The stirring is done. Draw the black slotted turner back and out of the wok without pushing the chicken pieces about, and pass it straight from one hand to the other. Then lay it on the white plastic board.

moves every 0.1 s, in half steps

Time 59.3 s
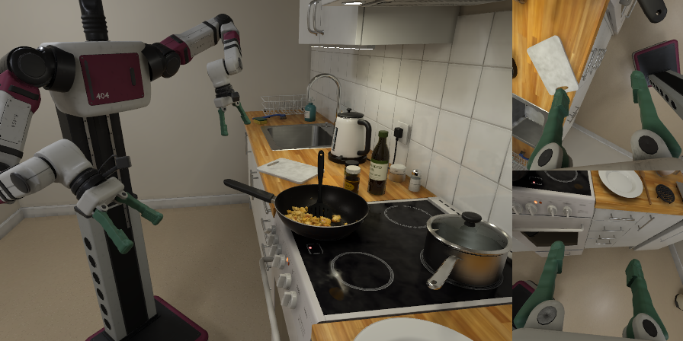C522 R443588388573566480479494402100e350570417 L480576545527596499431519430100e468486592

hold
L498502500500500502500
L490506498498500508500
L480512494496500520500e502498496
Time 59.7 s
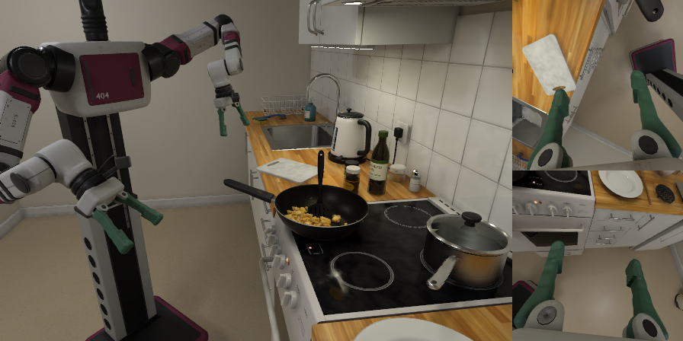C522 R443588388573566480479494402100e350570417 L478577544522598498430515430100e468486592

L474514486492502530500e502498496
L478514478486500534500e504500496
L490512470480496530500e504502496
L512510466476492522500
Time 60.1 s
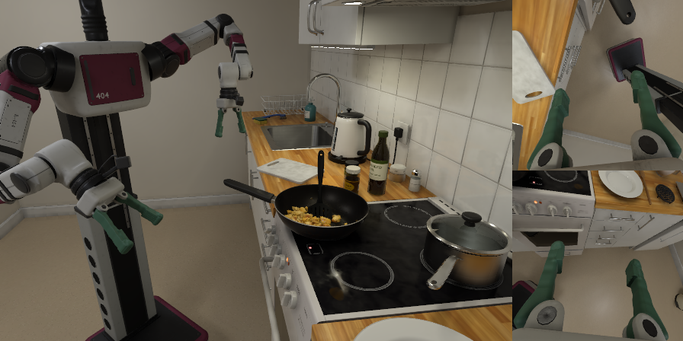C522 R443588388573566480479494402100e350570418 L475580539499599487431490429100e468486591

L532508468474490512500
L542506476478488504500
L540504488484490500500
L528502494490494498500
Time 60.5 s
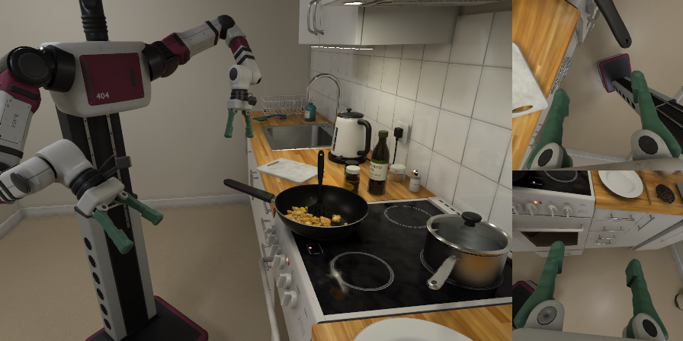C522 R443588388573566480479494402100e350570418 L484581535497596473437478426100e469487590

L512500498
hold
hold
hold
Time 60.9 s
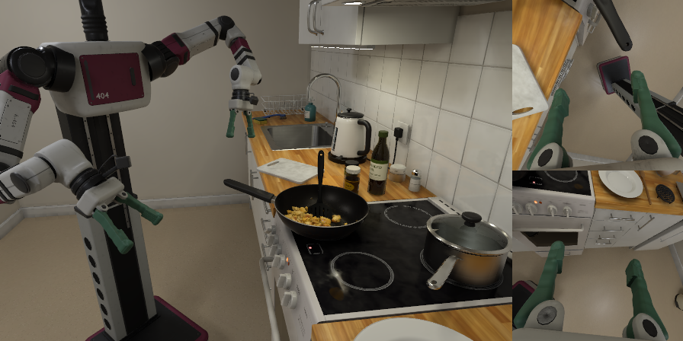C522 R443588388573566480479494402100e350570418 L484581535498596472437477426100e469487591

L502502498498498500476
L506502494494498502500
L508502490488498506500
L514502490484494506500
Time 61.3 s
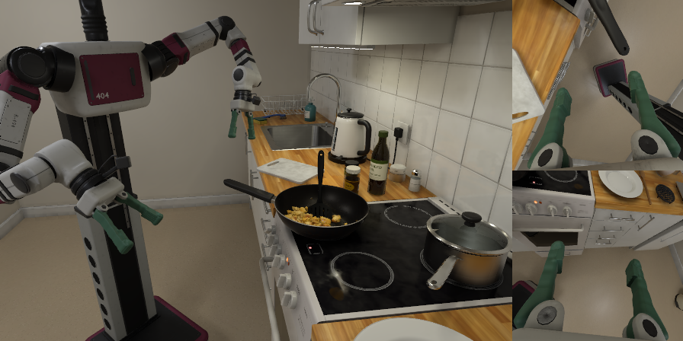C522 R443588388573566480479494402100e350570418 L486581533496594466439471426089e469487590

L514502488476490506500
L512502486470486506500
L506500488472488506500
L500498488476492504500
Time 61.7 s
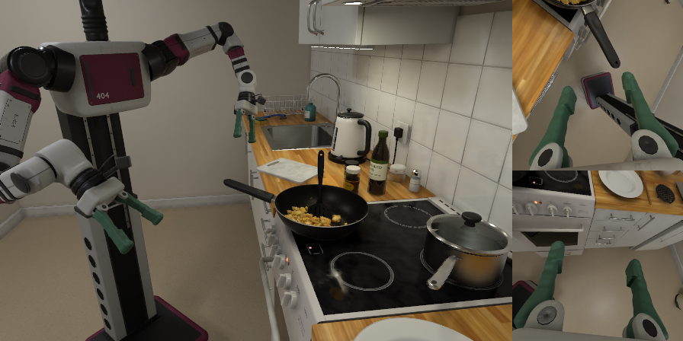C522 R443588388573566480479494402100e350570417 L488581531495585448447453429076e467492595

L498496486478492504500
L496496484478490504500
L496496486478488500500
L498496492478486498500
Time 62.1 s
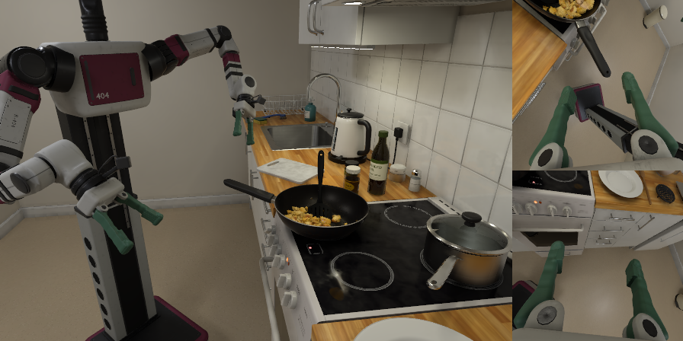C522 R443588388572566480479494402100e350570417 L487580528498575434454441434076e464495599

L500498494482486498500
L504500496486484498500
L508502496490482496500
L508504494494480498500
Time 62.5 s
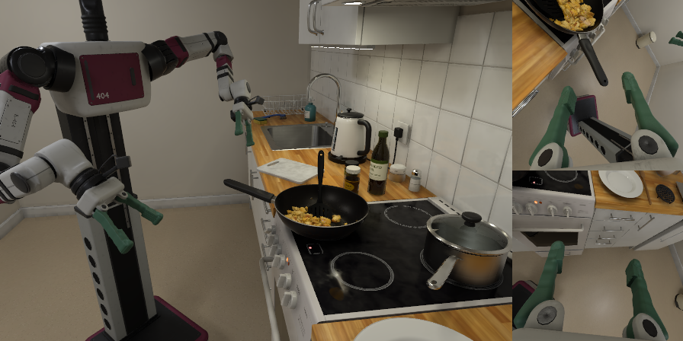C522 R443588388573566480479494402100e350570418 L488581527508568427461435435076e459500604

L506508492494478504500
L504510486494478508500
L504510476502490508500
L508510470510502508500
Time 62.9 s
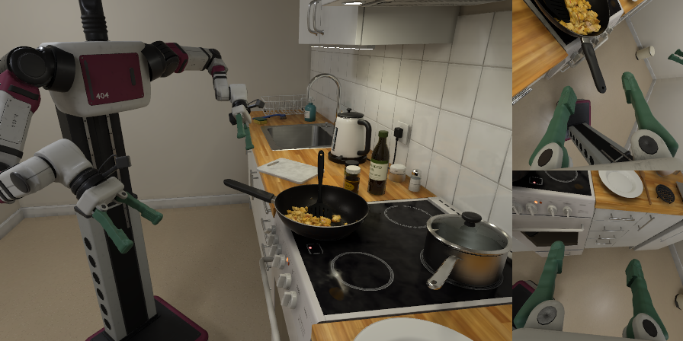C522 R443588388573566480479494402100e350570417 L489582523512568428472433432076e452517610

L510506464512508510500
L512502460512510512500
L518498456512510514500
L522494456510510514500
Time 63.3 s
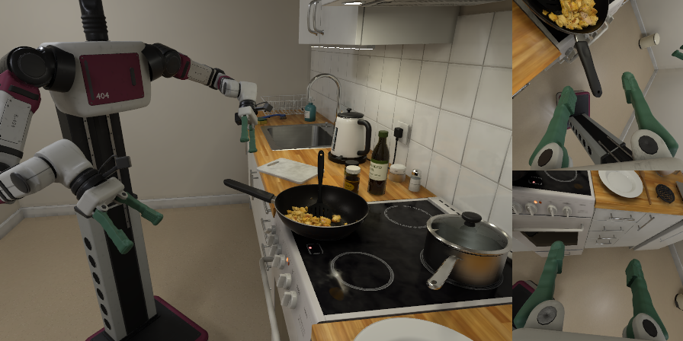C522 R443588388572566480479494402100e350570417 L492583513500574433473435429076e456536604

L528492456510512514500
L534494454510512514500
L538496454512510518500
L538498454512510520500
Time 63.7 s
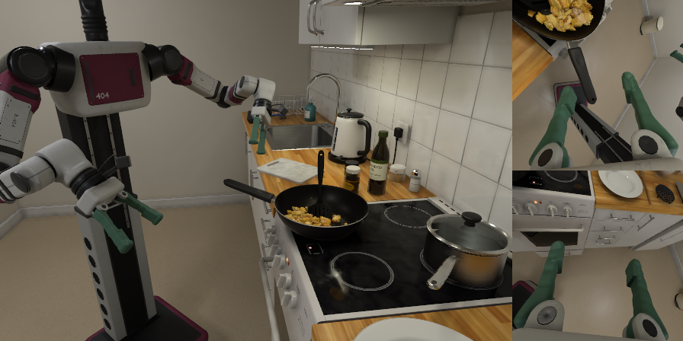C522 R443588388572566480479494402100e350570418 L500581503485578439475437426076e467552585

L532500456514510522500
L522500460514510524500
L512500464512510522500
L504500470510510518500
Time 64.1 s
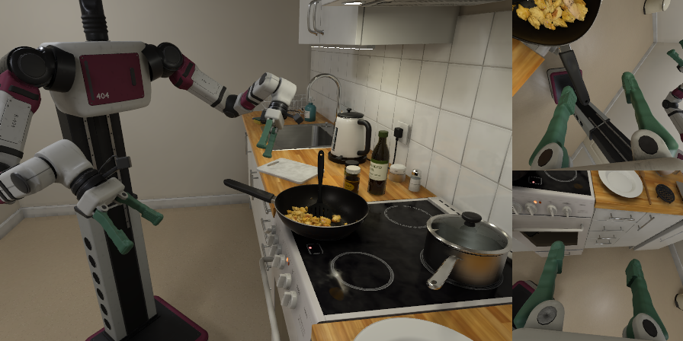C522 R443588388572566480479494402100e350570418 L504582494466578448479440423076e476557563

L500498480508508514500
L498498488506504508500
hold
L500500500500500500500
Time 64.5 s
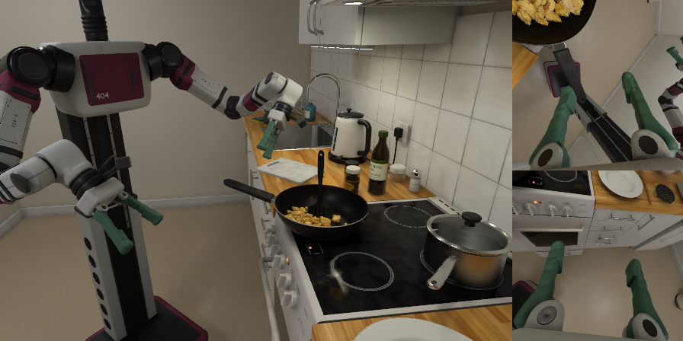C522 R443588388572566480479494402100e350570418 L504581492460578452480442421076e478557554

L500500502
hold
hold
R500508500e500508500 L500506500e500508500
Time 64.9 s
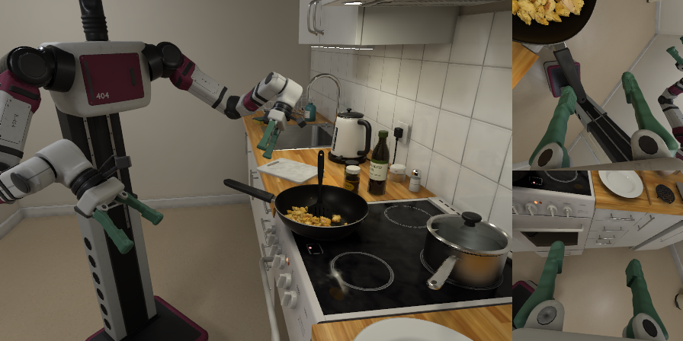C522 R443589388573566480479494402100e350570418 L504582492460578452480441421076e478557554

R500520500e500520500 L500520500e500520498
R500534500e500532500 L500534500e500534498
R500544500e498542502 L500544500e498542498
R500550500e498546504 L500550500e498546498
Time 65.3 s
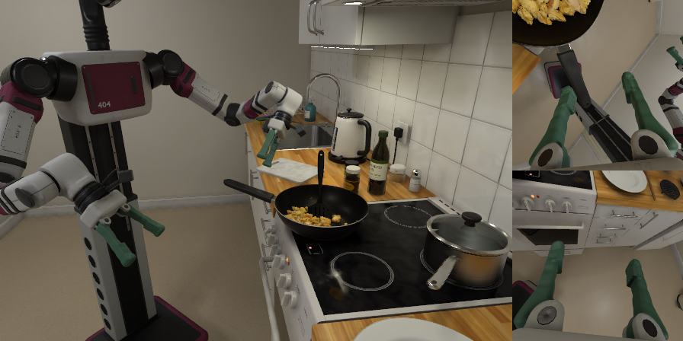C522 R443597388573566480479494402100e350577418 L504590492460578452480441421076e478564554

R500548500e500544504 L500548500e498546498
R500542500e500542502 L500542500e500542498
R498538500e500540500 L498540500e500540498
R498538500e500538500 L498538500e500540498
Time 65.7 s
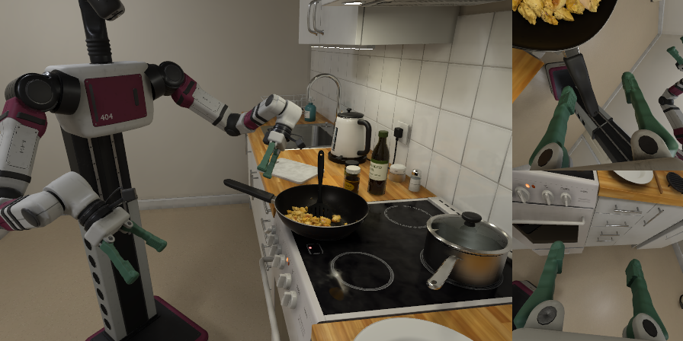C522 R443607388573566480479494402100e350586418 L504600492460578452480441421076e478573554

R500538500e500538500 L500538500e500538498
R500536500e500538500 L500536500e502536498
R500536500e500538500 L500536500e502538498
R500538500e500538500 L500536500e502538500
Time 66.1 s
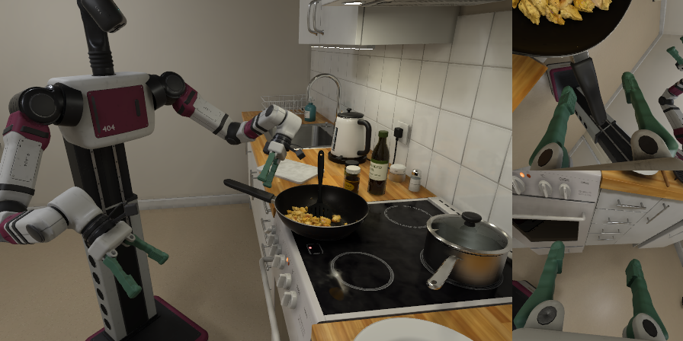C522 R443615388573566480479494402100e349595418 L504608492460578452480441421076e478582554

R500538500e500540500 L500538500e502538498
R500532500e500536496 L500532500e504536500
R500518500e500528492 L500518500e506526502
hold
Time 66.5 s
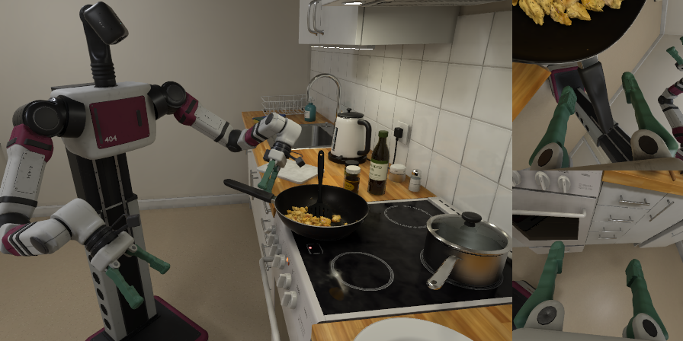C522 R443621388573566480479494402100e350603418 L504614492460578452480441421076e478589554

hold
hold
hold
hold
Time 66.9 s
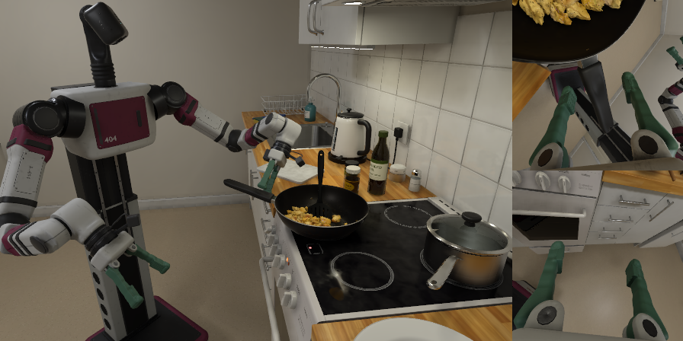C522 R443621388573566480479494402100e350603417 L504614492460578452480441421076e478589554

R500502500 L496508498500502500480
L490514496
L484522494
L480528490500502500500
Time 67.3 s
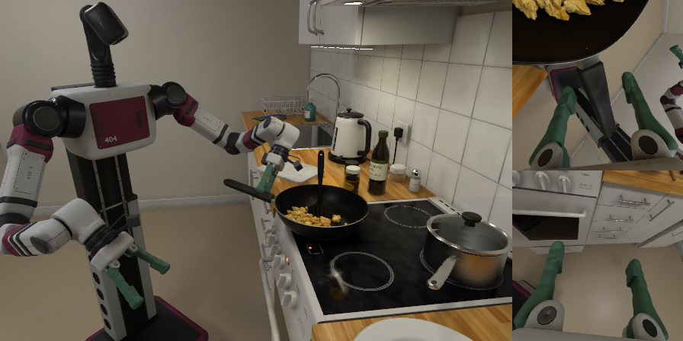C522 R443621388572566480479494402100e350603417 L501617491459578452479441422075e477592554

L482524492
L488516494500502500500
L494508498
hold
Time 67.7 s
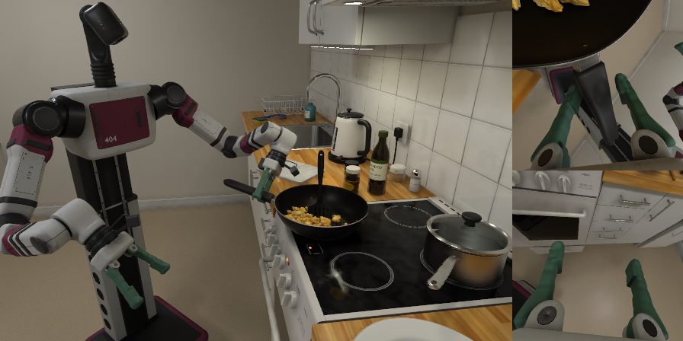C522 R443621388573566480479494402100e350603417 L499621490459578453478441422056e474595552

hold
hold
L500500500500500500473
hold
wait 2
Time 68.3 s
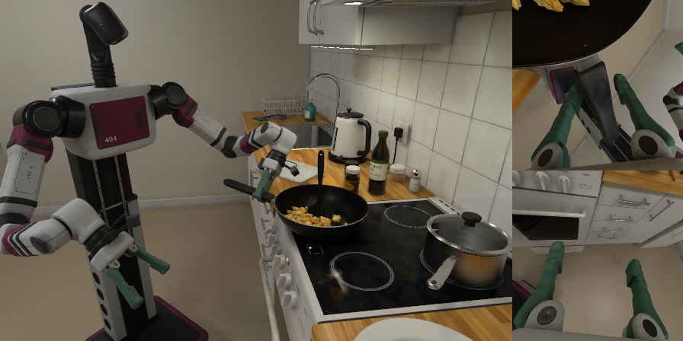C522 R443621388573566480479494402100e350603417 L499621490459578453478441422049e474595552

hold
hold
hold
hold
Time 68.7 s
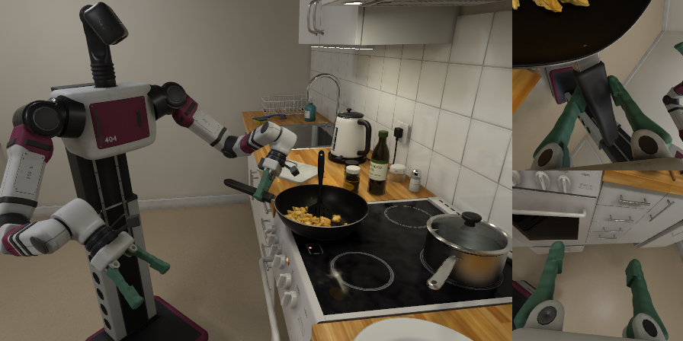C522 R443621388573566480479494402100e350603417 L499620490459578453478441422030e474595552

hold
hold
L500500500500500500490
hold
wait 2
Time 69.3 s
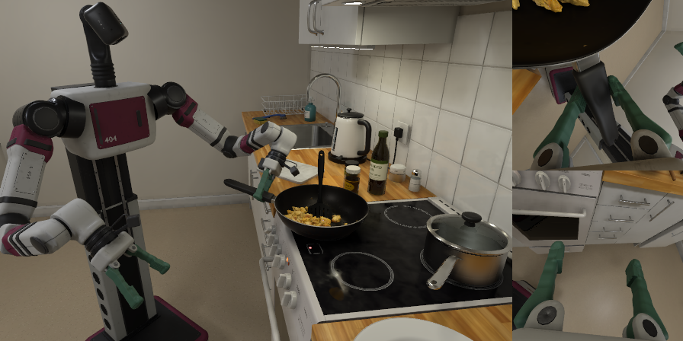C522 R443621388573566480479494402100e350603417 L499620490459578453478441422030e474595552

hold
hold
hold
hold
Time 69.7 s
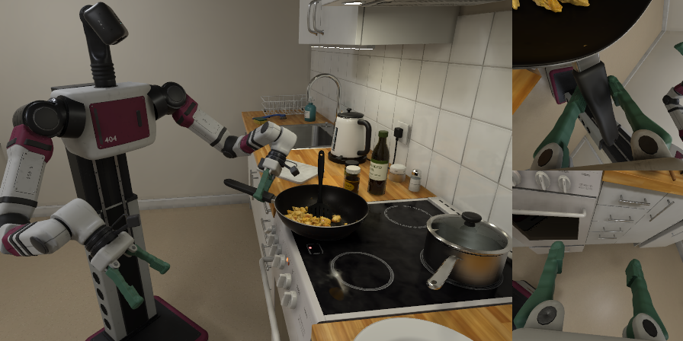C522 R443621388573566480479494402100e350603417 L499620490459578453478441422030e474595552

L498500498
L498500494500496500500
L496500488500494498500
L494500480502492498500
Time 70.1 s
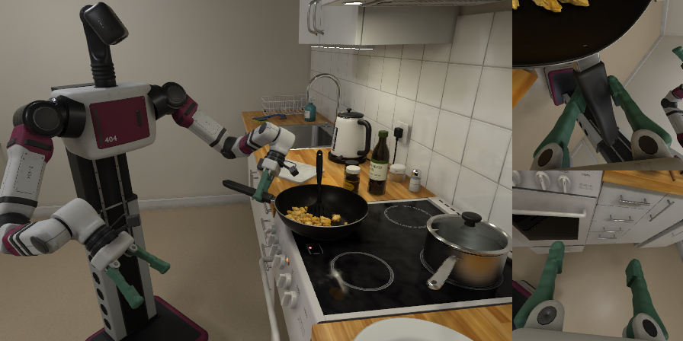C522 R443621388573566480479494402100e350603417 L499620488461578451482441421030e473595552

L494500472502488498500
L494500464502484496500
L494500458502482496500
L494500450500478496500
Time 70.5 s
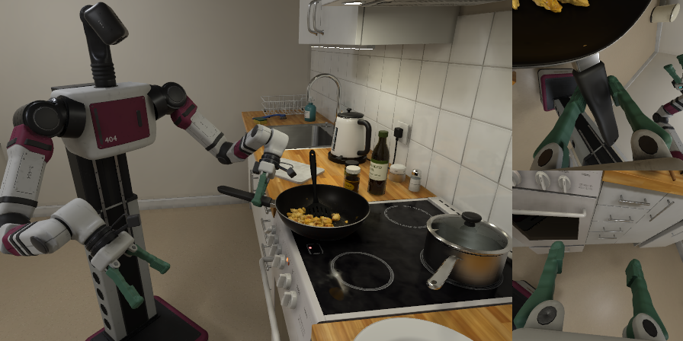C522 R443621388572566480479494402100e350603417 L497621480470579446493442419030e470599547

R500500500 L493498444500474498500
L495498438500470500500
L497498434498468500500
L501500434498468500500
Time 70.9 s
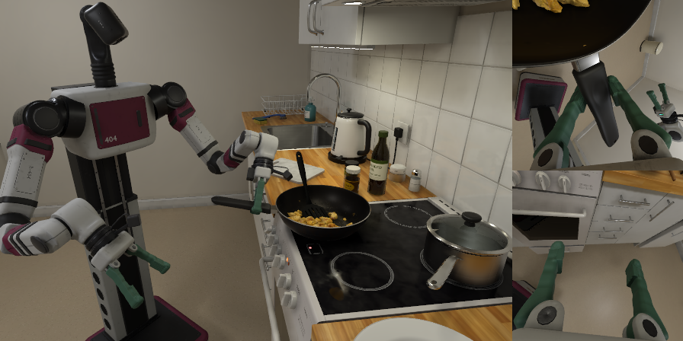C522 R443621388572566480479494402100e350603417 L497620466485578439515441421030e462605536

L505500434498470502500
L509500436498470502500
L513500438498468502500
L515500438498466502500
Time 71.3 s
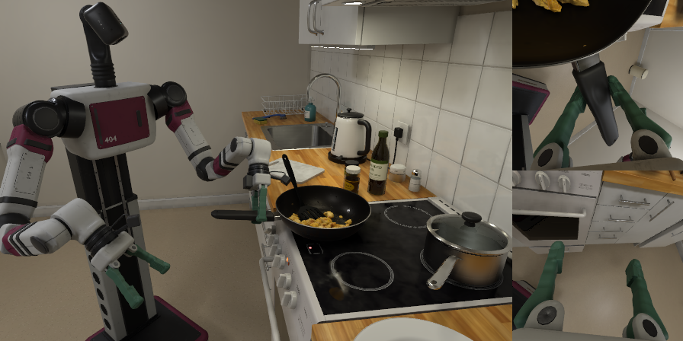C522 R443621388572566480479494402100e350603418 L500620452501577437536440428030e455605521

R500500500 L519500440498468502500
L523502440500468502500
L527502442500468502500
L531502446500468504500
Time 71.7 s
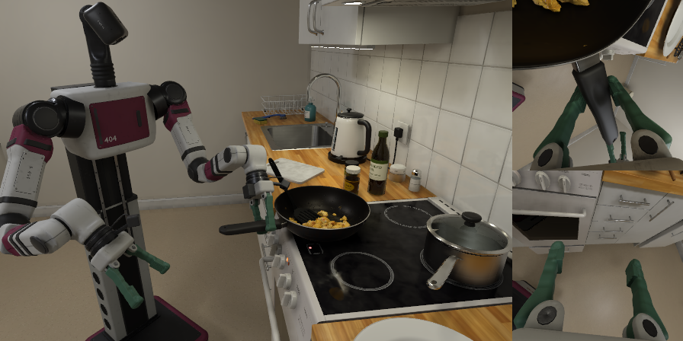C522 R443621388573566480479494402100e350603418 L505620439517577438554440441030e451602508

L535502448500468504500
L540502450500468502500
L540502456500470502500
L540502460500472502500
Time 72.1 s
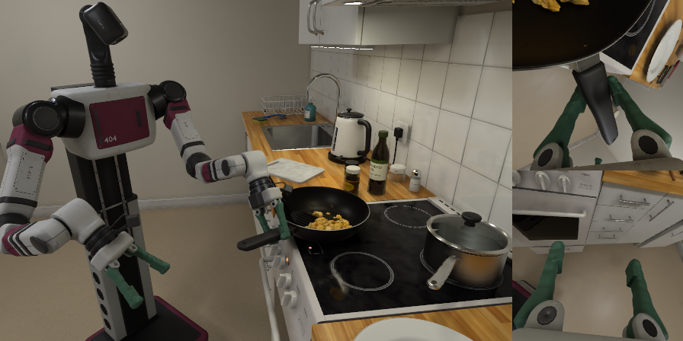C522 R443621388573566480479494402100e350603417 L514620428533577444567440457030e452594499

L536502464500476502500
L532502472500482502500
L528502478502486502500
L524502484504488502500
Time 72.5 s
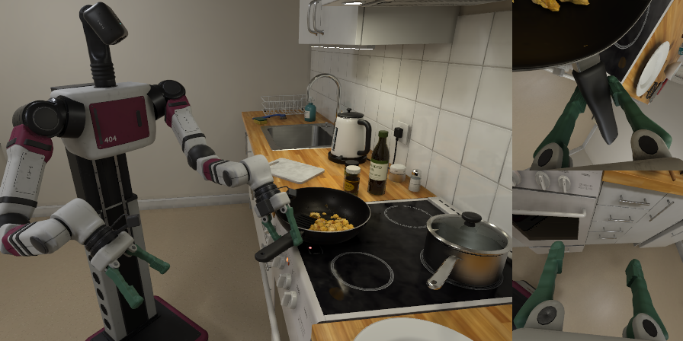C522 R443621388573566480479494402100e350603418 L520620421541577450573440468030e455585493

L518502490504492502500
L512502496506496502500
L508500498
hold
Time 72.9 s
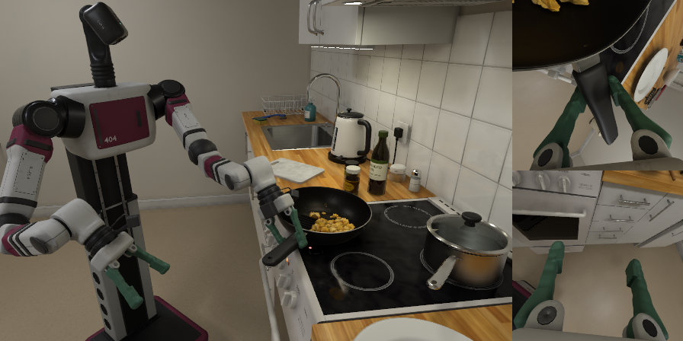C522 R443621388573566480479494402100e350603417 L523621420542577453575441469030e457580490

hold
hold
hold
R508500506500496500476 L500500502502500500540
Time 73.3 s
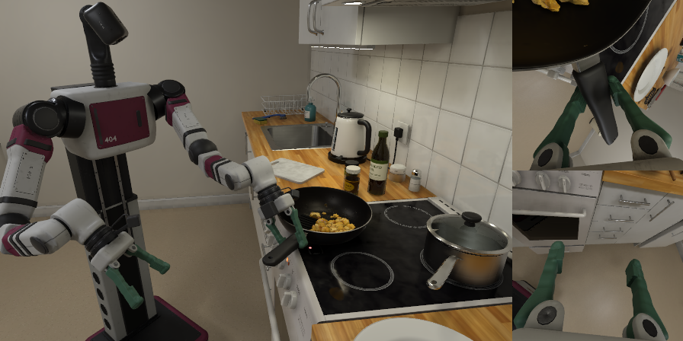C522 R443621388573566481479494402100e350603417 L523621420542577453574441470030e457579490

R520500512498490500500 L500500502502500500540
R536498522498482500500 L500500502504500502540
R548496532496474500500 L498498502504500502540
R556494539494468500500 L496492502500500502539
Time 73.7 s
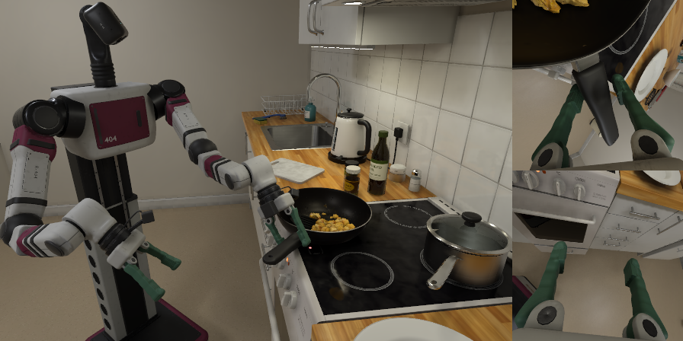C522 R452621393575566491495492400090e357604419 L523620420543578454575441469051e457579489

R560492545496464498500 L492484506
R558490549496464496500 L488468516498502500500
R557486553494464494500 L486456526500504498500
R555484555494464494500 L490450534504510496500
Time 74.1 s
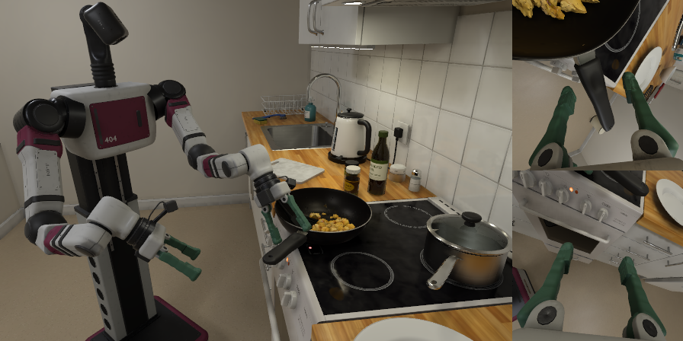C522 R465618405577563509522487403076e370604421 L520612424542577452573440468077e455584492

R553482555494464492500 L496448542506518494500
R549482558494466492500 L506454548506524492500
R547480560494466490500 L515460552508530490500
R545478562494466490500 L517462554508532490500
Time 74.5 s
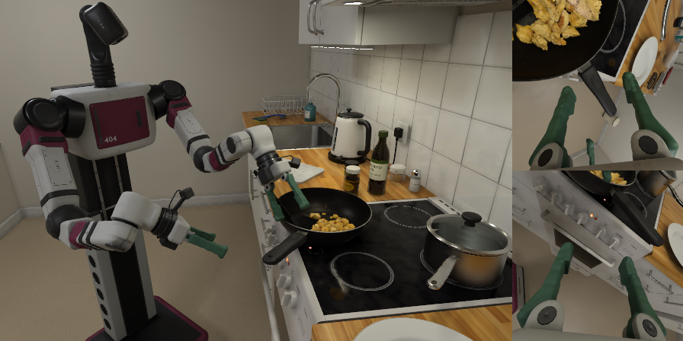C522 R476614418576559527546480413076e381602424 L521602435538577448561437452077e459588498

R543476564494466490500 L517462556508532490500
R539474564494466488500 L517462554508534488500
R535474564494466486500 L517466552508534488500
R533472564494468486500 L516468550508532488500
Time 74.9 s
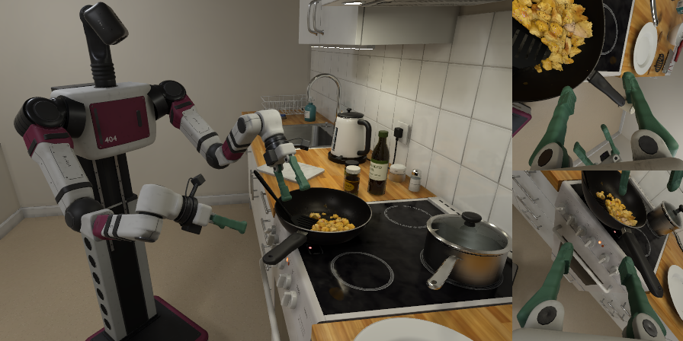C522 R484609432572554544564471429076e391599428 L525594447532577444541436435077e467588507

R529472566494468486500 L516468550508532488500
R527472568494468484500 L516468550508532488500
R525472568494468484500 L516470548508532490500
R521470568494468484500 L514472546508532490500
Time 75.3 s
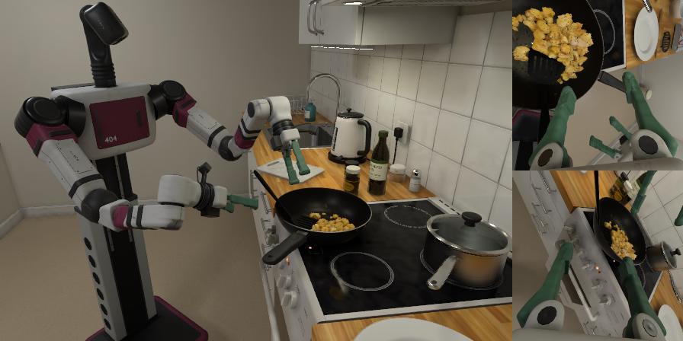C522 R490602447565548558576460449076e400595432 L528588457525578442518438424077e476585517

R519470568496468482500 L514474546508532488500
R515472568496468482500 L516474544508532488500
R511470568496470482500 L516476544508532490500
R509472564496472482500 L516478542508532490500
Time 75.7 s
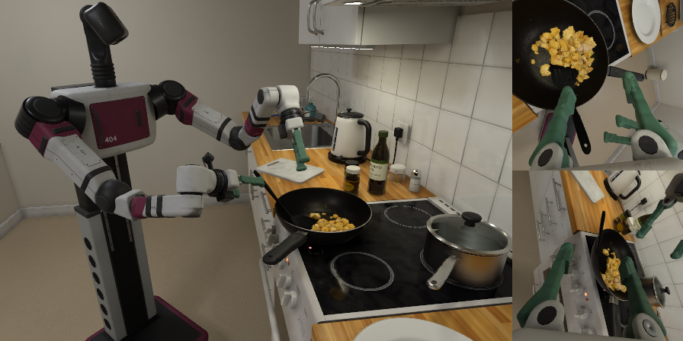C522 R493596462556542571579447469076e407591437 L532582467517580442492442419077e484579528

R507476556496474484500 L516480542506532488500
R504482540498482490500 L516482538506530490500
R502488524500490494500 L514484532506526492500
R500494510500494496500 L508488522504518494500
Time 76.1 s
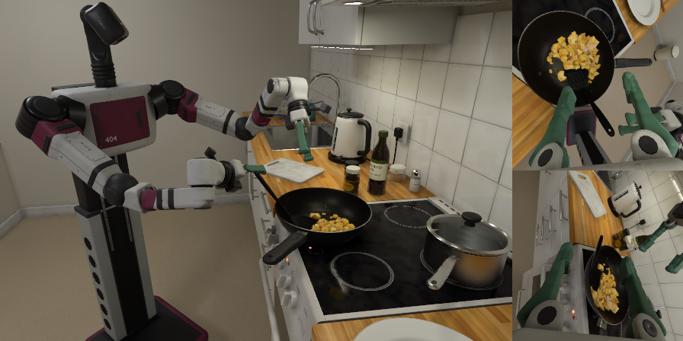C522 R494592470550539577578441479076e411588441 L535579475511581442471447420077e489572535

R498498502 L504494514502510496500
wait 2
L500500500
hold
R500500500500500500460
R504502506500500500460
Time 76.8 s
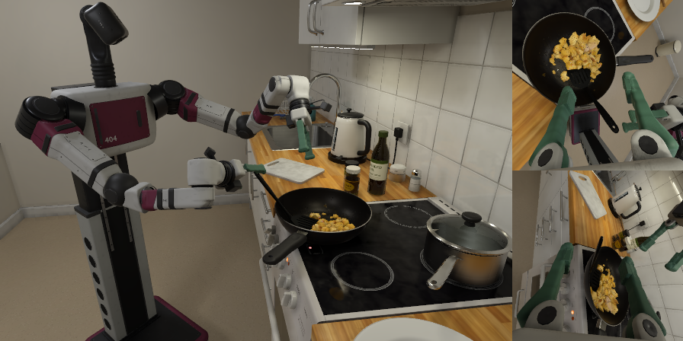C522 R494592470550539578578441480076e411588441 L536578476510581443468448421077e489571536

R508504512498500500460
R514508522496502500500 L500498500500502500500
R518510530496502498460
R520510534496502498460
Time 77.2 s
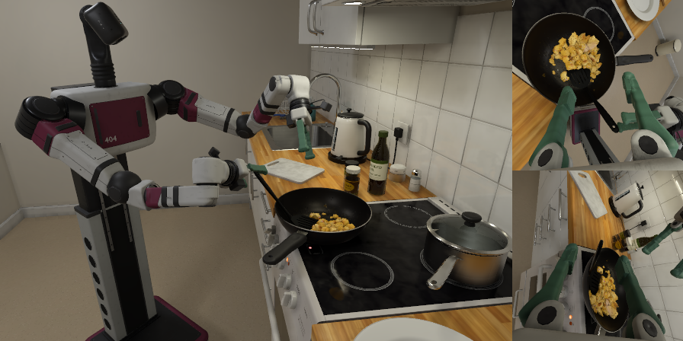C522 R497594475550540577578440481059e413587444 L536578476509581443467448421077e489571536

R520510530494502498460
R514510524496500500460
R508506514498500500460
R504502506
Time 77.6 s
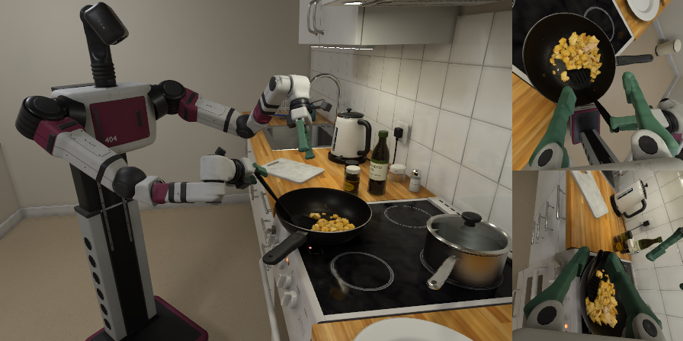C522 R500596480551542575577439482023e415585447 L536578476509581443467448421077e489571536

hold
hold
hold
R500496500500500502500
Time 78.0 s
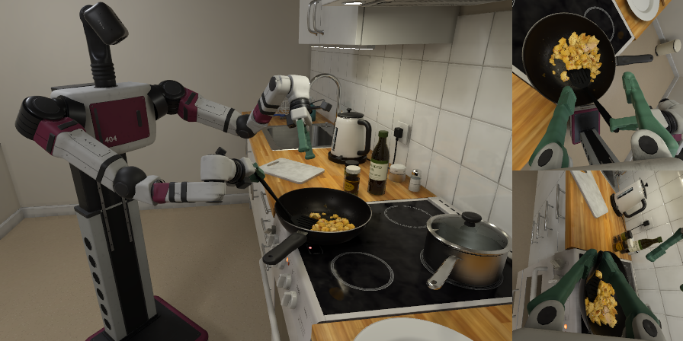C522 R501596480551542575577439482005e415585447 L536578476509581443467448421077e489571536

R500492500500500504500
R500488500502500506500
R500482500502500508500
R500478500502500510500
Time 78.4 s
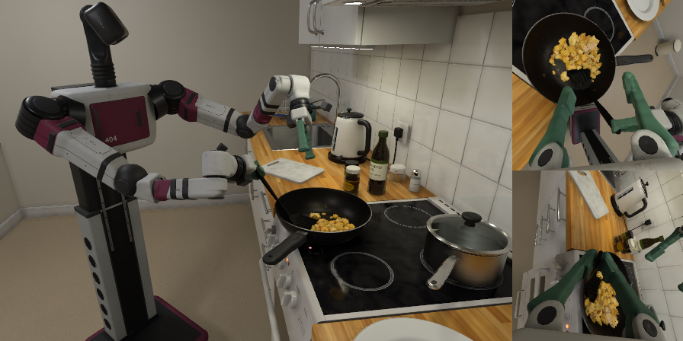C522 R501594480549544575580443481004e416583446 L536578476509581443467448421077e489571536

R500476500504500512500
R502474500504500512500
R502470500504500510500
R500460500504502508500
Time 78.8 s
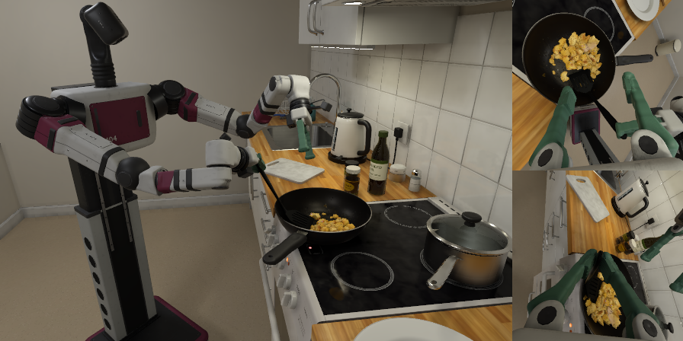C522 R501588480545546577585451480004e419577444 L536578476509581443467448421077e489571536

R500450500502502506500
R500440498 L498500500
R502434498498498498500
R508448496490498494500
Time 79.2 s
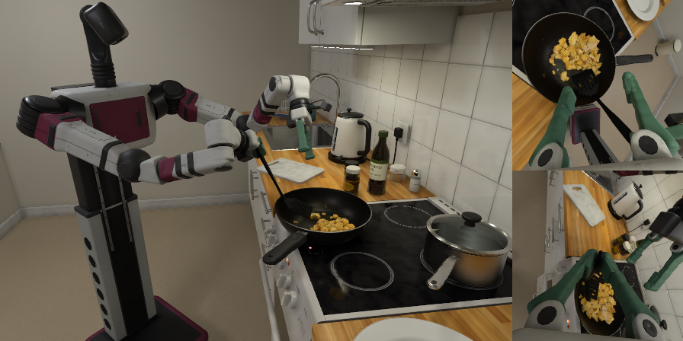C522 R501575480544547577586453479004e422571443 L535578476509581443467448421077e489571536

R514470492484498492500
R520496488478498486500
R524514486472498482500
R526522484470498482500 L498500496
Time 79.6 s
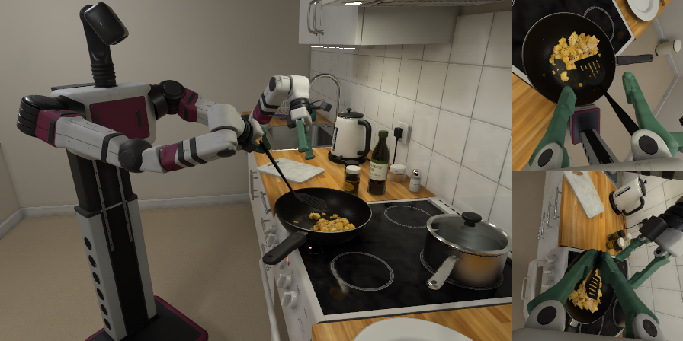C522 R506573478547555569581443490004e424565442 L536578476509581443467448421077e489571536

R528524484470498482500 L494502492
R528524484468498480500 L490504486
R526526482468498480500 L486506480
R526524482468498482500 L482508474
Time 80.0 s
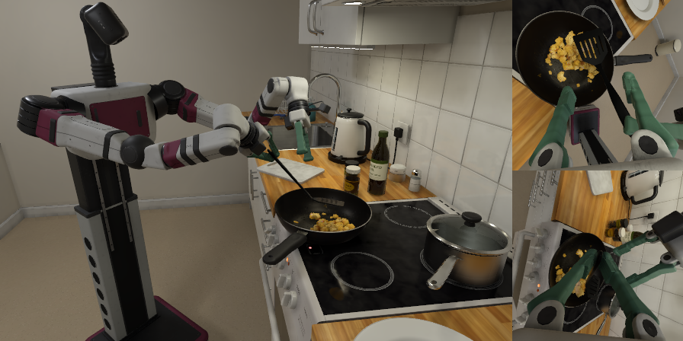C522 R512579474555562556572431506004e425563443 L534579473509581442467448421077e488572534

R528524482468496482500 L480508472
R526522484472496484500 L482508474
R522518486474498486500 L484508478
R516512490480500490500 L488504484
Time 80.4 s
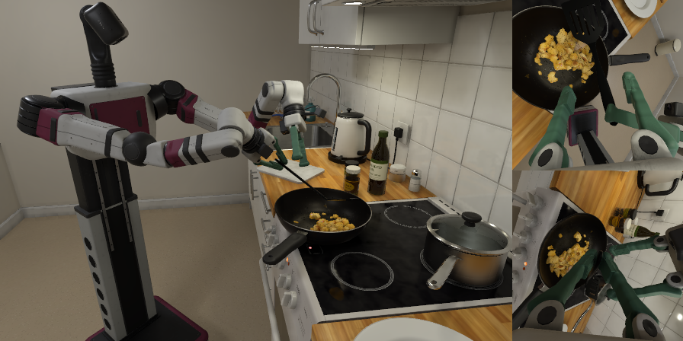C522 R518584470561566543563426524004e426561445 L530581468509581443467448421077e486575529

R508508494488500494500 L492502490
R504504498494500496500
hold
hold
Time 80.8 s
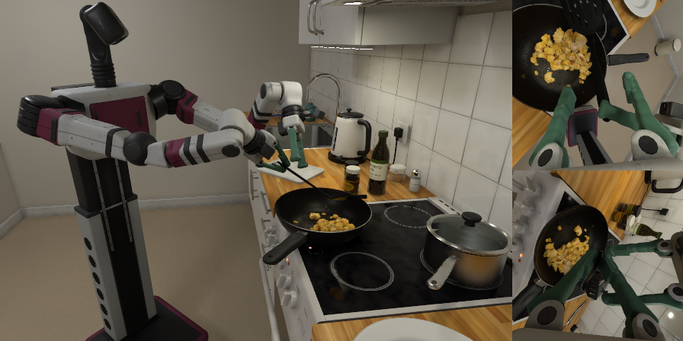C522 R519585470563567540560426529004e426562446 L529581466509581443467448421077e486576528

L500508494500500500460
L500518486502498498460
L502530476502498498460
L502536470
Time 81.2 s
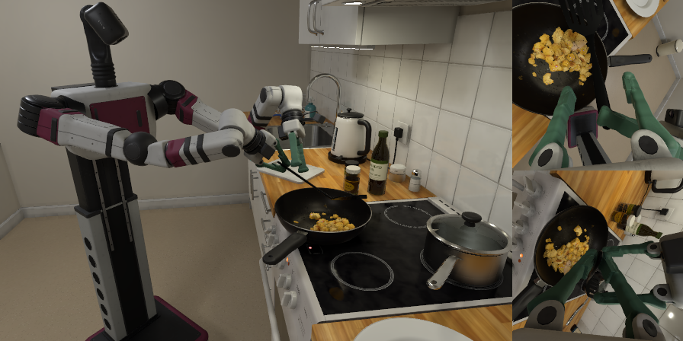C522 R519585470563567540561426528004e426562446 L529585463510582443468449420077e484578524

L502530474
L502520482502498498460
L500510492502498498460
L498502498500500500460
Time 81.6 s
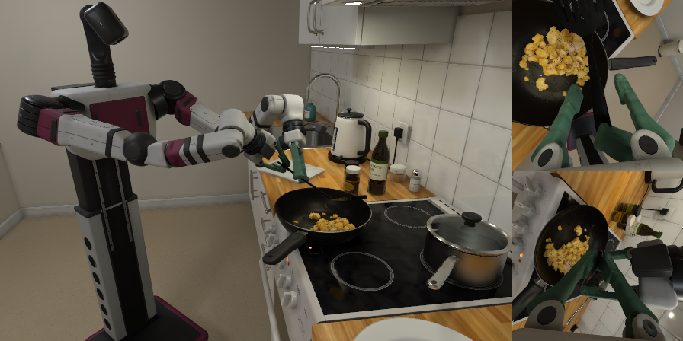C522 R519585470563567540561426528004e426562446 L530590459511582444468450420049e482579520

L498500500500500500460
L500498502500500500460
hold
hold
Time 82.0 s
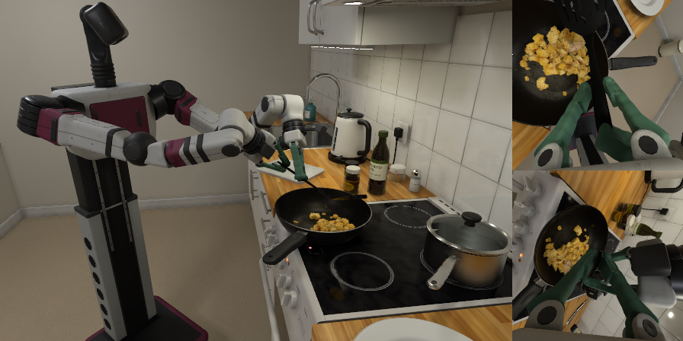C522 R519585470563567539561426528004e426562446 L530590459511582444468450420019e482579520

hold
hold
hold
hold
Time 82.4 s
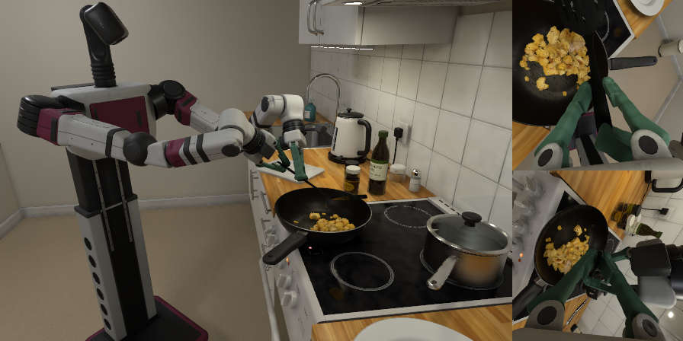C522 R519585470563567539560426528004e426562446 L530590459511582444468450420018e482579520

R498500500500500500524
hold
hold
hold
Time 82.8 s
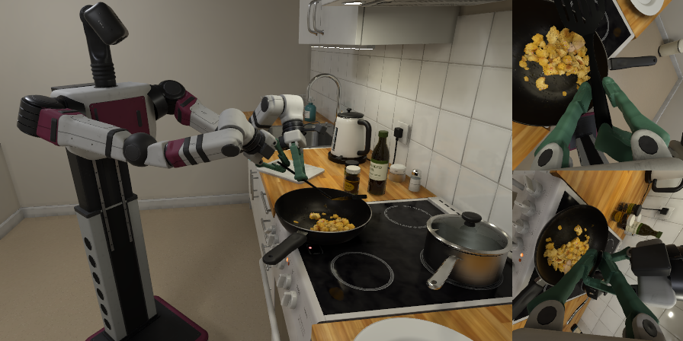C522 R519585470563567539561426528006e426562446 L530590459511582444468450420018e482579520

hold
R500500500 L500500500
hold
hold
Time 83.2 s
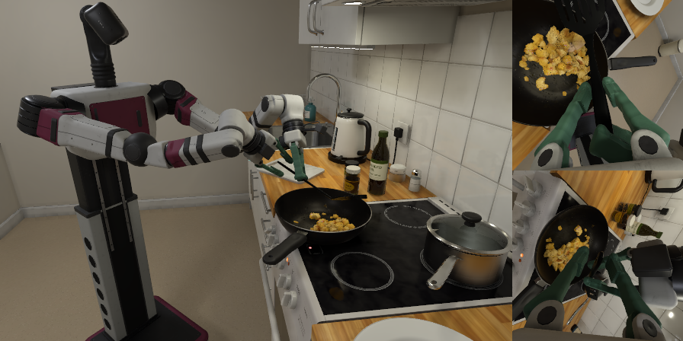C522 R519585470563567539560426528030e426562446 L530590459511582444468450420018e482579520

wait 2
R498498500
R494492496502500500500
R484484492502500498500
R472470484
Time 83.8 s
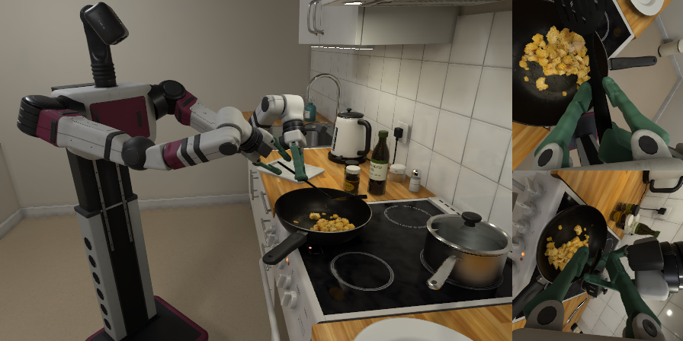C522 R517583468564566540560425528030e425564445 L530590459510582444468449420018e482579520

R458460474
R446456465 L500500508498498496500
R438458457502500502500 L500504520494494490500
R432470451 L500508538490490484500
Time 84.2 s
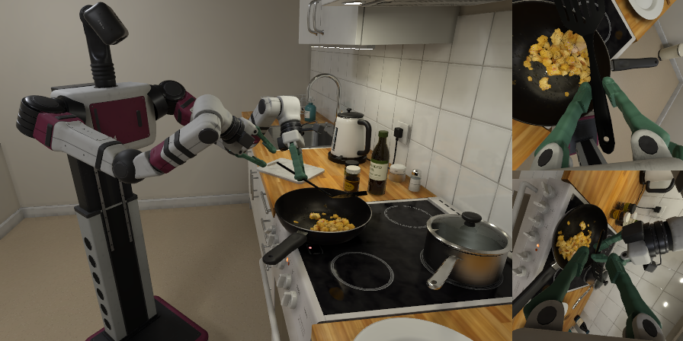C522 R505573460564565540560425527030e421571439 L530591462517580442468449420018e481582523

R427486445502500502500 L503512558490488480500
R425500439502502504500 L503518574490484480500
R423508435502502504500 L501522586490480480500
R421512433502502502500 L501524594492478482500
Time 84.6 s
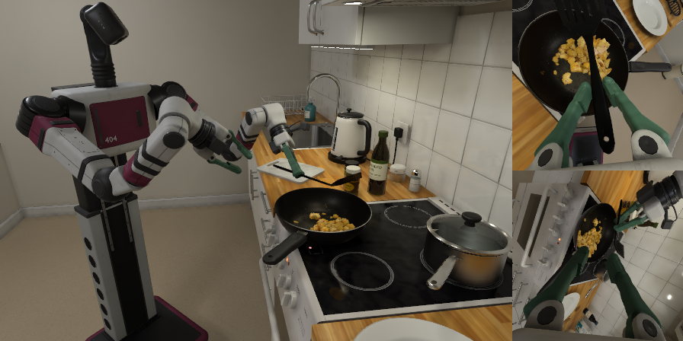C522 R488574445564566539562425525030e412578428 L530595480537571440471448420018e475594542

R419512433502502502500 L501524596496478484500
R419512431502502504500 L501524598500480486500
R421512431502502504500 L501526598504480488500
R421512431502502502500 L501526598506482490500
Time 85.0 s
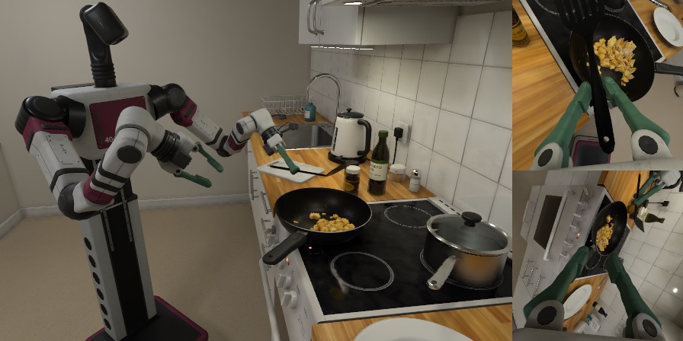C522 R471576430564566539563426523030e398583416 L530601501553567448478451416018e467598566

R423512431502504502500 L501526600510482490500
R429510439502504504500 L501526600514484490500
R439508449502502504500 L501526600514486492500
R460506462 L501526602516488494500
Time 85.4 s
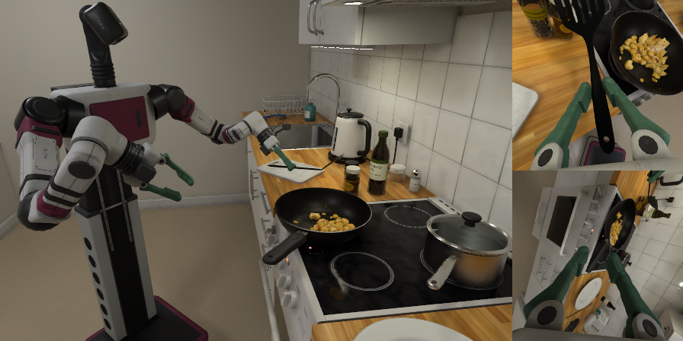C522 R456578417564567538565427520030e382583405 L530607524562568461486460409018e458591587

R476504476502500502500 L501526602520488496500
R488502490 L501528600522488496500
L501528600524490498500
L499526602524492500500
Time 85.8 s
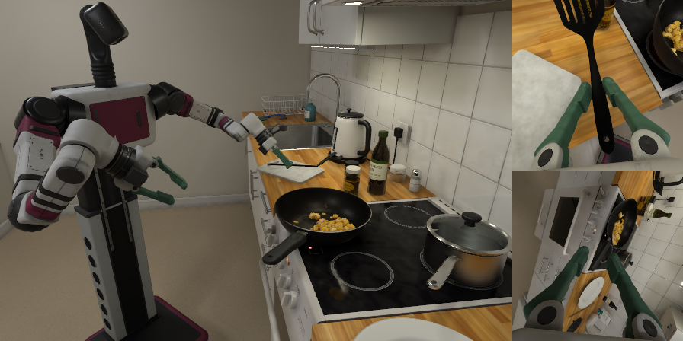C522 R454579415563567539565427520030e378583403 L530613546566572477492477403018e452576603

L499526602524494500500
R500500500 L499526600524494500500
L497526600522492502500
L497528596518492504500
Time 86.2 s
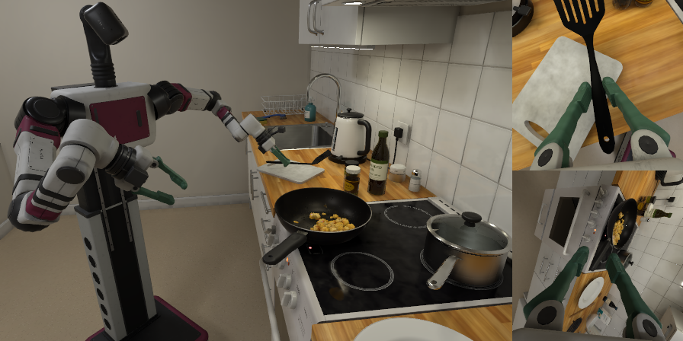C522 R454579415563567539565427520030e378583404 L529619568566575493497493400018e449560611

L499530586514492504500
L499532566510492502500
L498534546506492500500
L498532524504496500500
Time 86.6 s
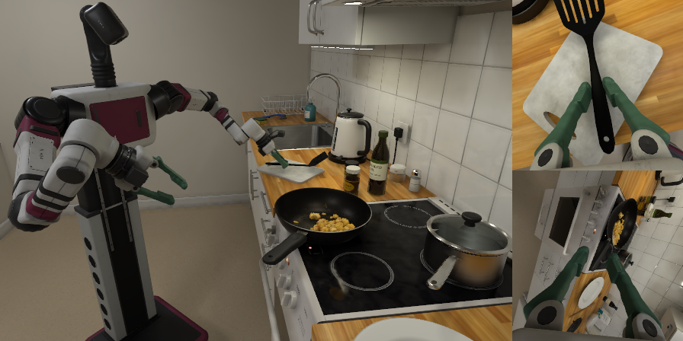C522 R454579415563567539566427520030e378583404 L529626581565576501502499400018e445561612

L500526508
L500518500
L498510498
hold
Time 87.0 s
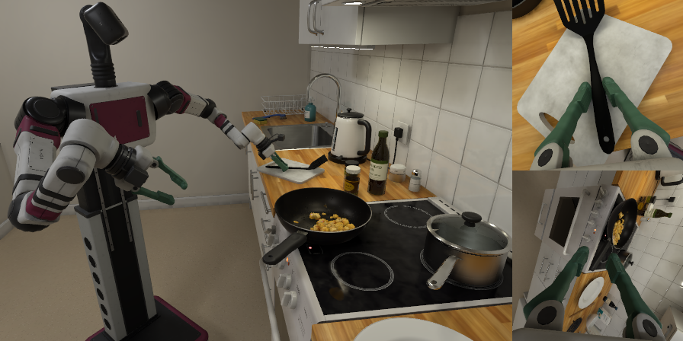C522 R454579415563567539566427520030e378583404 L529629582565576501502500400018e443568611

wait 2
L500502500500500500540
L500502500500500500540
L500502500500500500540
L500502500500500500540
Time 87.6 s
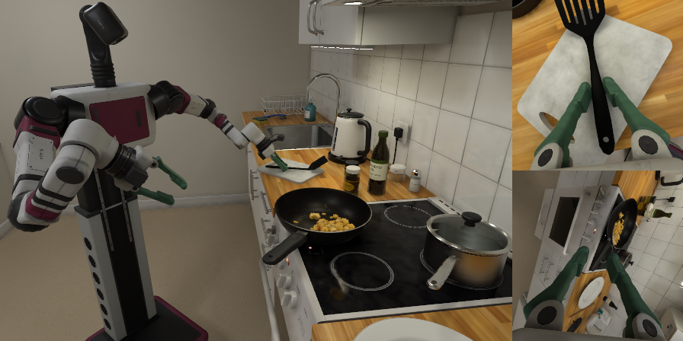C522 R454579415563567539565427520030e378583404 L529629582565576502502500400020e443568611

L502502500500500502540
L502504500500500502540
L502504500500500500540
hold
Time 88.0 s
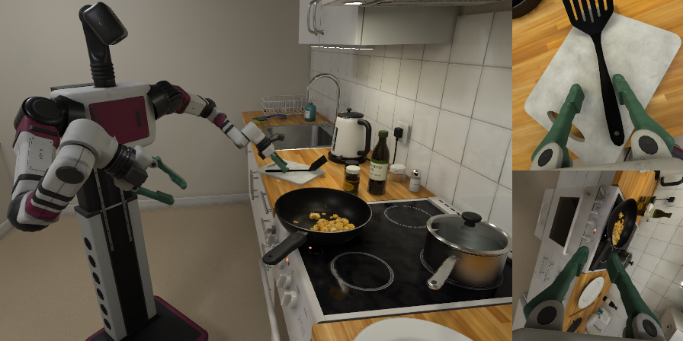C522 R454578415563567539565427520030e378583404 L529629582565576501502500400054e443568611

hold
hold
hold
hold
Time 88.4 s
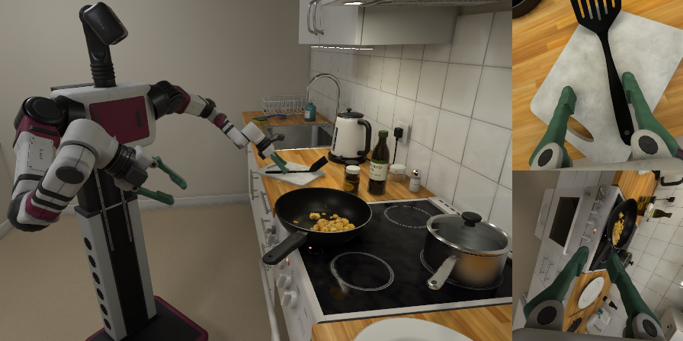C522 R454579415563567539565427520030e378583404 L529629582565576501502500400076e443568611

hold
hold
hold
L500496498
L500486496
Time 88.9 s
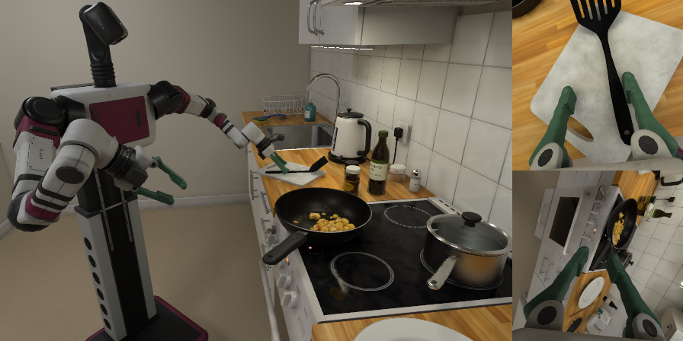C522 R454579415563567539566427520030e378583404 L529629582565576501502500400076e443567611

L500470486
L496456472498498500500
L494452458496496498500
L495458444492494494500
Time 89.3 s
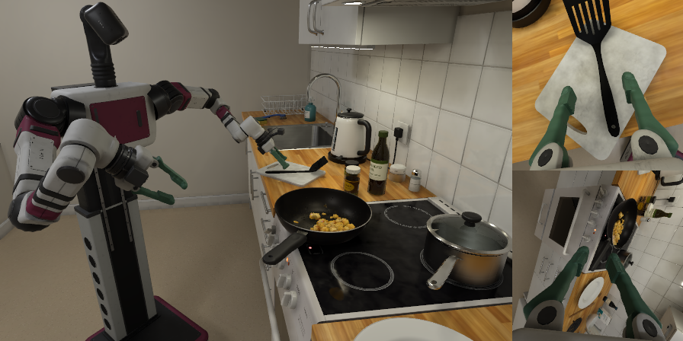C522 R454579415563567539566427520030e378583404 L528621576565576501503499400076e448556612

L491474436486490490500
L487490428478486490500
L483500418474484492500
L479506406474484496500
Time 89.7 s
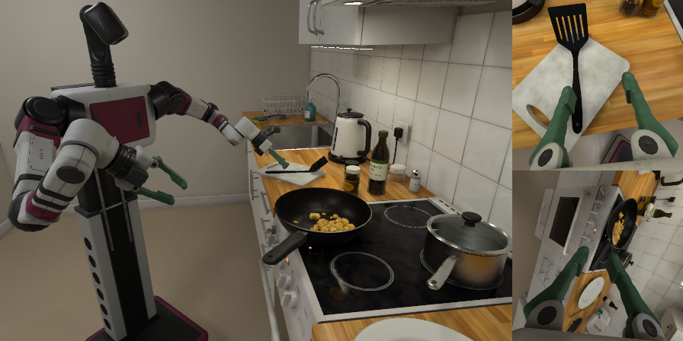C522 R454578415563567539566427520030e378583404 L525617560570571497513483402076e445577606

L475504396474488500500
L473500392474490502500
L471494392474494506500
L471490394474496508500
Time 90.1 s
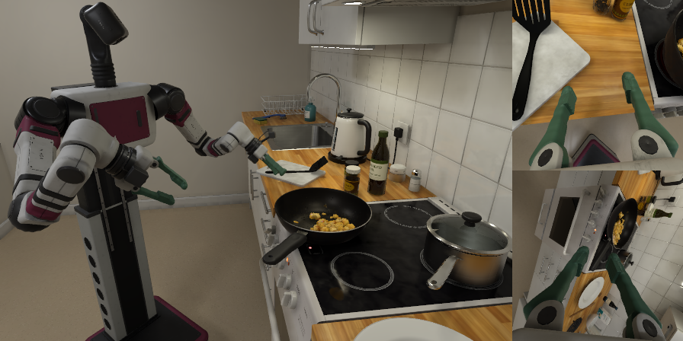C522 R454579415563567539566427520030e378583404 L520617537570571489521465409076e442605581

L469488396476496510500
L469484398478498512500
L469480396480498514500
L469478396480496516500
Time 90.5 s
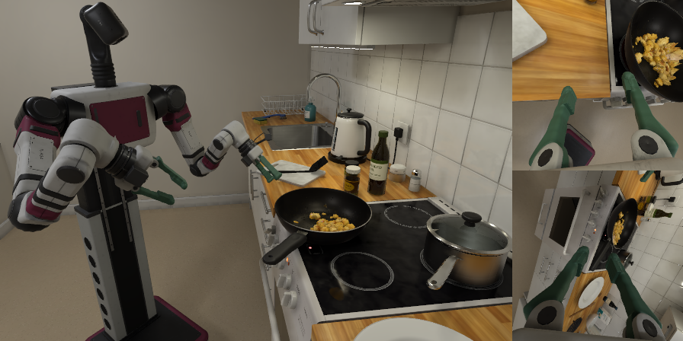C522 R454579415563567538566427520030e378583404 L513613514564573478527452417076e441615550

L475478396482492518500
L481478398482490518500
L487480396484486518500
L491480396484482520500
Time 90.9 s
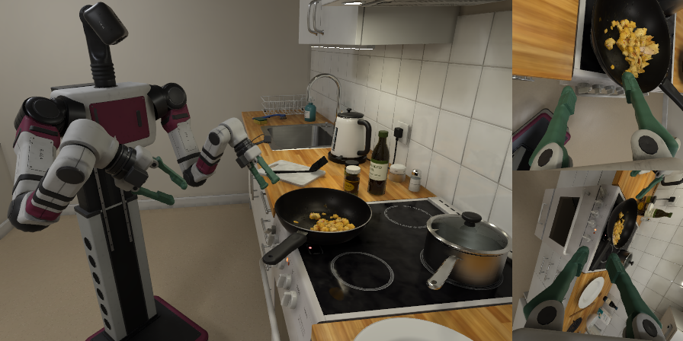C522 R454579415563567538566427520030e378583404 L509609491556578473540445426076e442611522

L493480394484484520500
L495482394482486520500
L497484394480488518500
L501488394478490514500
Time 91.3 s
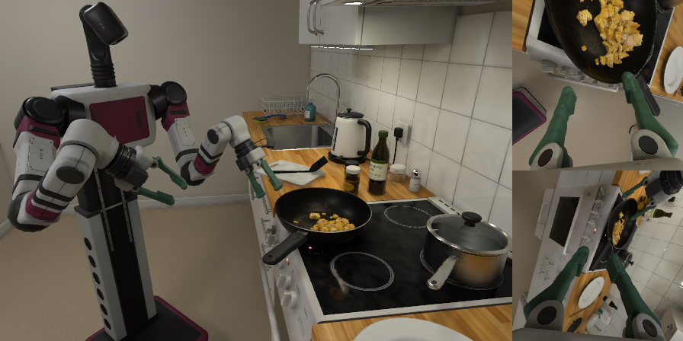C522 R454579415563567539566427520030e378583404 L508605467547582468557444439076e445602505

L507494394480490512500
L513500396480490512500
L521510398480490510500
L529518402478488508500
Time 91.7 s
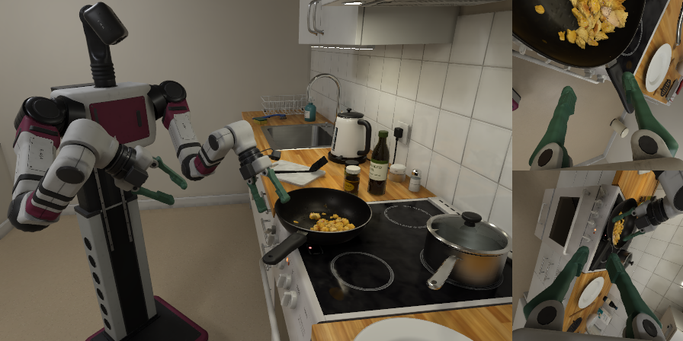C522 R454579415563567538566427520030e378583404 L511605443542582461566442452076e449594497

L533526412480486508500
L531528426482486508500
L526522450484490506500
L518516472490494502500
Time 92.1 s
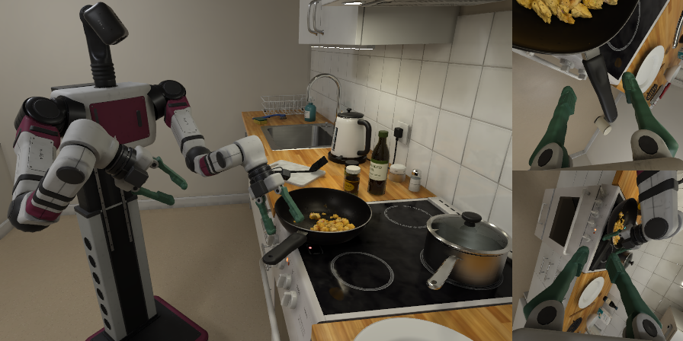C522 R454579415563567539566427520030e378583404 L517610427541579455574442466076e454586492

L510510488494496500500
hold
hold
hold
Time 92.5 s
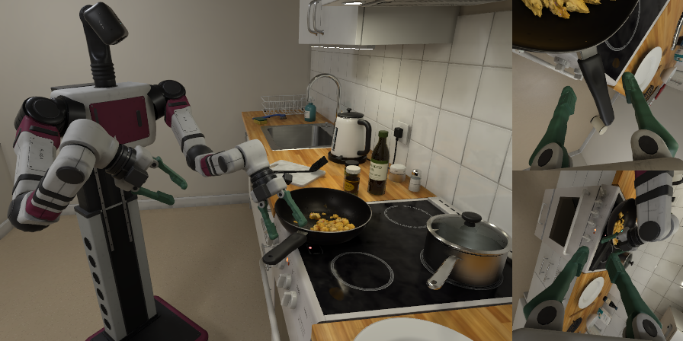C522 R454579415563567539566427520030e378583404 L518611425542578454575441469076e454585492

hold
hold
L504508496500500500474
L506518492
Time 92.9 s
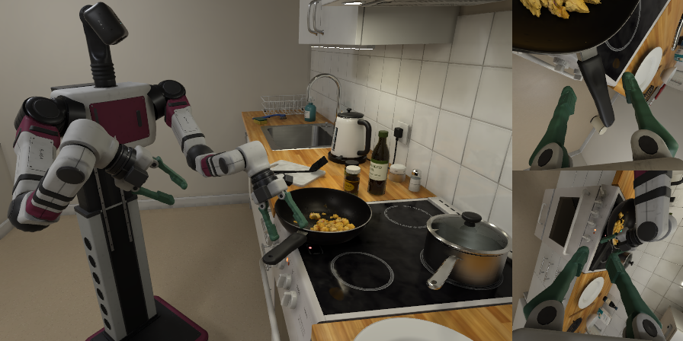C522 R454579415563567539566427520030e378583404 L519613424542578454575441469076e454585492

L512530486
L516538482
L514534484
L508524490
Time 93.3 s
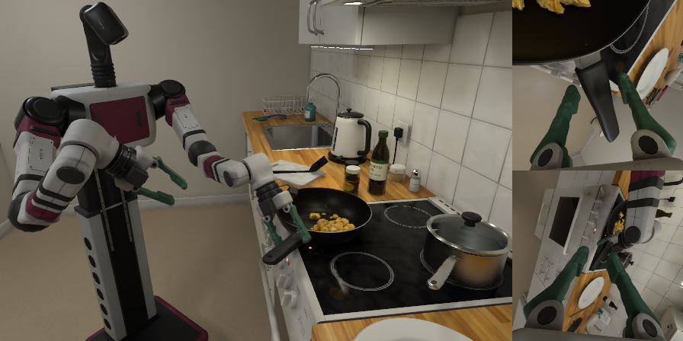C522 R454579415563567539566427520030e378583404 L522620421542578454575442468058e456581490

L502510496
hold
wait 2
L500500500500500500470
hold
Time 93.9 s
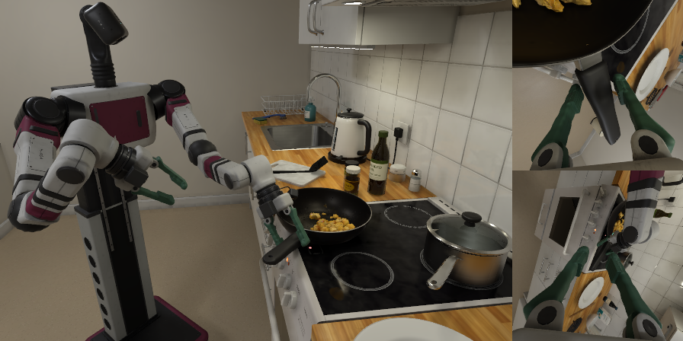C522 R454579415563567539566427520030e378583404 L522621421542578454575441469050e456580490

L500500500
hold
hold
hold
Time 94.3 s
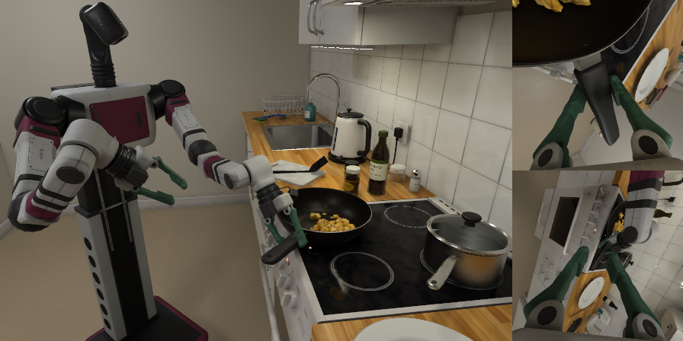C522 R454579415563567539566427520030e378583404 L522620421542578454575441469031e456580490

hold
hold
hold
hold
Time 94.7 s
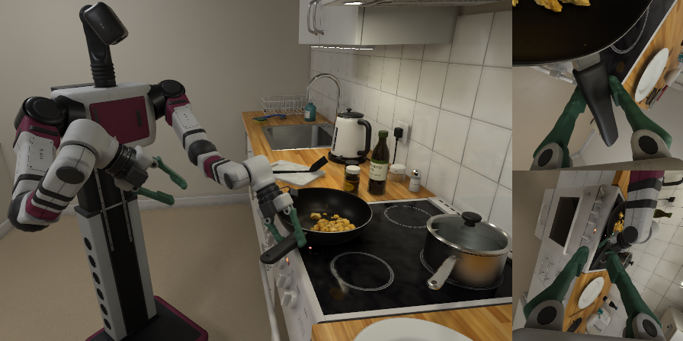C522 R454579415563567539566427520030e378583404 L522620421542578454574441469030e456580490

hold
hold
hold
L496502502498502502500
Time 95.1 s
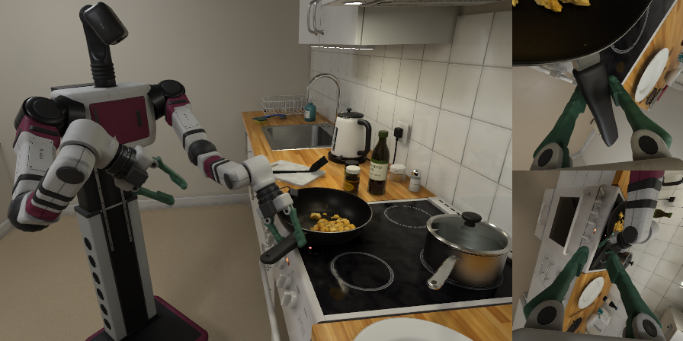C522 R454579415563567539566427520030e378583404 L522620421542578454574441468030e456580490

L494500506498504502500
L488502510496506502500
L482502514496510502500
L476502522498514502500
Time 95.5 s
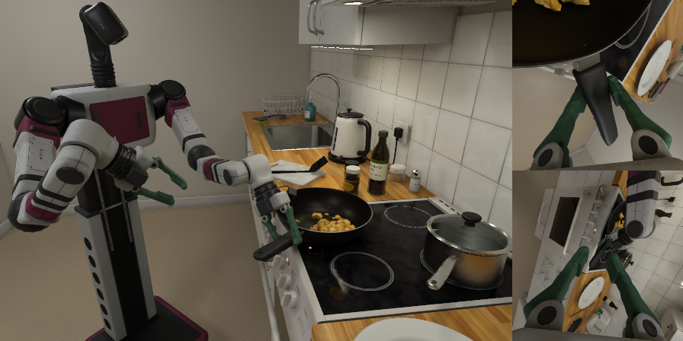C522 R454579415563567539566427520030e378583404 L519620423538577449572440464030e455585493

L472502528498516502500
L468502532498520502500
L466502538500524502500
L462502544500528502500
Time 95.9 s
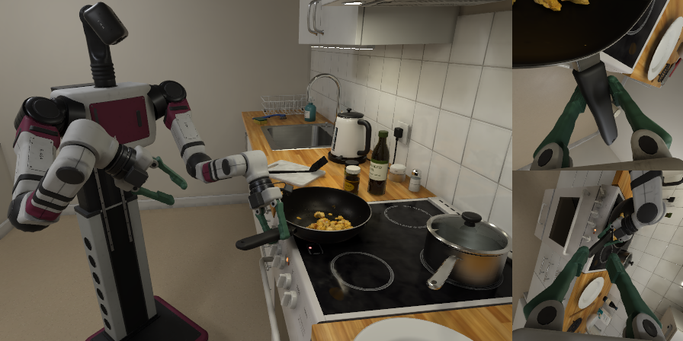C522 R454579415563567539566427520030e378583404 L511620430528577442564440452030e452594499

L460502550502530502500
L463502554502532502500
L467502556502532502500
L471502558502532502500
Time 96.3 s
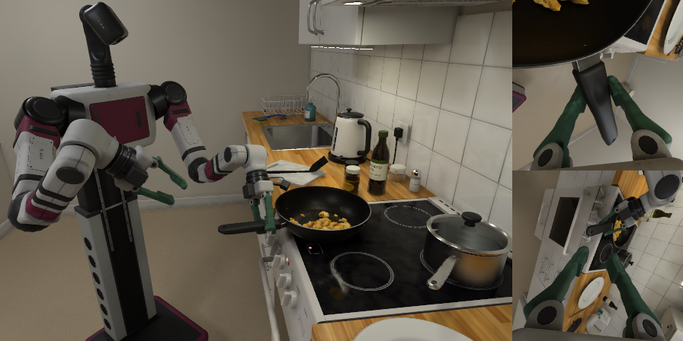C522 R454579415563567539565427520030e378583404 L503620442512577437549440437030e451602509

L475500560502532500500
L479502562502532500500
L483502562502534498500
L485500564502534498500
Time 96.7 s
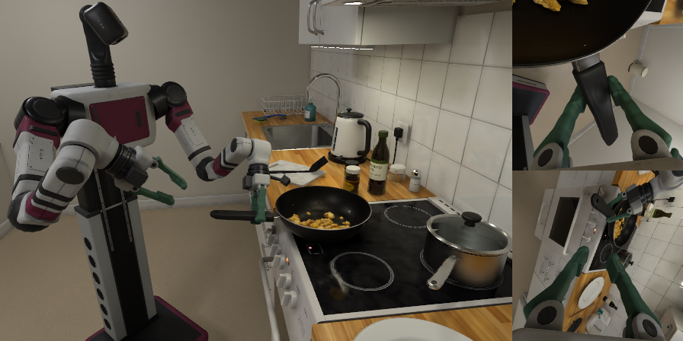C522 R454579415563567539565427520030e378583404 L498620455495577436529440426030e455606521

L489500566502532498500
L495500568504532498500
L497500568504534498500
L501500568506534496500
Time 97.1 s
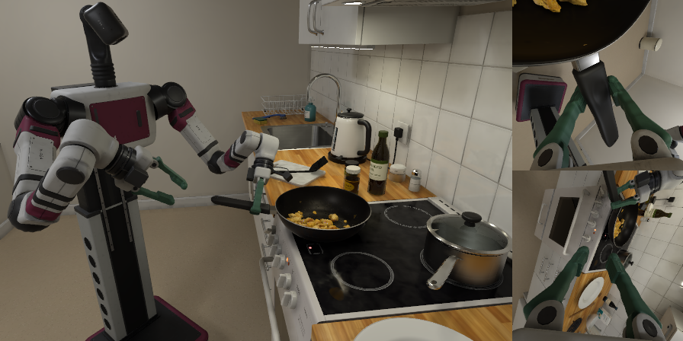C522 R454579415563567539565427520030e378583404 L496620469479577440506440421030e463605536

L505500566506532496500
L507500562506530500500
L507500558506526500500
L508500550506520500500
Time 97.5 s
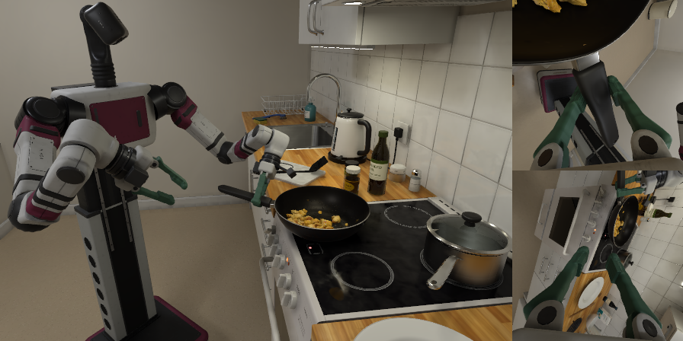C522 R454579415563567539565427520030e378583404 L497620482466577446487440421030e470599548

L508500544506516502500
L508500536506512502500
L506500528506510500500
L504500518506506502500
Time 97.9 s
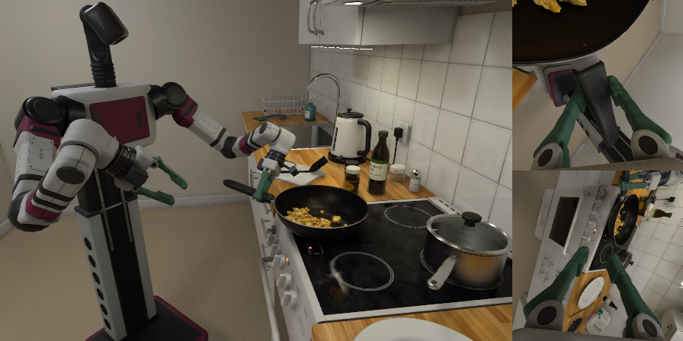C522 R454579415563567539566427520030e378583404 L499620489459577451478439423030e473595553

L504500512506502502500
L502500508506500500500
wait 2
L500500504506498500536
hold
L500500502
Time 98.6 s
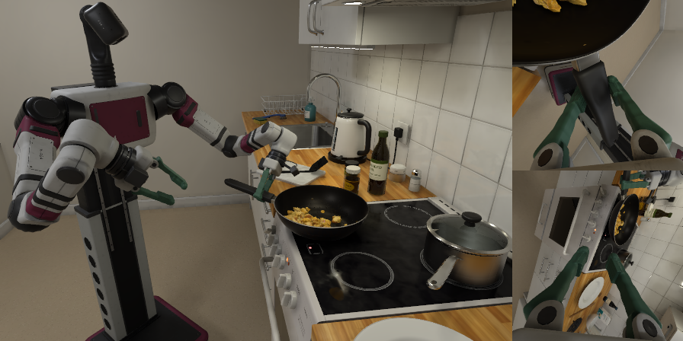C522 R454579415563567539566427520030e378583404 L499620490458577451478439424030e474594553

hold
hold
hold
hold
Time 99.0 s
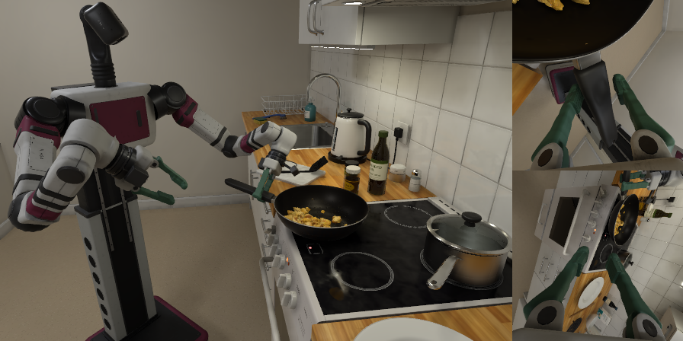C522 R454579415563567539566427520030e378583404 L499620490459578453478441422054e474594553

L500500500
hold
hold
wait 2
L502494502
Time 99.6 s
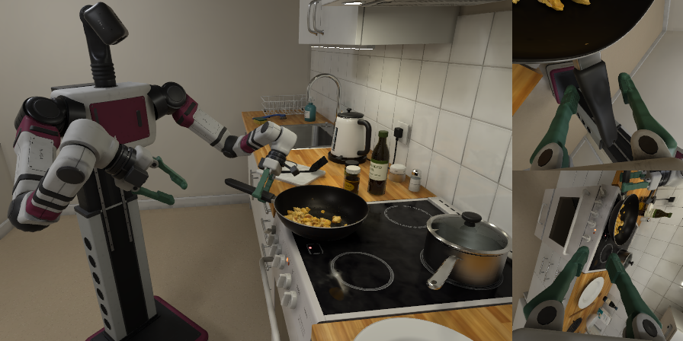C522 R454579415563567539566427520030e378583404 L499620490459578453478441422066e474594552

L504484506
L510468514
L518448522
L522436526
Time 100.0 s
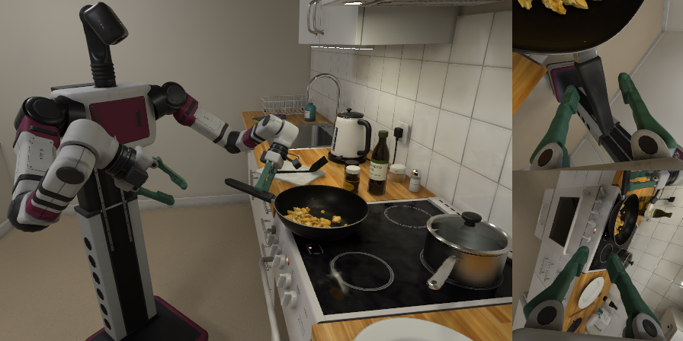C522 R454579415563567539566427520030e378583404 L502613493459578453478442422066e478590556

L524436528
L520446522
L514462516
L508478508
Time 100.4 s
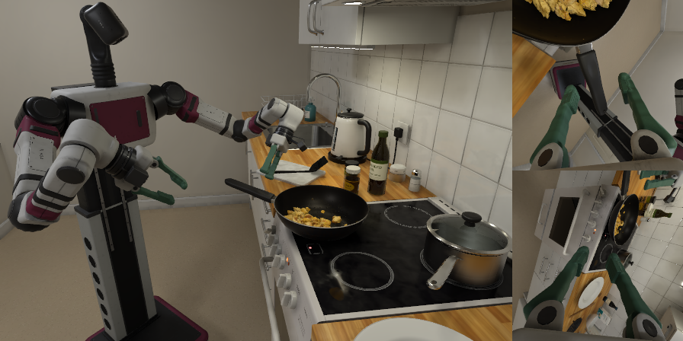C522 R454579415563567539566427520030e378583404 L506602498459578453478442422066e483580560

hold
L500498500
hold
hold
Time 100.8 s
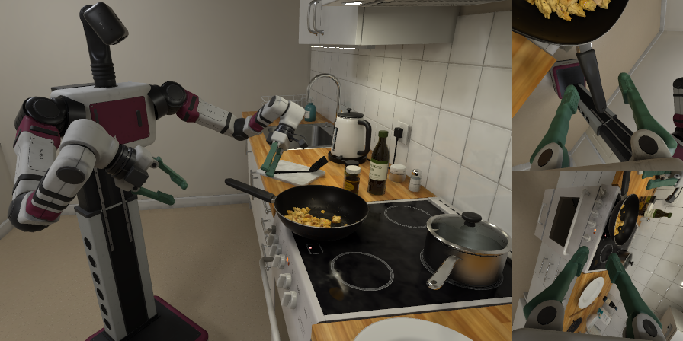C522 R454579415563567539566427520030e378583404 L507601498459578453478442422066e483579561

hold
hold
hold
hold
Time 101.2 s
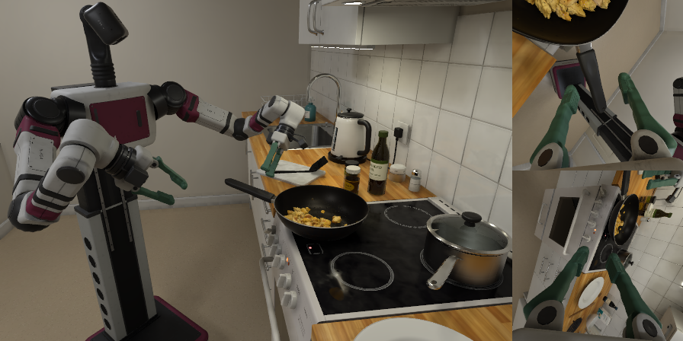C522 R454579415563567539566427520030e378583404 L507601498459578453478442422066e483579561

hold
hold
hold
hold
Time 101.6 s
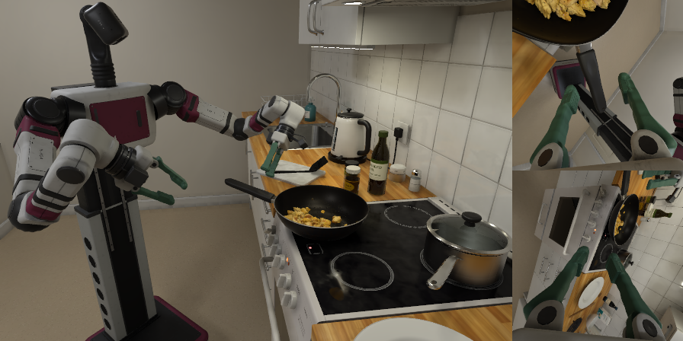C522 R454579415563567539566427520030e378583404 L507601498459578453478442422066e483579561

done
